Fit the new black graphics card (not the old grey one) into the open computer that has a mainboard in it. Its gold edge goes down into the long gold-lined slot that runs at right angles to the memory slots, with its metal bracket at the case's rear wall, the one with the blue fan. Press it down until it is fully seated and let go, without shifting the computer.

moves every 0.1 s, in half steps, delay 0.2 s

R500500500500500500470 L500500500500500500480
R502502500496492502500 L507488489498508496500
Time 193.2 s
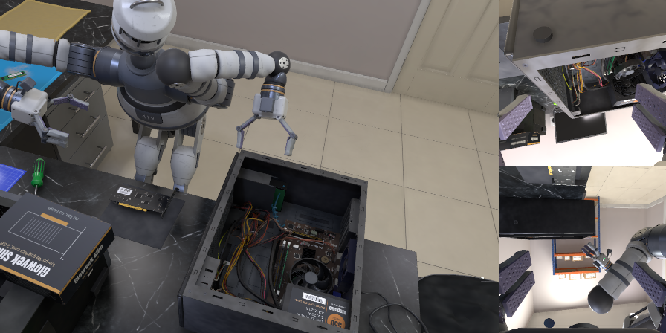C546 R408677445595531490511498599120e319662508 L527682436491570430594483471120e470635453

R508508501487482505500 L519472470495520489500
R514514499479466510500 L536458445492536479500
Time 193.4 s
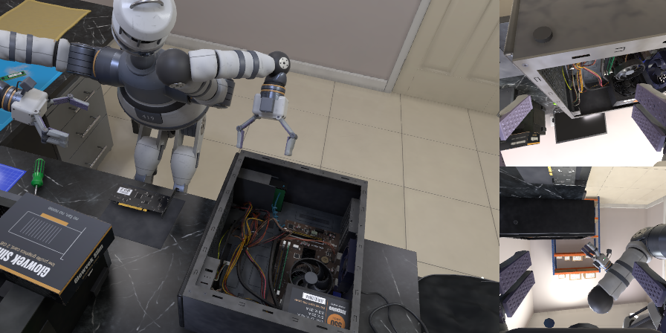C546 R408677445595531490511498599120e319662508 L527682436491570430594483471120e470635453

R520520498470456513500 L552454429489546471500
R522522498466448517500 L565474420490554463500
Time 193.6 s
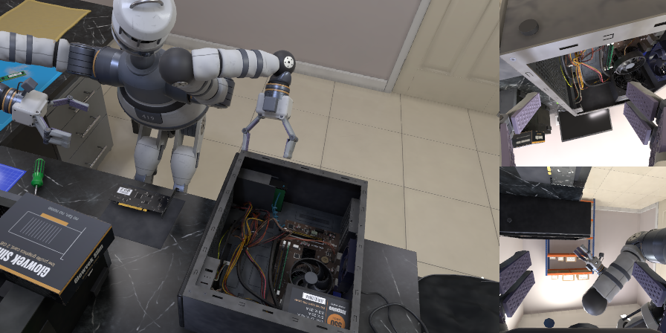C546 R409678445595532496503503600120e320662506 L530679432488570430590478463099e471634453

R522524500466446517500 L573504421490554457500
R522524500464444516500 L574530425495552453500
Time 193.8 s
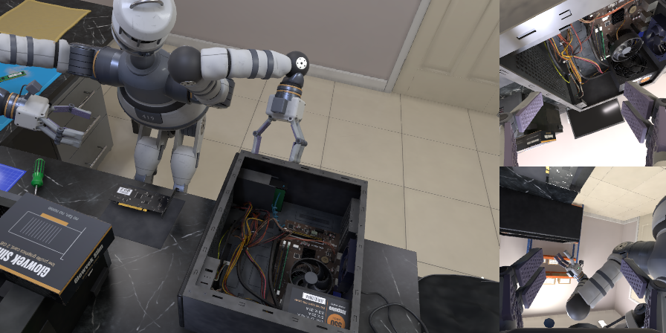C546 R411680445592537508486514598089e323661500 L535674425483569430579468449100e477633452

R522524500464444516500 L571540433499550454500
R520526498464444516500 L562544442505550450500
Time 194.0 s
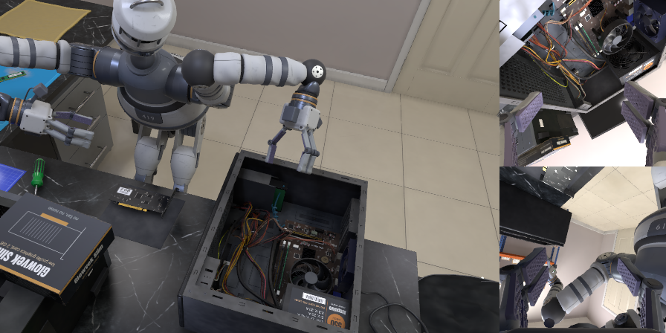C546 R413683445587544520467524591090e327659493 L542676417480571432563456435100e485633450

R520524498464446516500e558490442 L553544453509548449500
R520526498464446516500 L544542460514546447500
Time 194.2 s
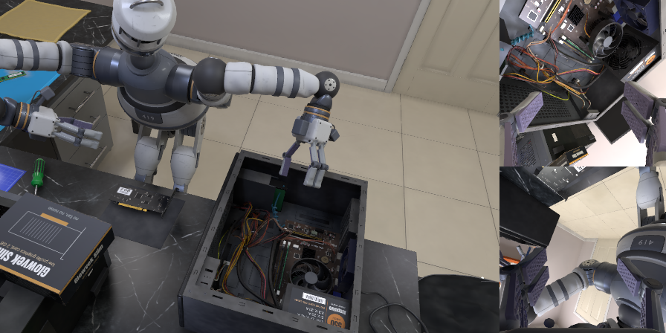C546 R415685445579552531448532579090e332658486 L549680410479574437543449426100e492636447

R522526498464446514500 L538540464516544447500
R523526496465446512500 L536544468515540449500
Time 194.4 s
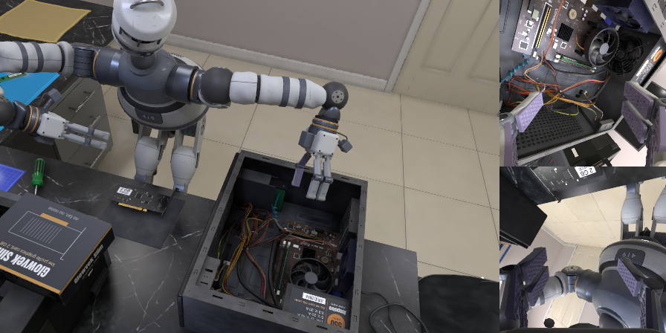C546 R417687444570561538432538563090e338657480 L554684406482580443520446418100e496639444

R523526494465444510500 L533552469515538453500
R525526493465444508500 L527570477512528465500
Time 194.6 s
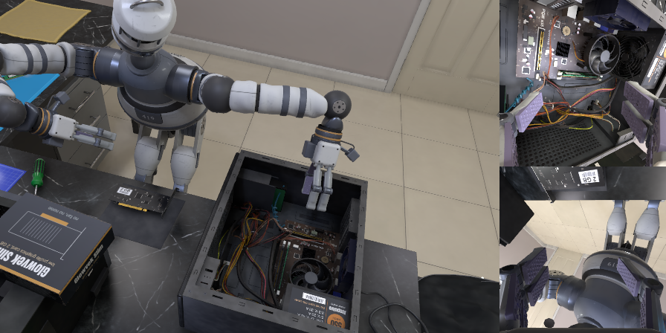C546 R420691444556571543418541539090e347655473 L558689402491587452493451413100e497645440

R527526491465444506500 L518594486508518477500
R527528491465444504500e553500473 L509602495503508488500e489558473
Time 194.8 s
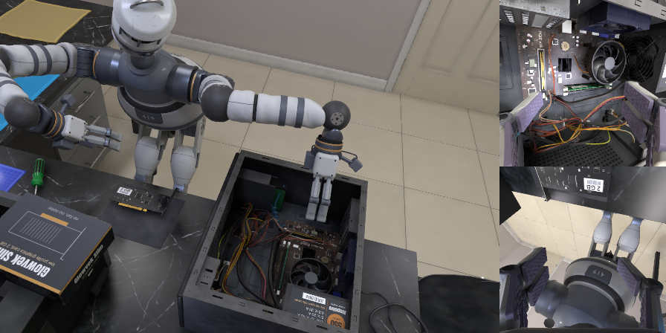C546 R421693443548576544412542523090e350654471 L561693399496590456480456413100e497647439

R527528491468442503500e551504475 L502592500
R529530489468442501500e548504479 L500562502
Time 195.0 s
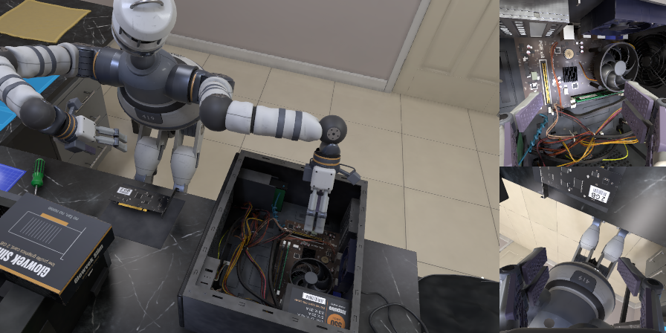C546 R424695442538582543409542500090e356653469 L562703398499591458472459413100e497652436

R530528487468442501500e546500485 L500528502
R532532487468442501500 L500508500
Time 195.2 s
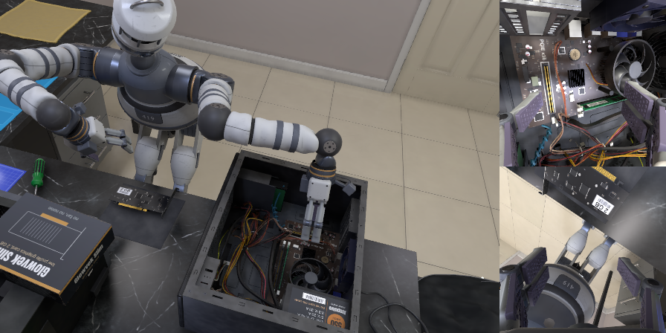C546 R427698441528587541411540477090e361654466 L562712398500591458472459413100e496658433

R534532483466440500500
R538536480466440500500
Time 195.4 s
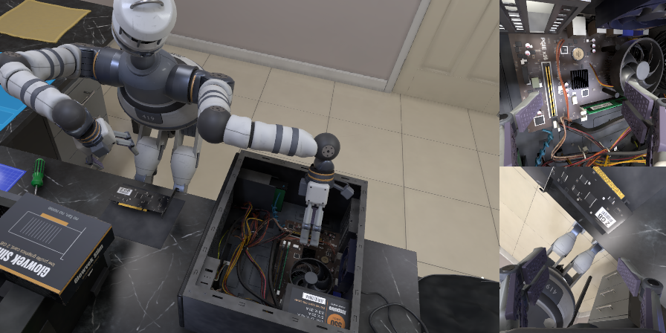C546 R430701440520591536418536455090e366654464 L562714398500591458472459413100e496659433

R541538474466442502500
R545540471465442504500
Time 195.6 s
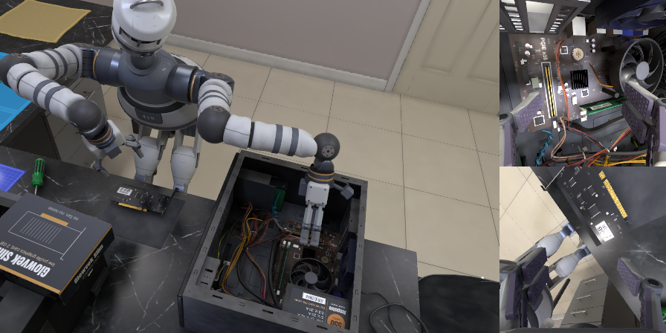C546 R433705438513595528429529435090e371654463 L562714398500591458472459413100e495659433

R550542467465442504500e549510491
R545540471470448503500e541514490
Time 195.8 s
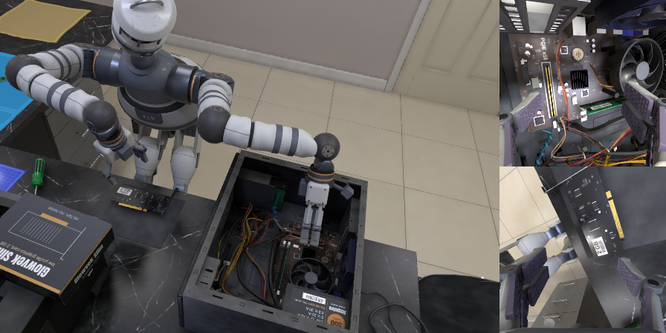C546 R438709436507598519444520420090e376654462 L562714398500591458472459413100e495659433

R537532476476458501500
R524520484482474500500
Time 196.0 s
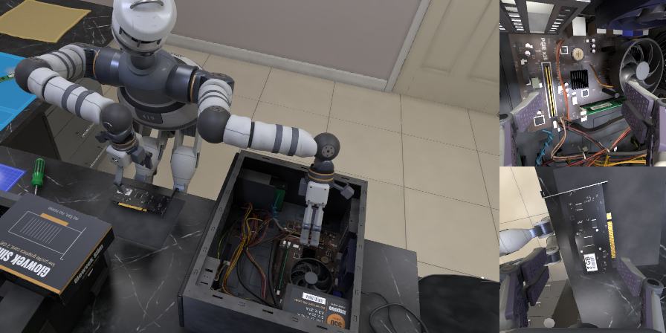C546 R442713433502600509461510408090e381655461 L562714398500591458472459413100e495659433

R511510493
hold
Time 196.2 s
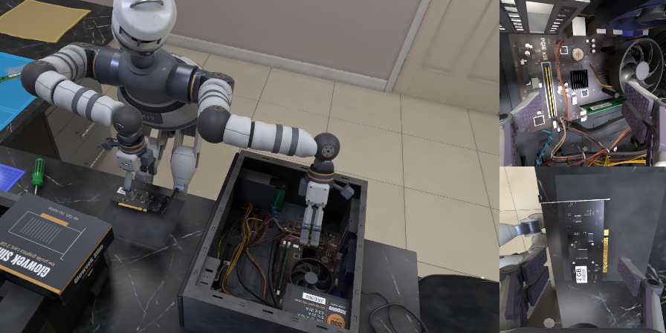C546 R446716430501600502474502404090e385656460 L562714398500591458472459413100e495659433

hold
hold
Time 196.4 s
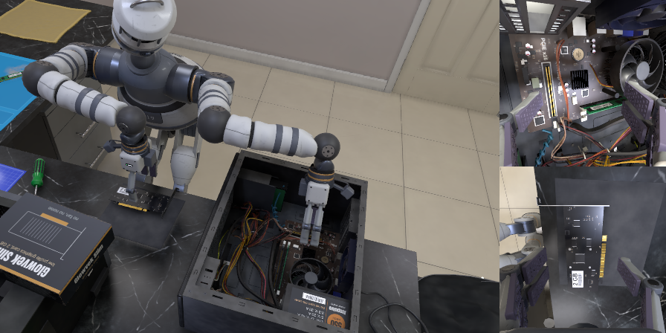C546 R447716430501600500476500403090e386656460 L562714398500591458472459413100e495659433

R527518493500500500500 L475506507501500506500
R552538487 L448512515503500512500
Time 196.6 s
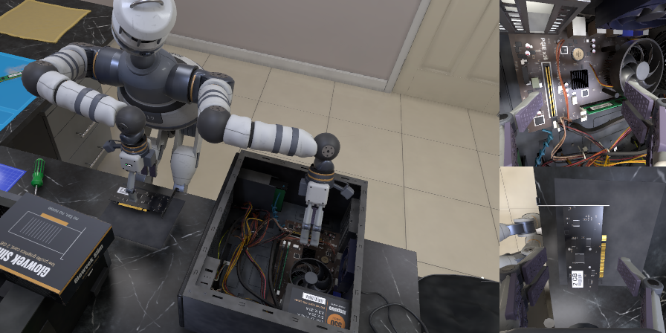C546 R447716430501600499476500403090e386656460 L562714398500591458472459413100e495659433

R556550488 L432522513504500517500
R539548492 L435526507506502517500
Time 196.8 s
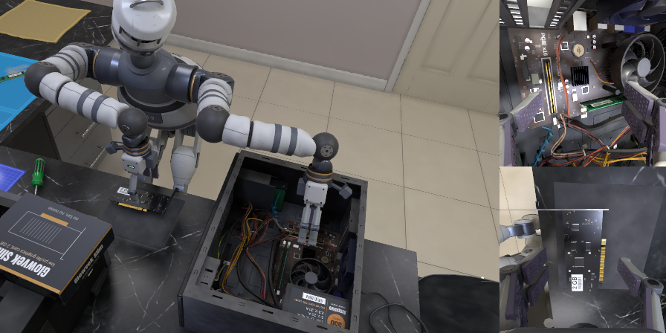C546 R450718429501600500476500403090e387657460 L559714399498591458473459413100e495659433

R521546496 L447530502
R508542497e505526492 L466532500
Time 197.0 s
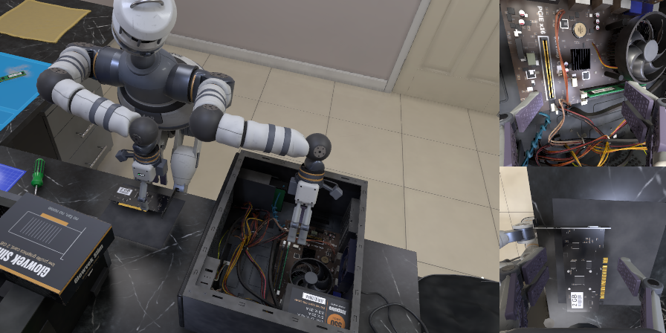C546 R455723428501600500476500403090e394660459 L553717400493591459475459412100e491659433

R500528498 L484530500500500502500
L494524499
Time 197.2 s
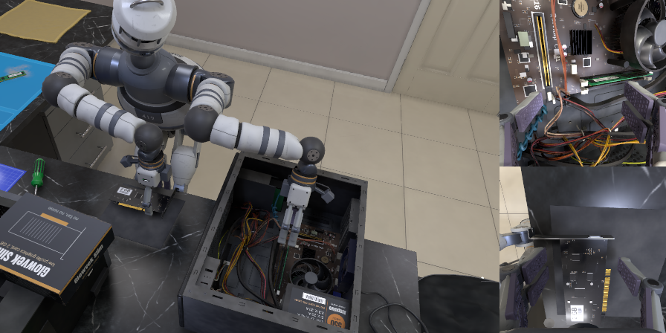C546 R456728427501600500476500403090e396662459 L548720401490591461476459412100e488659433

hold
L500506500
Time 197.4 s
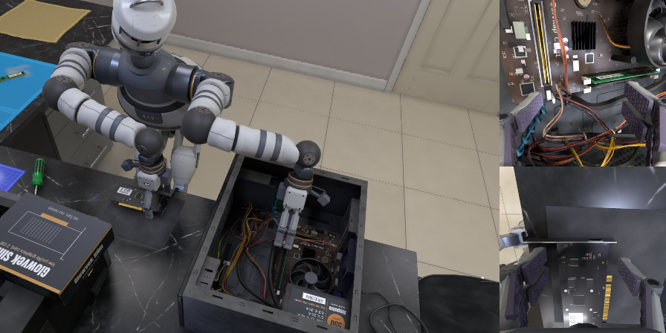C546 R456730427501600500476500403090e396665458 L547723401490591460476459412100e486661433

hold
hold
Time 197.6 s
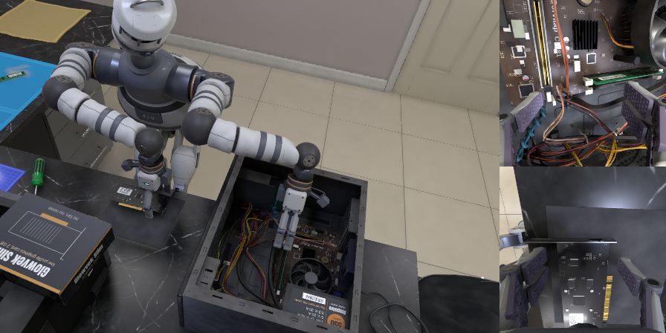C546 R456730427501600499476500403090e396665458 L547724400489591460476459412100e486662432

hold
R500500500500500500463 L499500494
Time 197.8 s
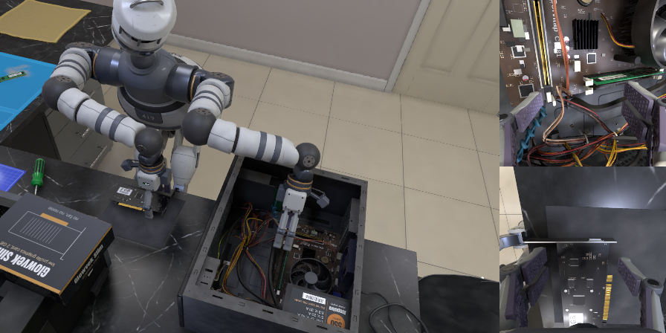C546 R456730427501600499476500403090e396665458 L547724401489591460476459412100e486662432

L497500490
L497500490
L497500492
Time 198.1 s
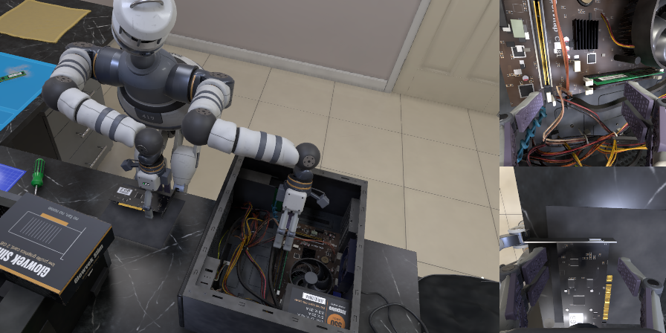C546 R456730427501600499476500403090e396665458 L547724400489591460476459412100e486662432

L496498496
L492498497500500500500
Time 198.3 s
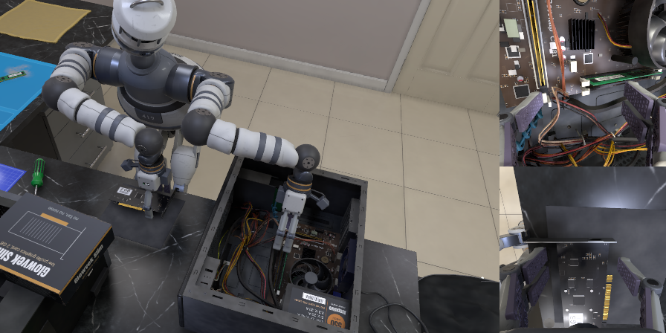C546 R456730427501600499476500403084e396665458 L546724399489591461476459412100e486662432

L490498497
L488498499
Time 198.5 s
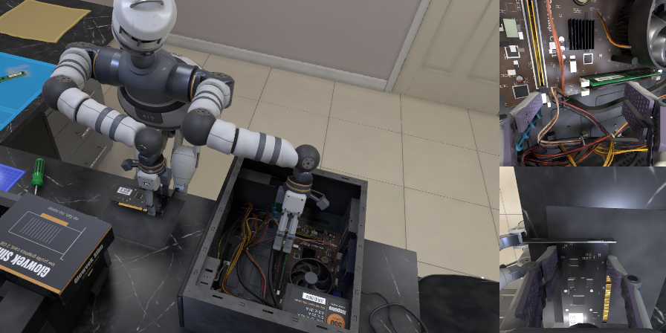C546 R456730427501600499476500403060e396665458 L546724399490591461476459412101e486662432

L490498499
R500500500500500500490 L492498497
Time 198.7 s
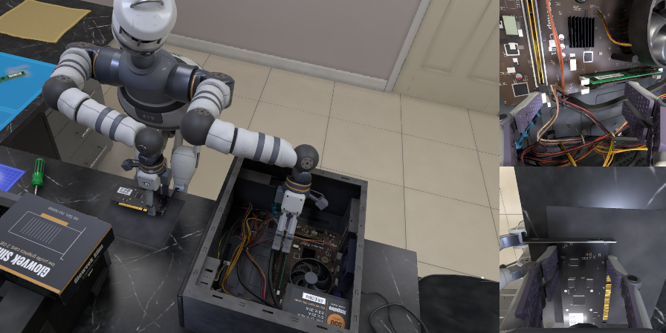C546 R456730427501600499476500403060e396665458 L545724399490592461476460412101e485662432

L494500497
hold
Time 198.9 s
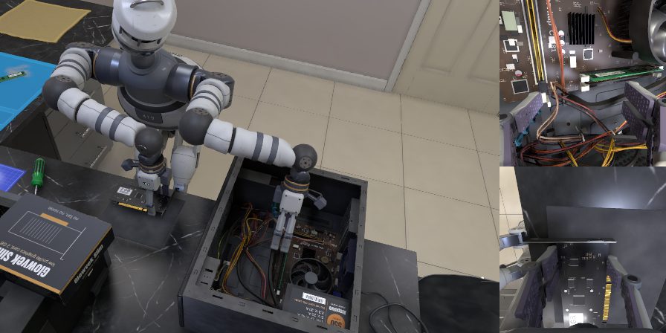C546 R456730427501600499476500403060e396665458 L545724399490592461476460412101e484662432

hold
hold
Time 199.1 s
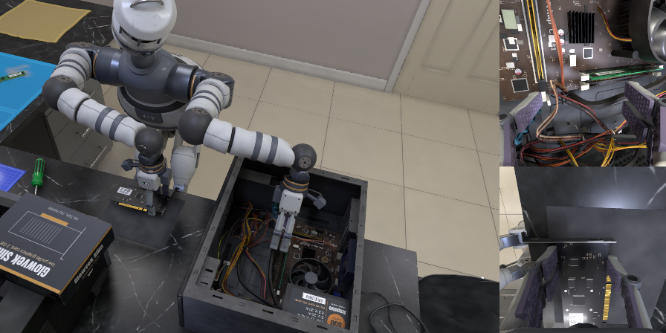C546 R456730427501600499476500403060e396665458 L544724400490592461476460412101e484662433

hold
hold
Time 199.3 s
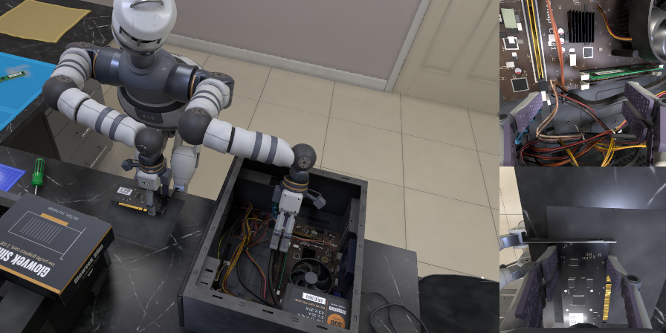C546 R456730427501600499476500403060e396665458 L544724400490592461476460412100e484662433

R500476498 L500484504498500502460
R500450496500502498500 L501468510498500502460
R509428489501510490500 L503448510498500500460
R520424482504520480500 L501436506500502500500
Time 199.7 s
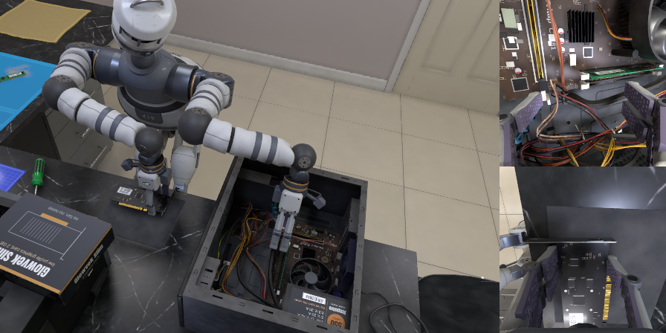C546 R457729427501600499476500403060e396664458 L544723400490592461476460412100e484661433

R529430471505528472500 L490422503496514500500
R534434463504532466500e488502499 L473408505490530497460
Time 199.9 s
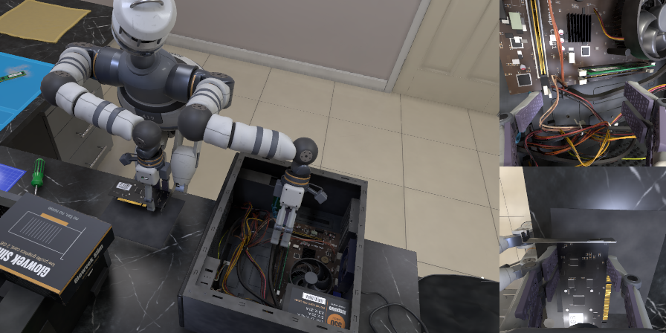C546 R457722427504600500474501404060e396661459 L544718401490591460476459412100e484659434

R536440462504536462500e486504497 L459402510484544496478
R536440462504536462500e486502499 L448404513482552496500
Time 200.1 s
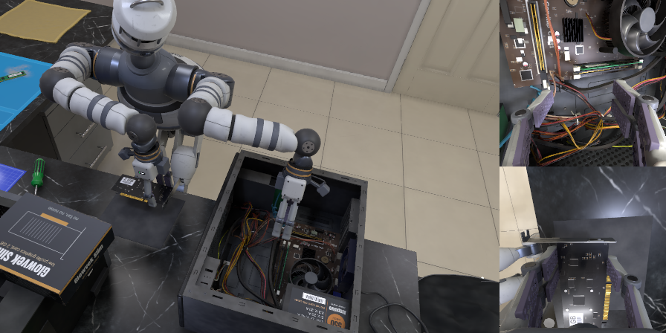C546 R460715424513599501465505407060e395659460 L544711401488591460473458413063e484655435

R536438460504538462500 L444404514478558496500
R536442462504536462500 L444410514478560496500
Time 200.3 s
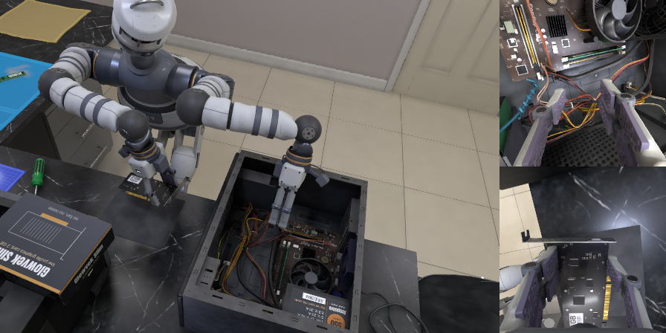C546 R463709420525597500455512411060e394660459 L540701402484589457461455420041e482650438

R536440462504538462500 L440414514478562496500
R536440462504536462500 L440426516478560496500
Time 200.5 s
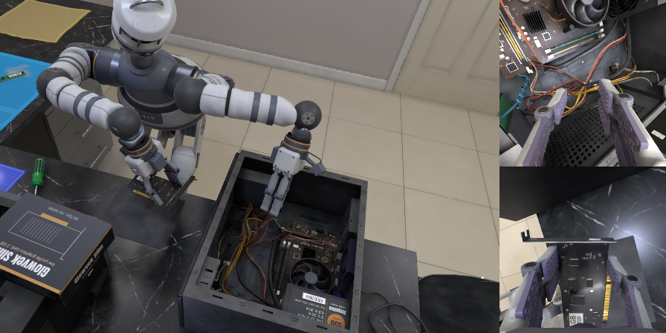C546 R467703416537593498446519418060e393660459 L535692404478586455446450432042e481644442

R536438460504538462500 L438438518476560497500
R534438459504536462500 L438452518474558497500e491476525
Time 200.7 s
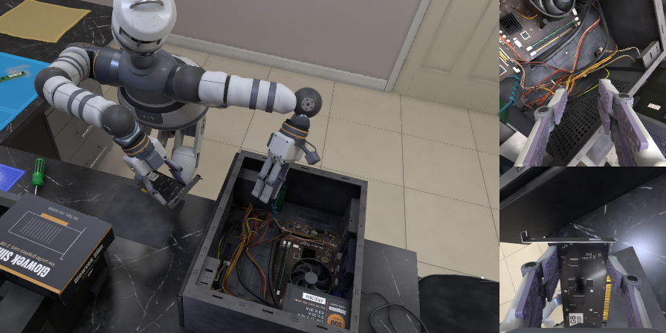C546 R471697412548587494439528426060e392659459 L529683405470584454433447448042e480639446

R536438462504536462500 L438464518474558497500
R536438462504536460500 L436472517474558497500
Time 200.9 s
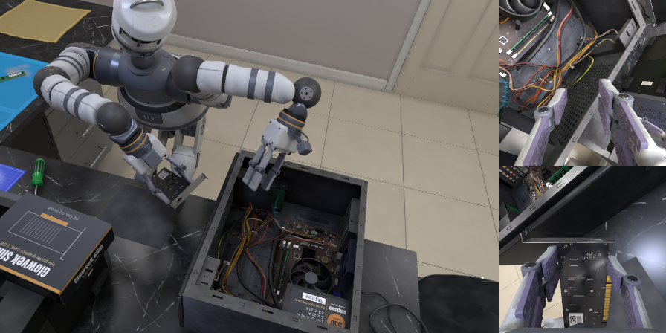C546 R474691408558581488434537434060e392659459 L523676407462580454423445467042e479635449

R534438461504538460500 L436474517474558499500
R534440461504536462500 L438476518474556499500e494472534
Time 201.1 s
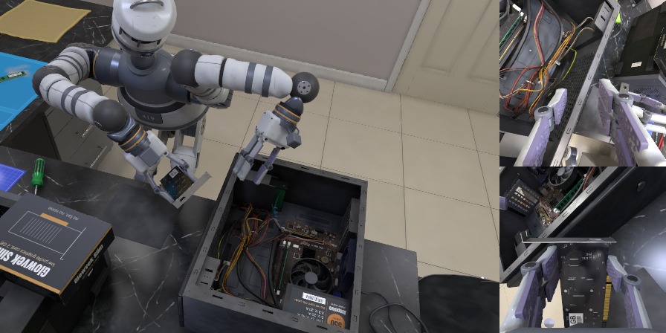C546 R478685404566573482432547443060e391658460 L517673409454577456418444488042e478633452

R530448467503530468500 L446480516476550497500e498470536
R523462476503522476500 L460484514482538498500e499476528
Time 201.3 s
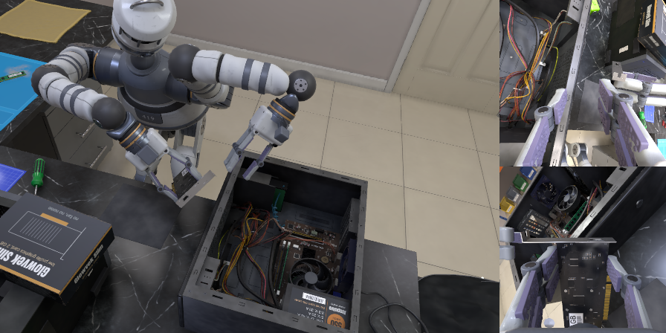C546 R481679401572564474432557453060e391658460 L510670410447574459417445509042e477632454

R511478487501514486500e502502500 L477492508490522499500e503488514
Re500502498
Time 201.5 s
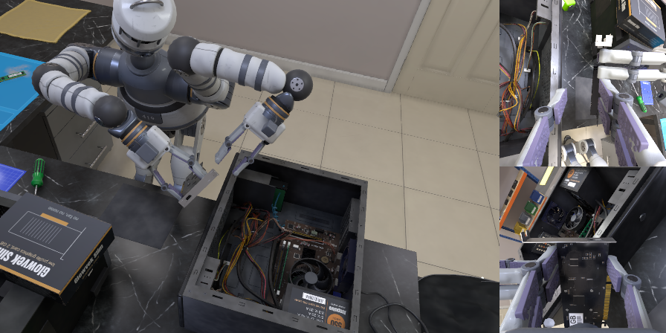C546 R484673397576556467435565461060e392657460 L505668412440571462420447528042e476628458

L498500500
hold
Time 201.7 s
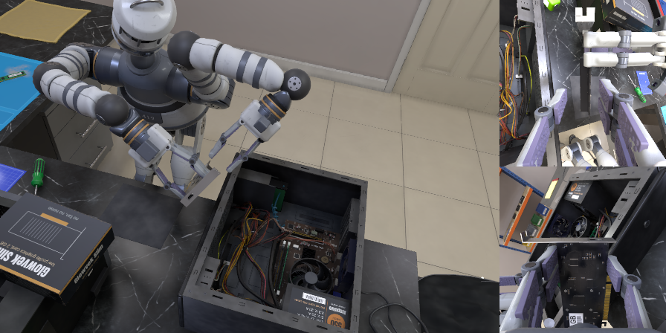C546 R485671395577552463436569465060e392656460 L502667413437570465423449537042e476627460

R500500500
hold
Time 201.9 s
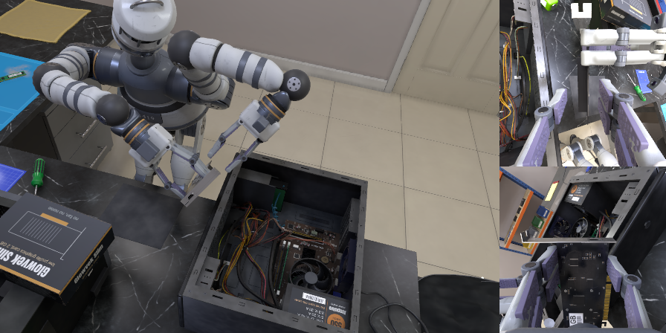C546 R486671395577552462437569466060e392657460 L502667413437569465423449538042e476627460

hold
L487514493
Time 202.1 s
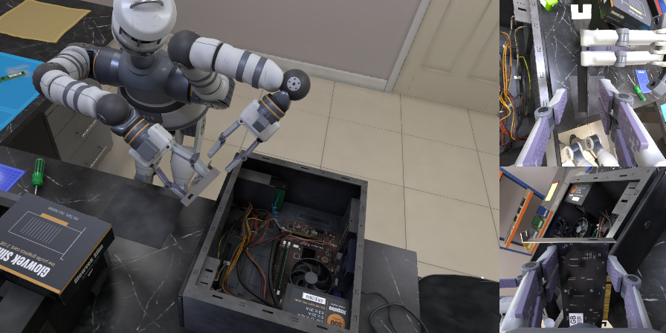C546 R485671395577552462437569465060e392657460 L502667413437569465423449538042e476627460

L473530485
L466538480
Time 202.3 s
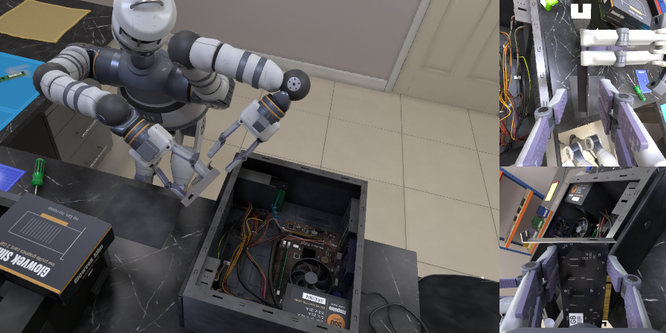C546 R486671395577552462437569465060e392657460 L502667413437569465423449538042e476627460

L468536481
L469532485
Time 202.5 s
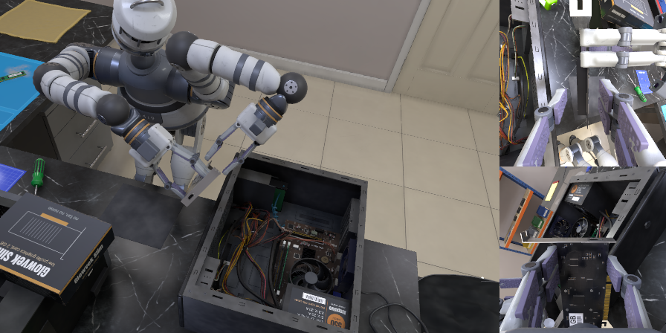C546 R486671395577552462436569465060e392657460 L499669412437569465423449538042e474628459

L471530485
L481518490
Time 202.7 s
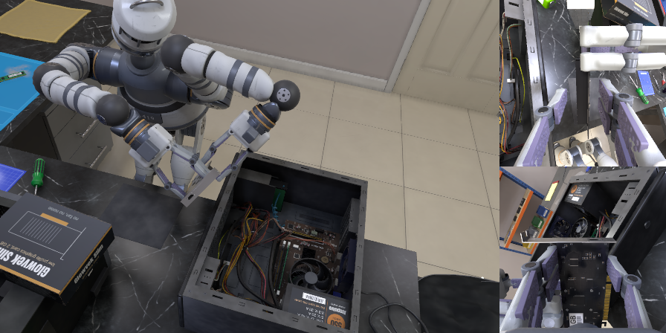C546 R486671395577552462436569465060e392657460 L496673410437569465423449538042e471630458

hold
hold
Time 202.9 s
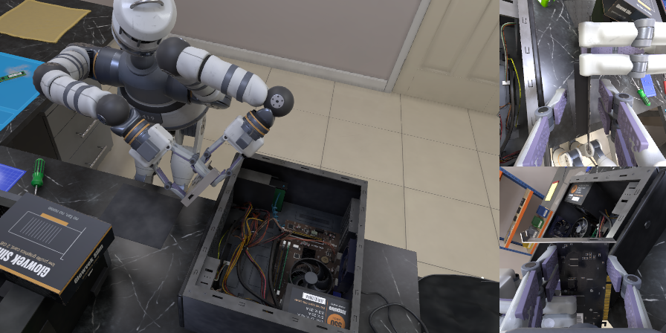C546 R486671395577552462436569465060e392657460 L493676408437569465423449538042e469631458

hold
hold
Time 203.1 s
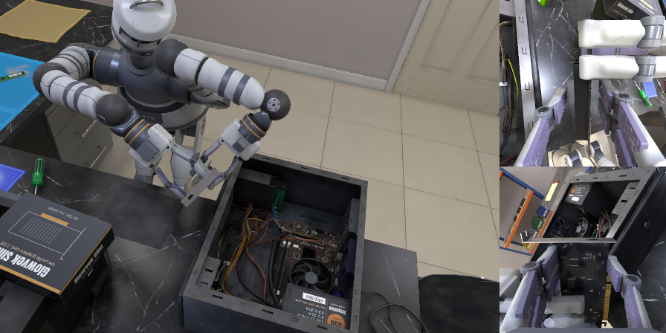C546 R486671395577552462437569465060e392657460 L492677408437569465423449538042e468632457

L500500500500500500460
L500500500500500500460
L500500500500500500460
hold
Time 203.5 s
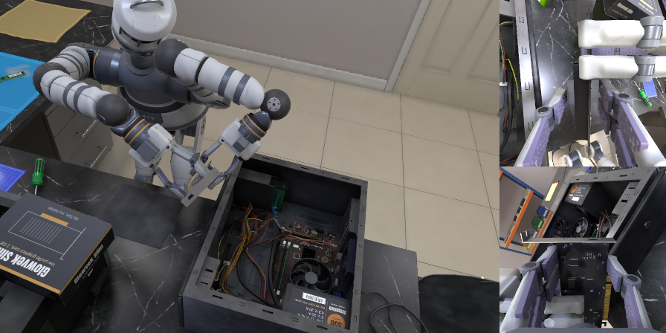C546 R486671395577552462437569465060e392657460 L492677408437569465423449538042e468632458

L500500500500500500461
hold
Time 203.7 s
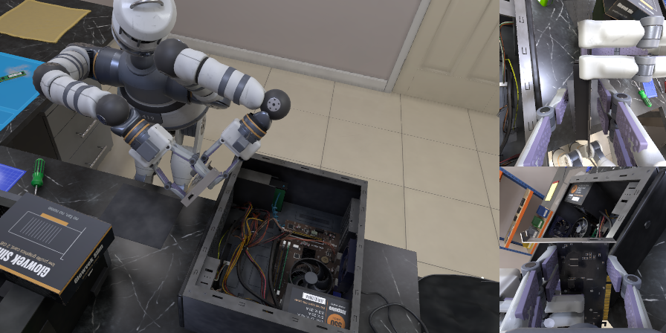C546 R486671395577552462437569465060e392657460 L492677408437569465423449538030e468632457

hold
hold
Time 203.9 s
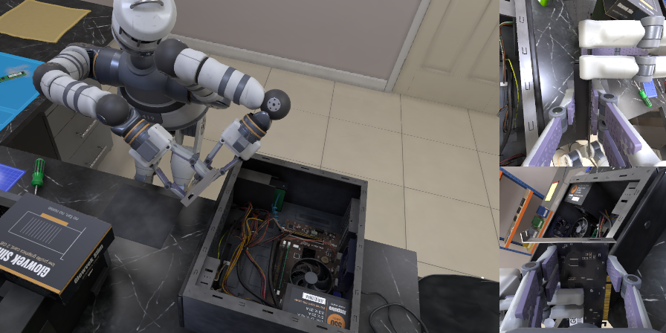C546 R486671395577552462436569465060e392657460 L492677408437569465423449538017e468632457

hold
hold
R500500500500500500527
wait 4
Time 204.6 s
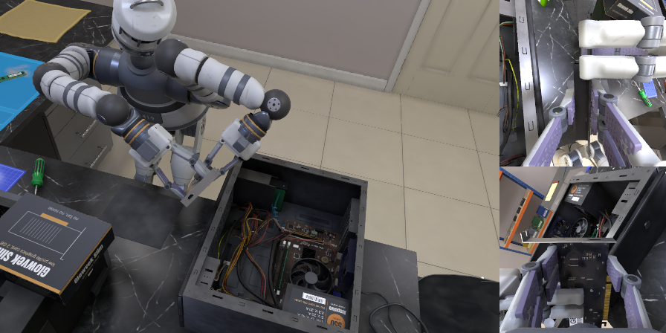C546 R486671395577552462436569465060e392657460 L492677408437569465423449538017e468632457

hold
hold
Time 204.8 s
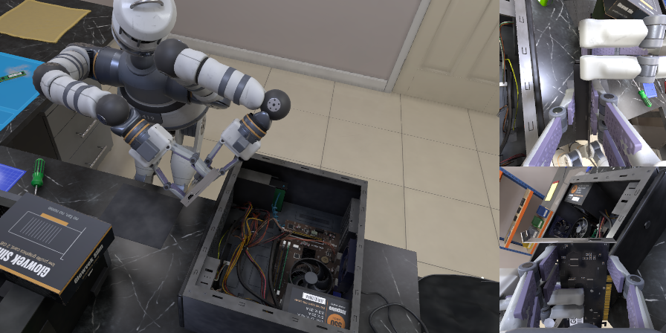C546 R486671395577552462437569465073e392657460 L492677408437569465423449538017e468632457

hold
hold
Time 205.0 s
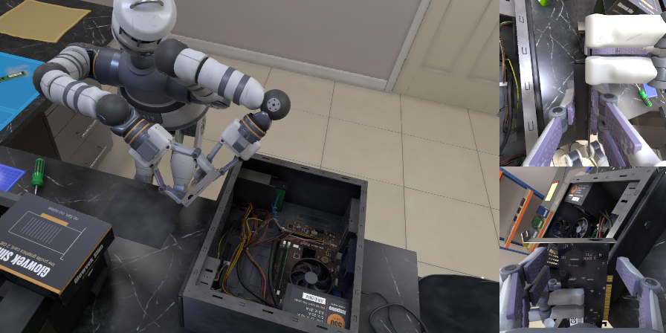C546 R486671395577552462436569465087e392657460 L492677408437570465423449538017e468632457

hold
R483488510
R464476518 L504498500502498500500
R449466523 L518494498506490499500
R451468523 L537488496510480497500
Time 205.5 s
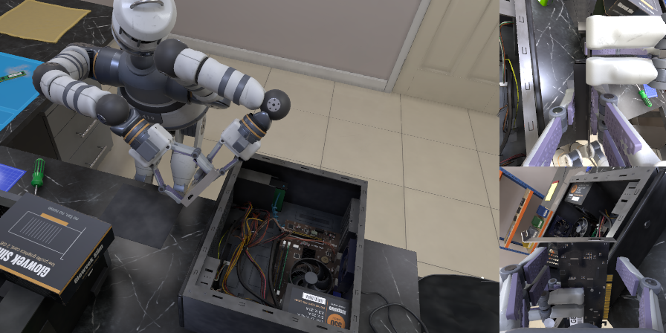C546 R485670396577552462436569466087e391656460 L492677408437569465423449538017e468632457

R462474520 L561482490517468496500
R474482513 L578478488523458494500
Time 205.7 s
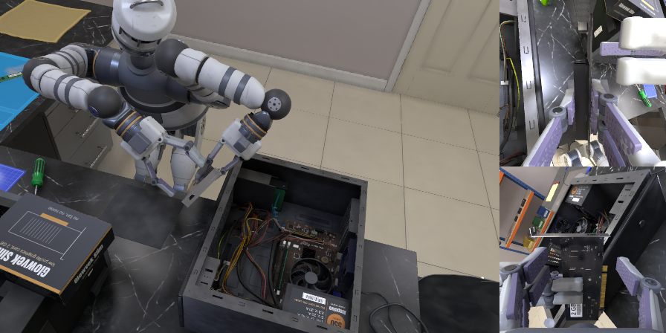C546 R480667398577551462436569466087e385653461 L493677408438570465422448535017e469632457

R487492507 L586476487525454493500
R496498502 L588476487527452491500
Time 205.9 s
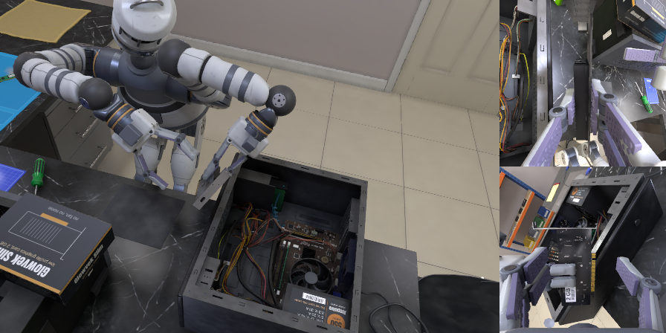C546 R475664400577551462436569465087e379651463 L501674406444574463417448520017e473631456

L586476487525454491500
L586480487525452493500
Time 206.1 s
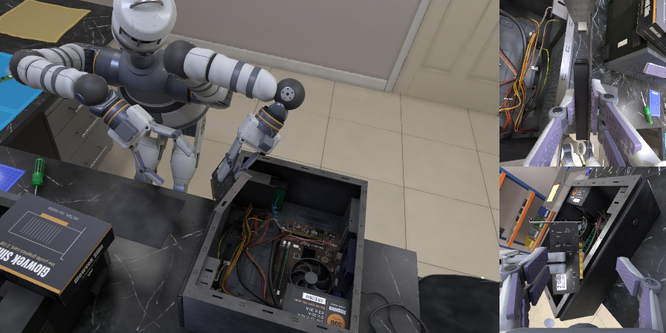C546 R474663401577551462436569465087e379651463 L508673405450578462414449506017e475631455

L583492491525452493500
L583510495525452493500
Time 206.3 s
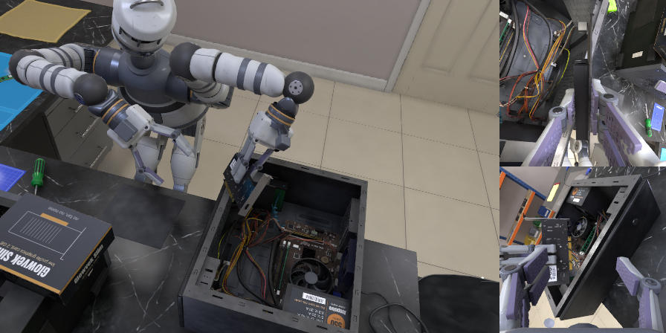C546 R474663401577552462437569465087e379651463 L516670404459583462413452488017e479631453

L580536502527452491500
R500500500 L578556506527454493500
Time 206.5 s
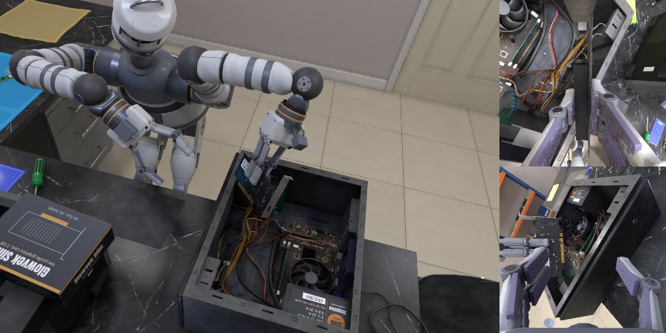C546 R474663401577552462437569465087e379651463 L524669403467587464416455470017e483632451

L575572510527454493500
L573578512525454491500
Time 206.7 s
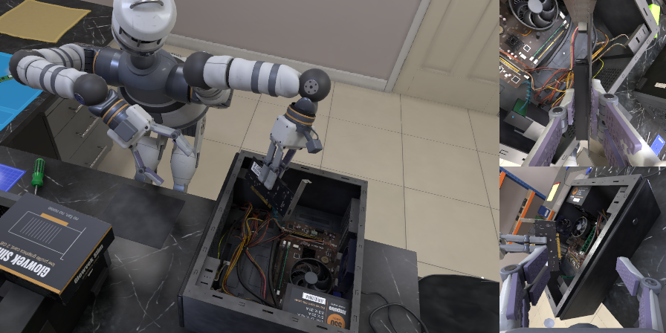C546 R474663401577552462436569465087e379651463 L532672403475591467421461453017e487634449

L573578514525452491500
L571578514527452491500
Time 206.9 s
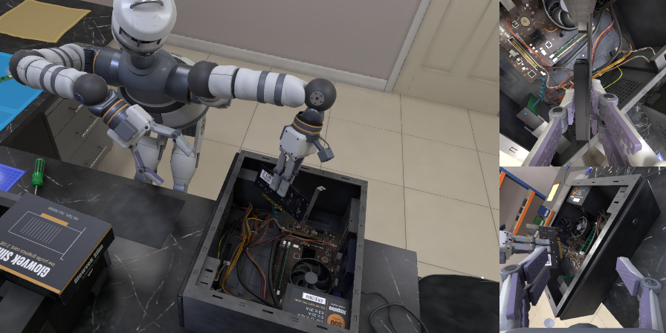C546 R474663401577552462436569465087e379651463 L540679404481594473429468438017e489638445

L565578511525456493500
L555578510523460492500
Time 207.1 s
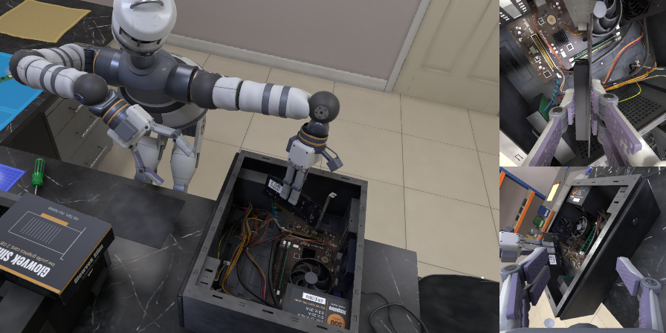C546 R474663401577552462436569465087e379651463 L547686405489597479439476424017e492643441

L542574506521466494500
L526570501519470494500
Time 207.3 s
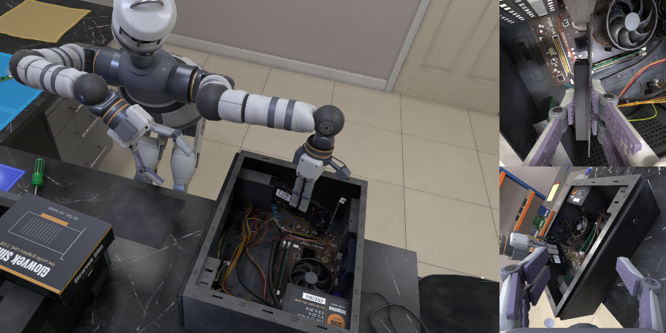C546 R474663401577552462436569465087e379651463 L554694406494599486451485414017e495648438

L516558498513476495500
L508544499508484497500
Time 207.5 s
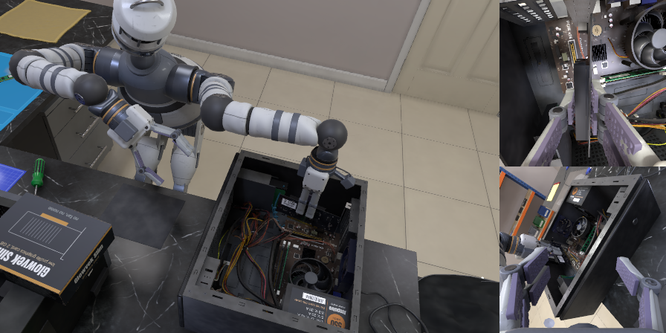C546 R474663401577552462436569465087e379651463 L559703407497600495464494407017e498656434

L504524500504492498500
hold
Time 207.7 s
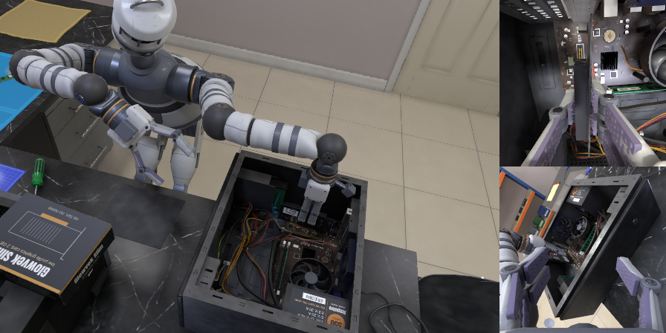C546 R474663401577552462436569466087e379651463 L560708407499600498470498405017e499658433

hold
hold
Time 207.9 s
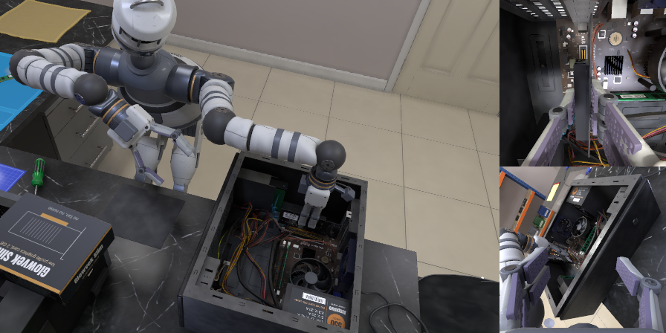C546 R474663401577552462436569465087e379651463 L561711407500600500474500404017e499660433

L508500501500498500500
L518504504
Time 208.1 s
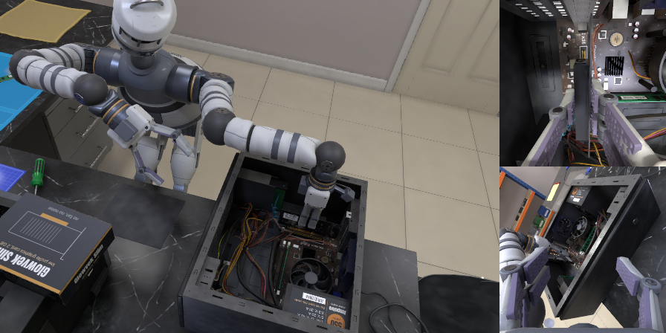C546 R474663401577552462436569465087e379651463 L561711407500600500474500403017e499660433

L520508504
L512510501
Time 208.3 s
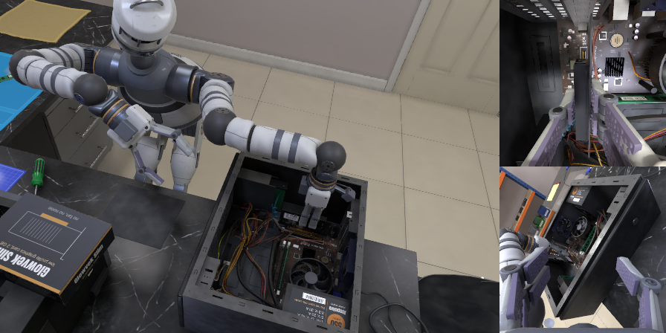C546 R474663401577552462436569465087e379651463 L562711407500600500475500403017e499660433

L506512501
L502512500
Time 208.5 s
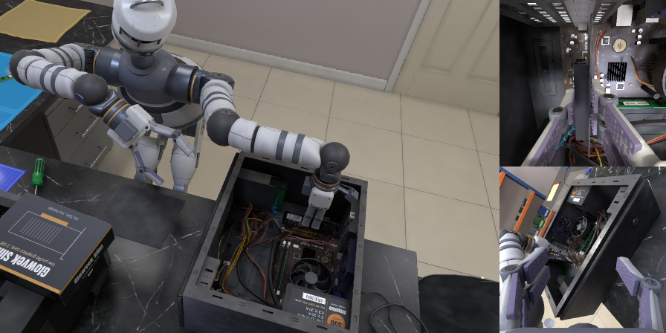C546 R474663401577552462436569465087e379651463 L564712407500600500475500403017e501661433

hold
hold
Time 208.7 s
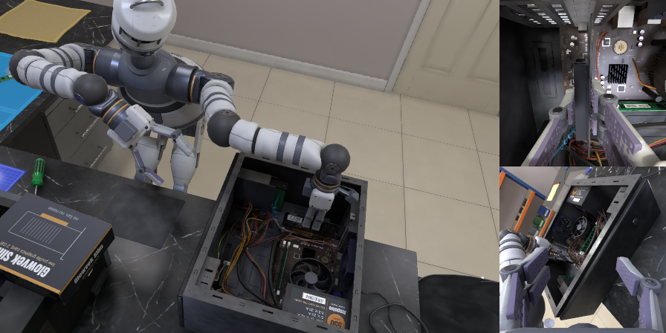C546 R474663401577552462436569465087e379651463 L564714407500600500475500403017e502662433

hold
hold
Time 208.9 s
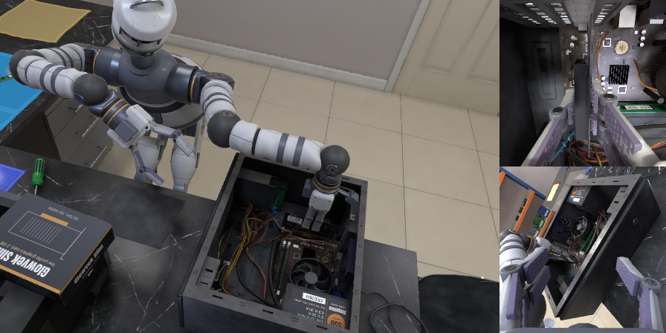C546 R474663401577552462436569465087e379651463 L564714407500600500475500403017e502662432

L500502500
L500504500500498500500
L500506500
L500508500
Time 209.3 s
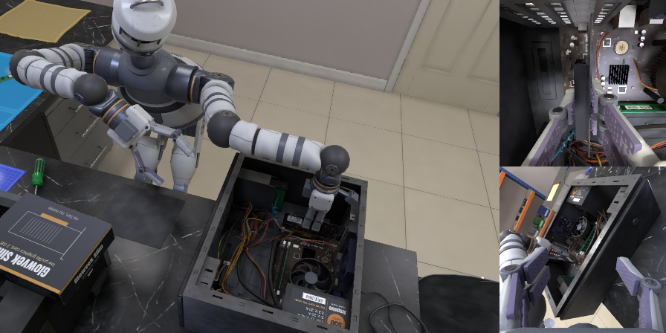C546 R474663401577552462436569465087e379651463 L564715407500600500475500403017e502662432

L500508500
L500508500
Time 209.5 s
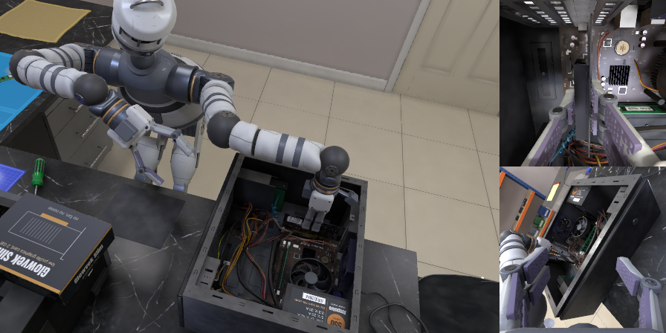C546 R474663401577552462436569465087e379651463 L564715407500600500476500403017e502662432

L500508500
L500508500
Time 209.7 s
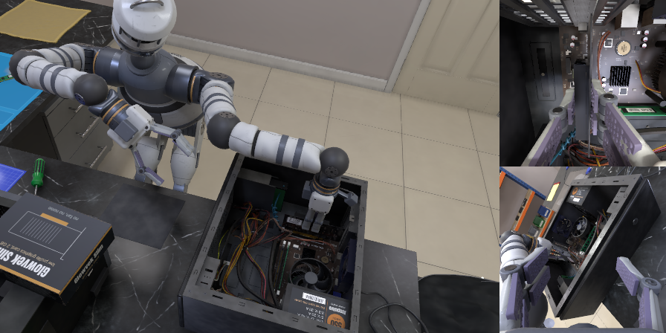C546 R474663401577552462436569465087e379651463 L564716407500600500476500403017e502663432

L500508500
L500508500
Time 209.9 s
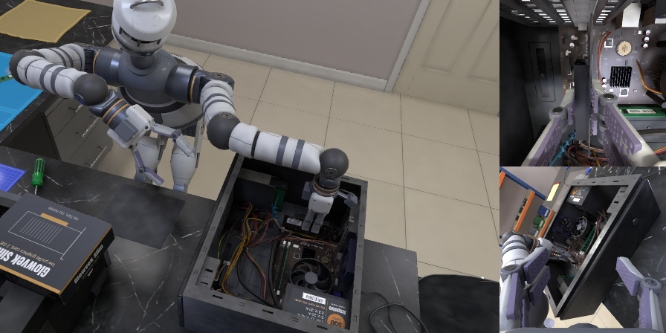C546 R474663401577552462436569465087e379651463 L564717407500600500476500403017e501664432

L500508500
hold
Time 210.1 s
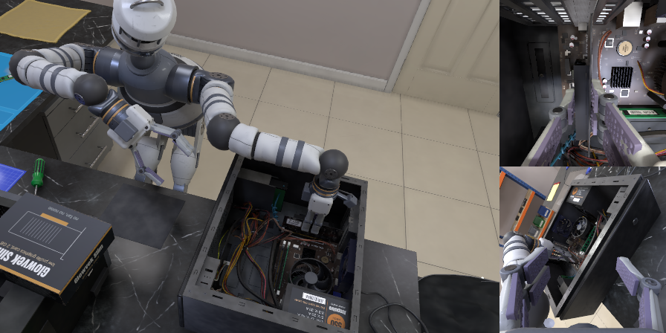C546 R474663401577552462436569465087e379651463 L564718407500600500476500403017e502664432

L500500500
hold
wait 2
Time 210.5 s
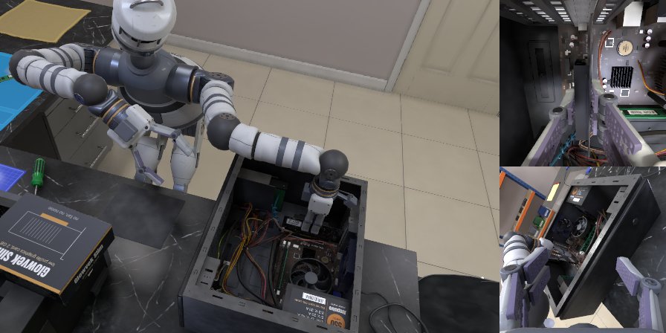C546 R474663401577552462436569466087e379651463 L564718407500600500476500403017e502664432

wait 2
L500504500
L500510500
L500514500
L500520500
L500524500
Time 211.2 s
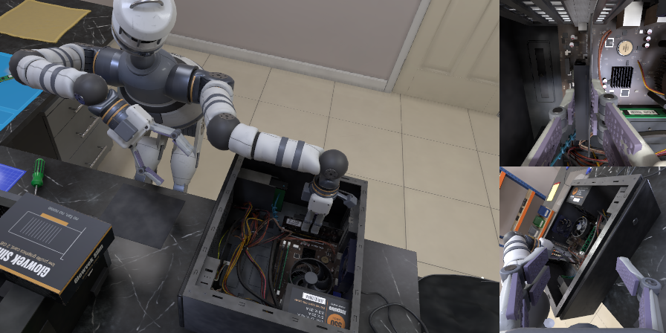C546 R474663401577552462436569465087e379651463 L564718407500600500476500403017e502664432

L500526500
L502528500500500500500
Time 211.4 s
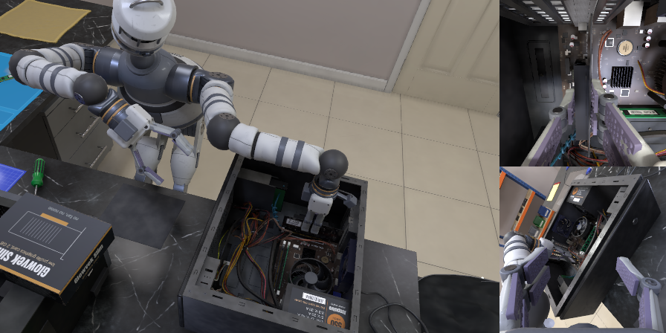C546 R474663401577552462437569465087e379651463 L564718407500600500476500403016e502664432

L502526500
hold
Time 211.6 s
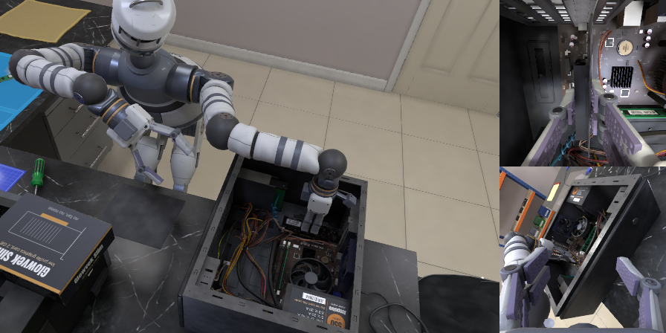C546 R474663401577552462437569465087e379651463 L564718407500600500476500403017e501664432

hold
L500518500
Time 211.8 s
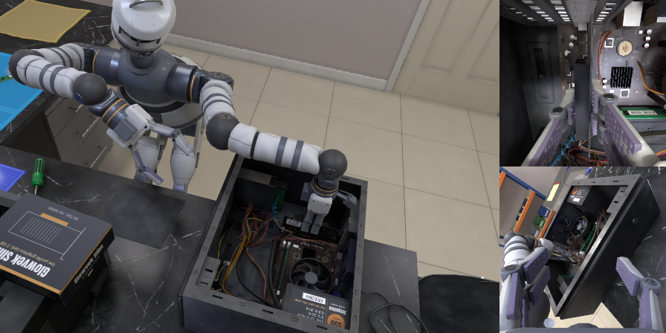C546 R474663401577552462437569465087e379651463 L564718407500600499476499403017e501664432

L500510500
L500504500
L500498500
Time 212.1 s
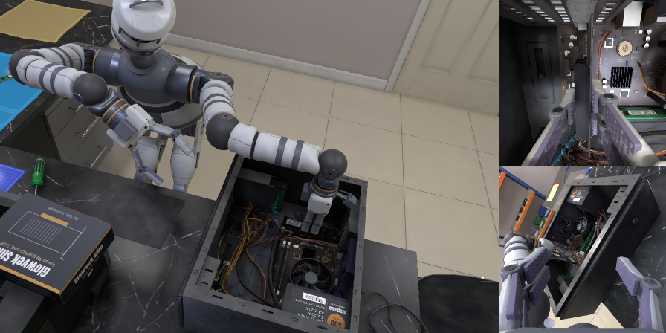C546 R474663401577552462437569465087e379651463 L564718407500600499476499403016e501664432

L500496500
L500494500
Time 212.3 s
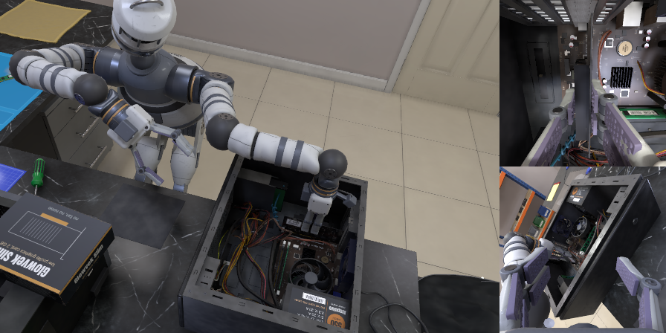C546 R474663401577552462436569465087e379651463 L564718407500600499476499403017e501664432

hold
hold
L500498500500500500500
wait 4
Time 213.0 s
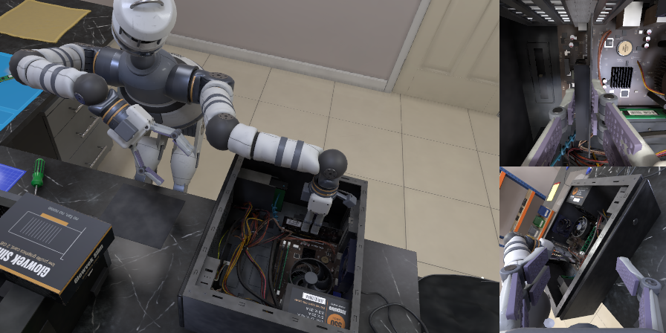C546 R474663401577552462436569465087e379651463 L564718407500600499476499403017e501664432

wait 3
L500500500500500500540
L500500500500500500540
L500500500500500500540
L500500500500500500540
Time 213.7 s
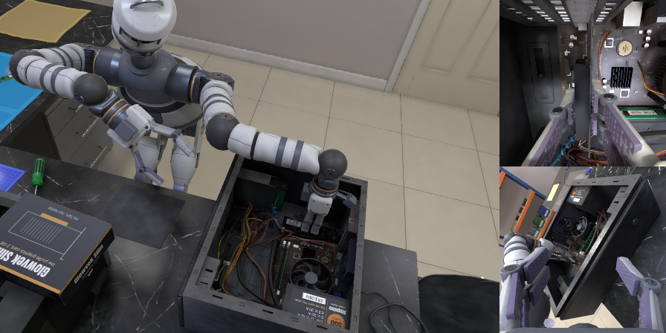C546 R474663401577552462436569465087e379651463 L564718407500600499476499403017e501664432

L500500500500500500540
L500500500500500500540
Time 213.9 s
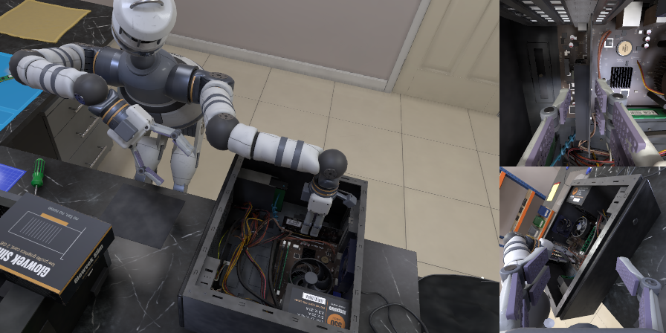C546 R474663401577552462436569465087e379651463 L564718407500600499476499403044e501664432

L500500500500500500540
L500500500500500500540
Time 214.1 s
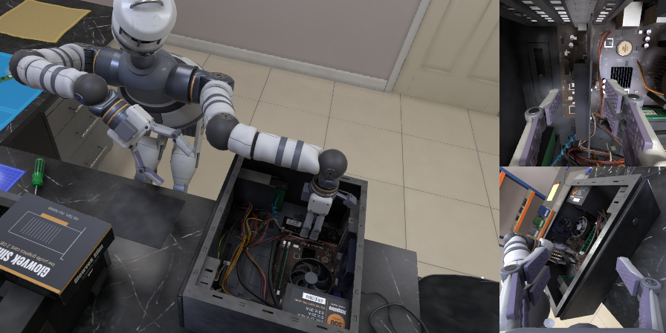C546 R474663401577552462436569465087e379651463 L564718407500600499475499403057e501664432

L500500500500500500530
hold
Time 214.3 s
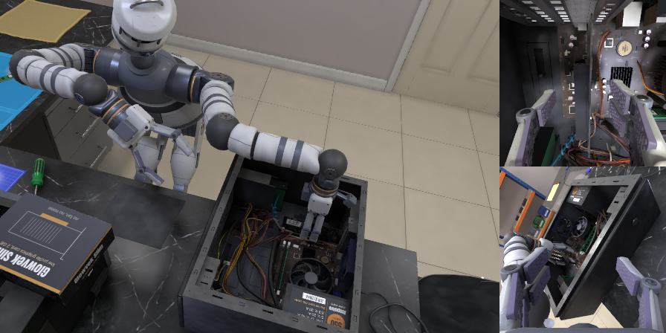C546 R474663401577552462436569465087e379651463 L564718407500600499475499403081e501664432

hold
hold
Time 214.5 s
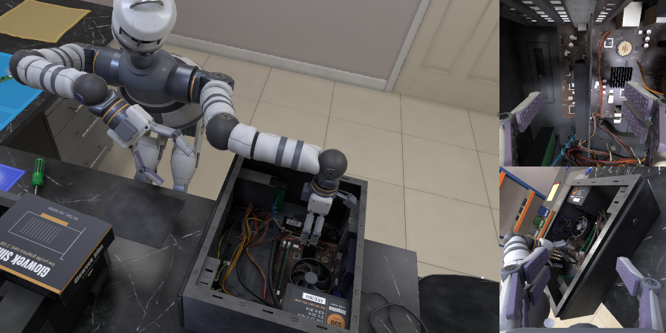C546 R474663401577552462436569465087e379651463 L564718407500600499475499403100e501664432

L478498500485500504500
L456494499471500507500
L442490498461502510500
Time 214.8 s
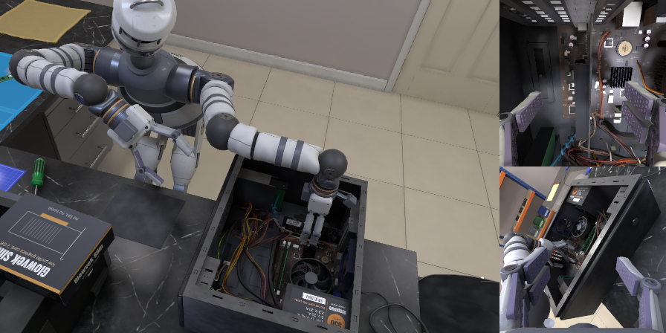C546 R474663401577552462436569465087e379651463 L564718407500600499475499403100e501664432

L442492496461502510500
L444496496463502510500
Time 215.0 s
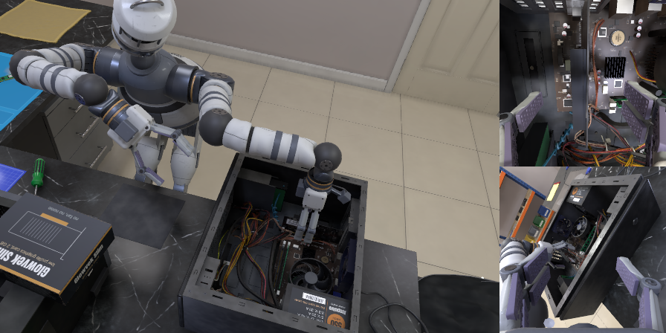C546 R474663401577552462437569465087e379651463 L557717407496598483475482405100e494659433

L444500494465500510500
L458510483477500508500
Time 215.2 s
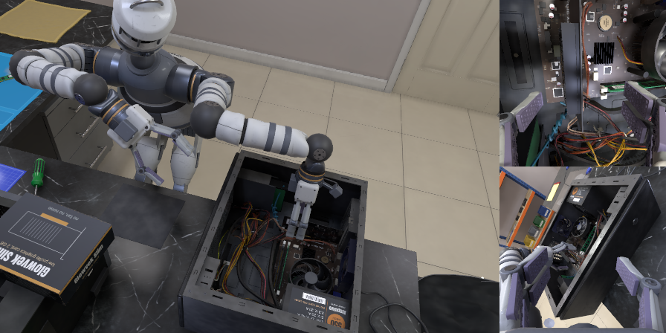C546 R474663401577552462436569465087e379651463 L552717406493595470476469408100e489655435

L473522471
L487528470
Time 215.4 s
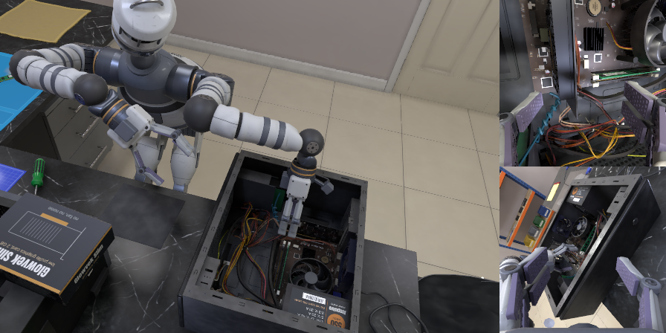C546 R474663401577552462437569465087e379651463 L547717405491591460477459412100e486653436

L492528479
L495522489
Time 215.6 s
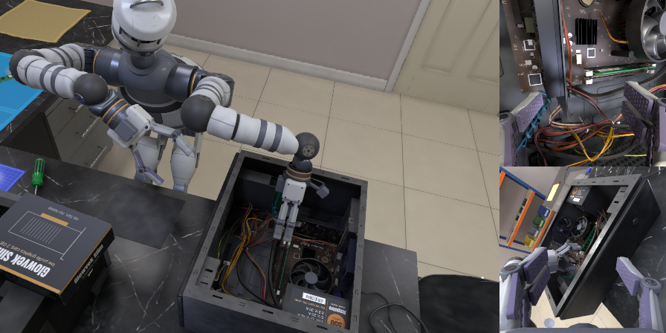C546 R474663401577552462436569465087e379651463 L545719403490591460477459412100e485654435

L499520494
L499512492
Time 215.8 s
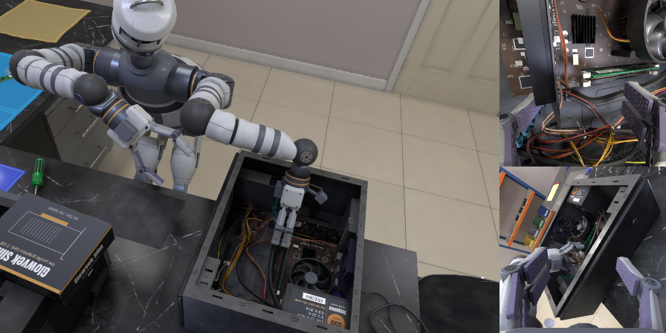C546 R474663401577552462436569465087e379651463 L545722401490591460477459412100e485656435

L497506490
L499502492
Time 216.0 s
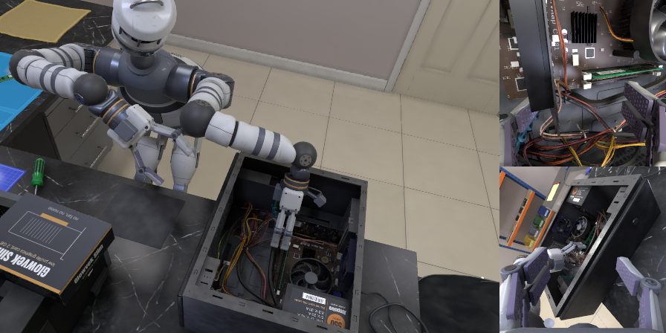C546 R474663401577552462436569465087e379651463 L545724400490591460477459412100e485657434

L503500494
L507500495
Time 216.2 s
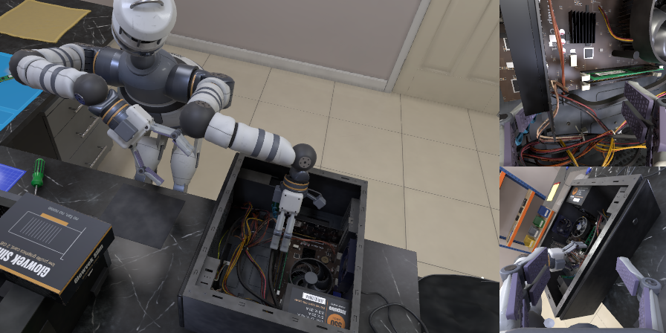C546 R474663401577552462436569465087e379651463 L544724400490591461477459412100e485658434

L509500493
L511500493
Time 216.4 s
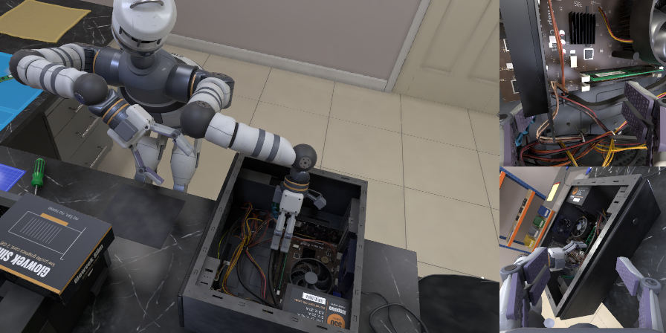C546 R474663401577552462436569465087e379651463 L545724399490591461477460411100e485658434

L509500493
hold
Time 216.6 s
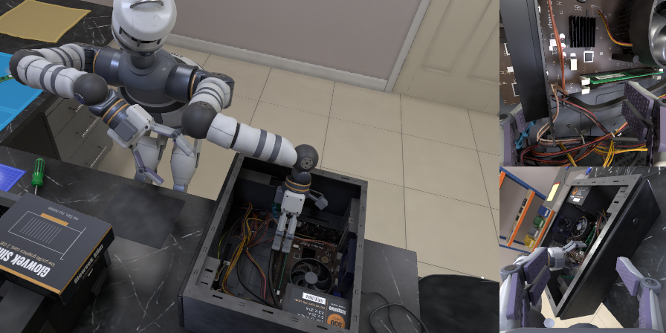C546 R474663401577552462436569465087e379651463 L546724399490591461477460411100e486658434

hold
hold
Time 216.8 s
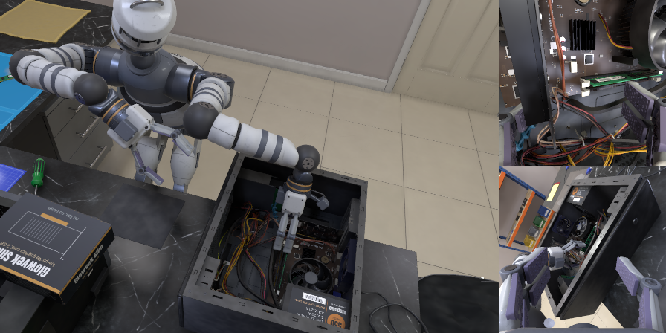C546 R474663401577552462436569465087e379651463 L546724399490592461477460411100e487658434

L500494504
L501486512
L500462520
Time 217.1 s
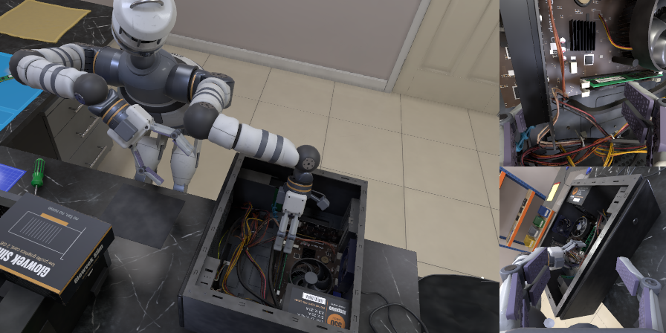C546 R474663401577552462436569465087e379651463 L547724399490592461477460411100e487658434

L502436522
L502410518
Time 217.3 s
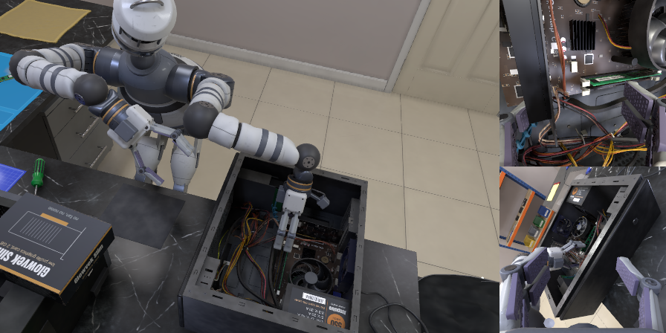C546 R474663401577552462436569465087e379651463 L547723400490591461477459412100e487657434

L503392514498500500500
L497386512494500501500
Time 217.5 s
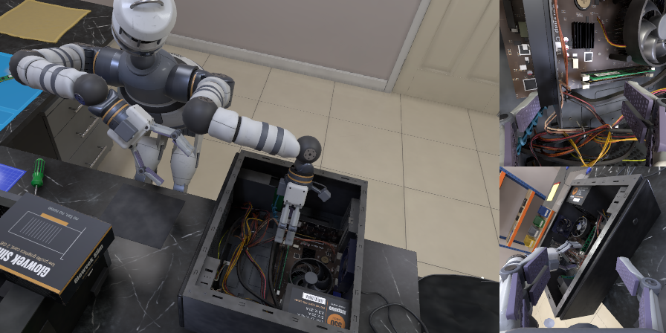C546 R474663401577552462437569465087e379651463 L547717402490591460477459412100e486654435

L491386509488500503500
L485388508485500504500
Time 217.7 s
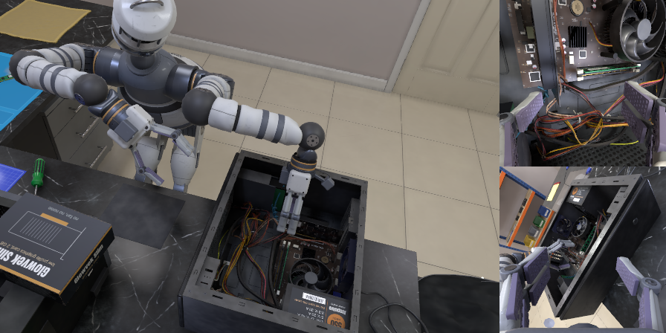C546 R474663401577552462437569465087e379651463 L547707404490591460477458412100e486649438

L485388508483500506500
L485388510483502506500
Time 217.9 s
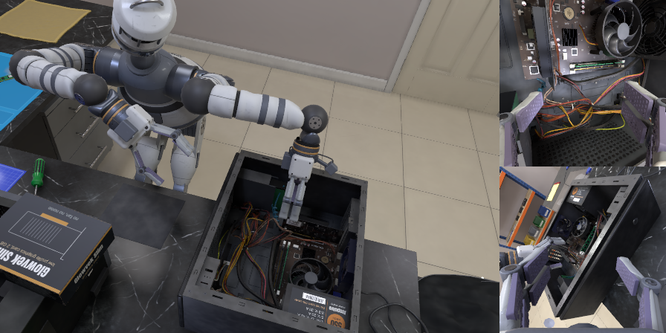C546 R474663401577552462437569465087e379651463 L546696405490589456477455414100e485643441

L487396509483502504500
L491430505
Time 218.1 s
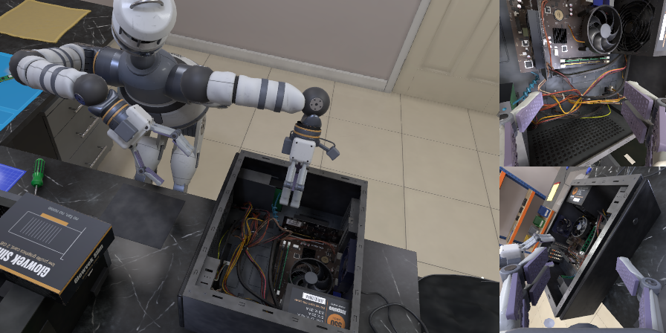C546 R474663401577552462437569465087e379651463 L545684406488586451478450416100e485638446

L496472502496500502500
hold
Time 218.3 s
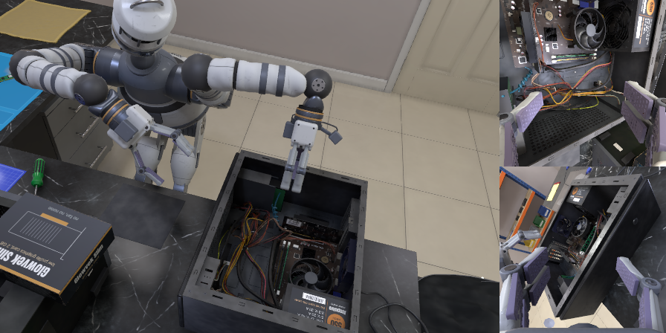C546 R474663401577552462437569465087e379651463 L543674407487583446478445419100e485634450

hold
hold
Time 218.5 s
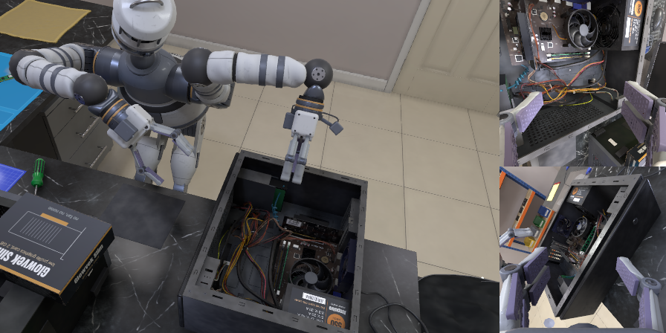C546 R474663401577552462437569465087e379651463 L543670407487583445479444420100e485632451

hold
hold
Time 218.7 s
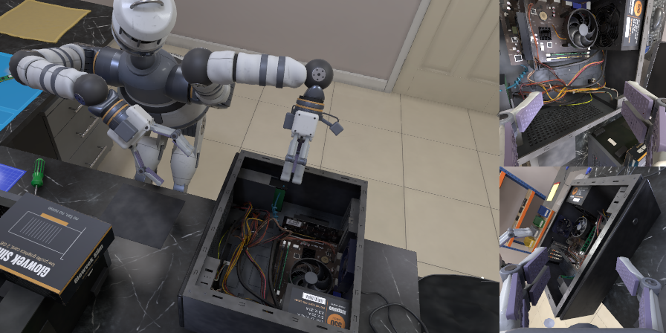C546 R474663401577552462436569465087e379651463 L543670407486582445479443420100e485632451

hold
hold
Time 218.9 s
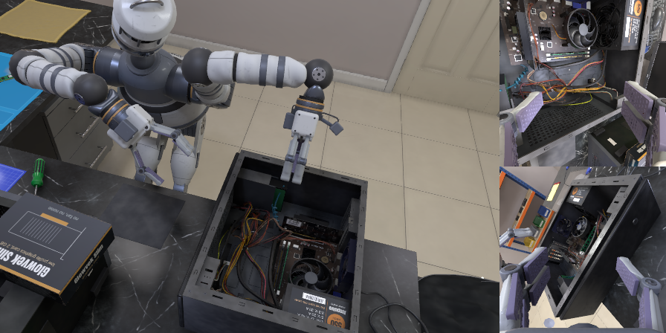C546 R474663401577552462436569465087e379651463 L543670407486582445479443420100e485632451

hold
hold
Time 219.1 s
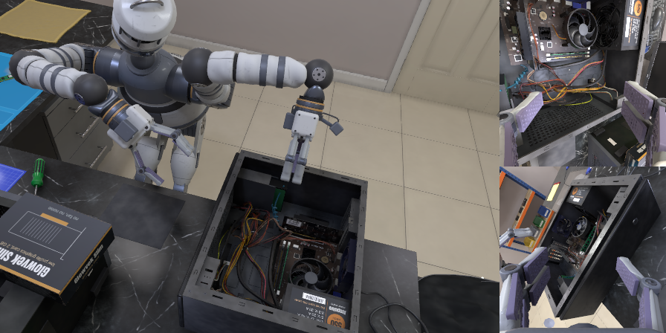C546 R474663401577552462436569465087e379651463 L543670407486582445479443420100e485632451

hold
hold
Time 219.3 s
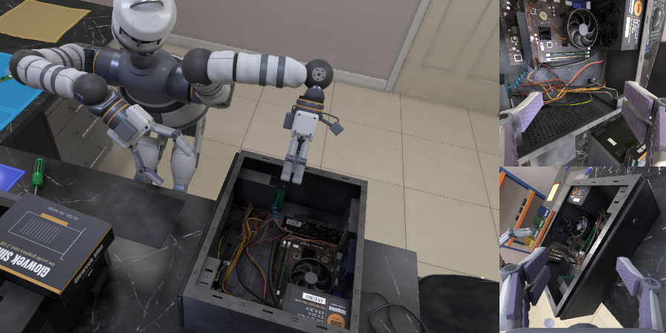C546 R474663401577552462436569465087e379651463 L543670407486582445479443420100e485632451

done
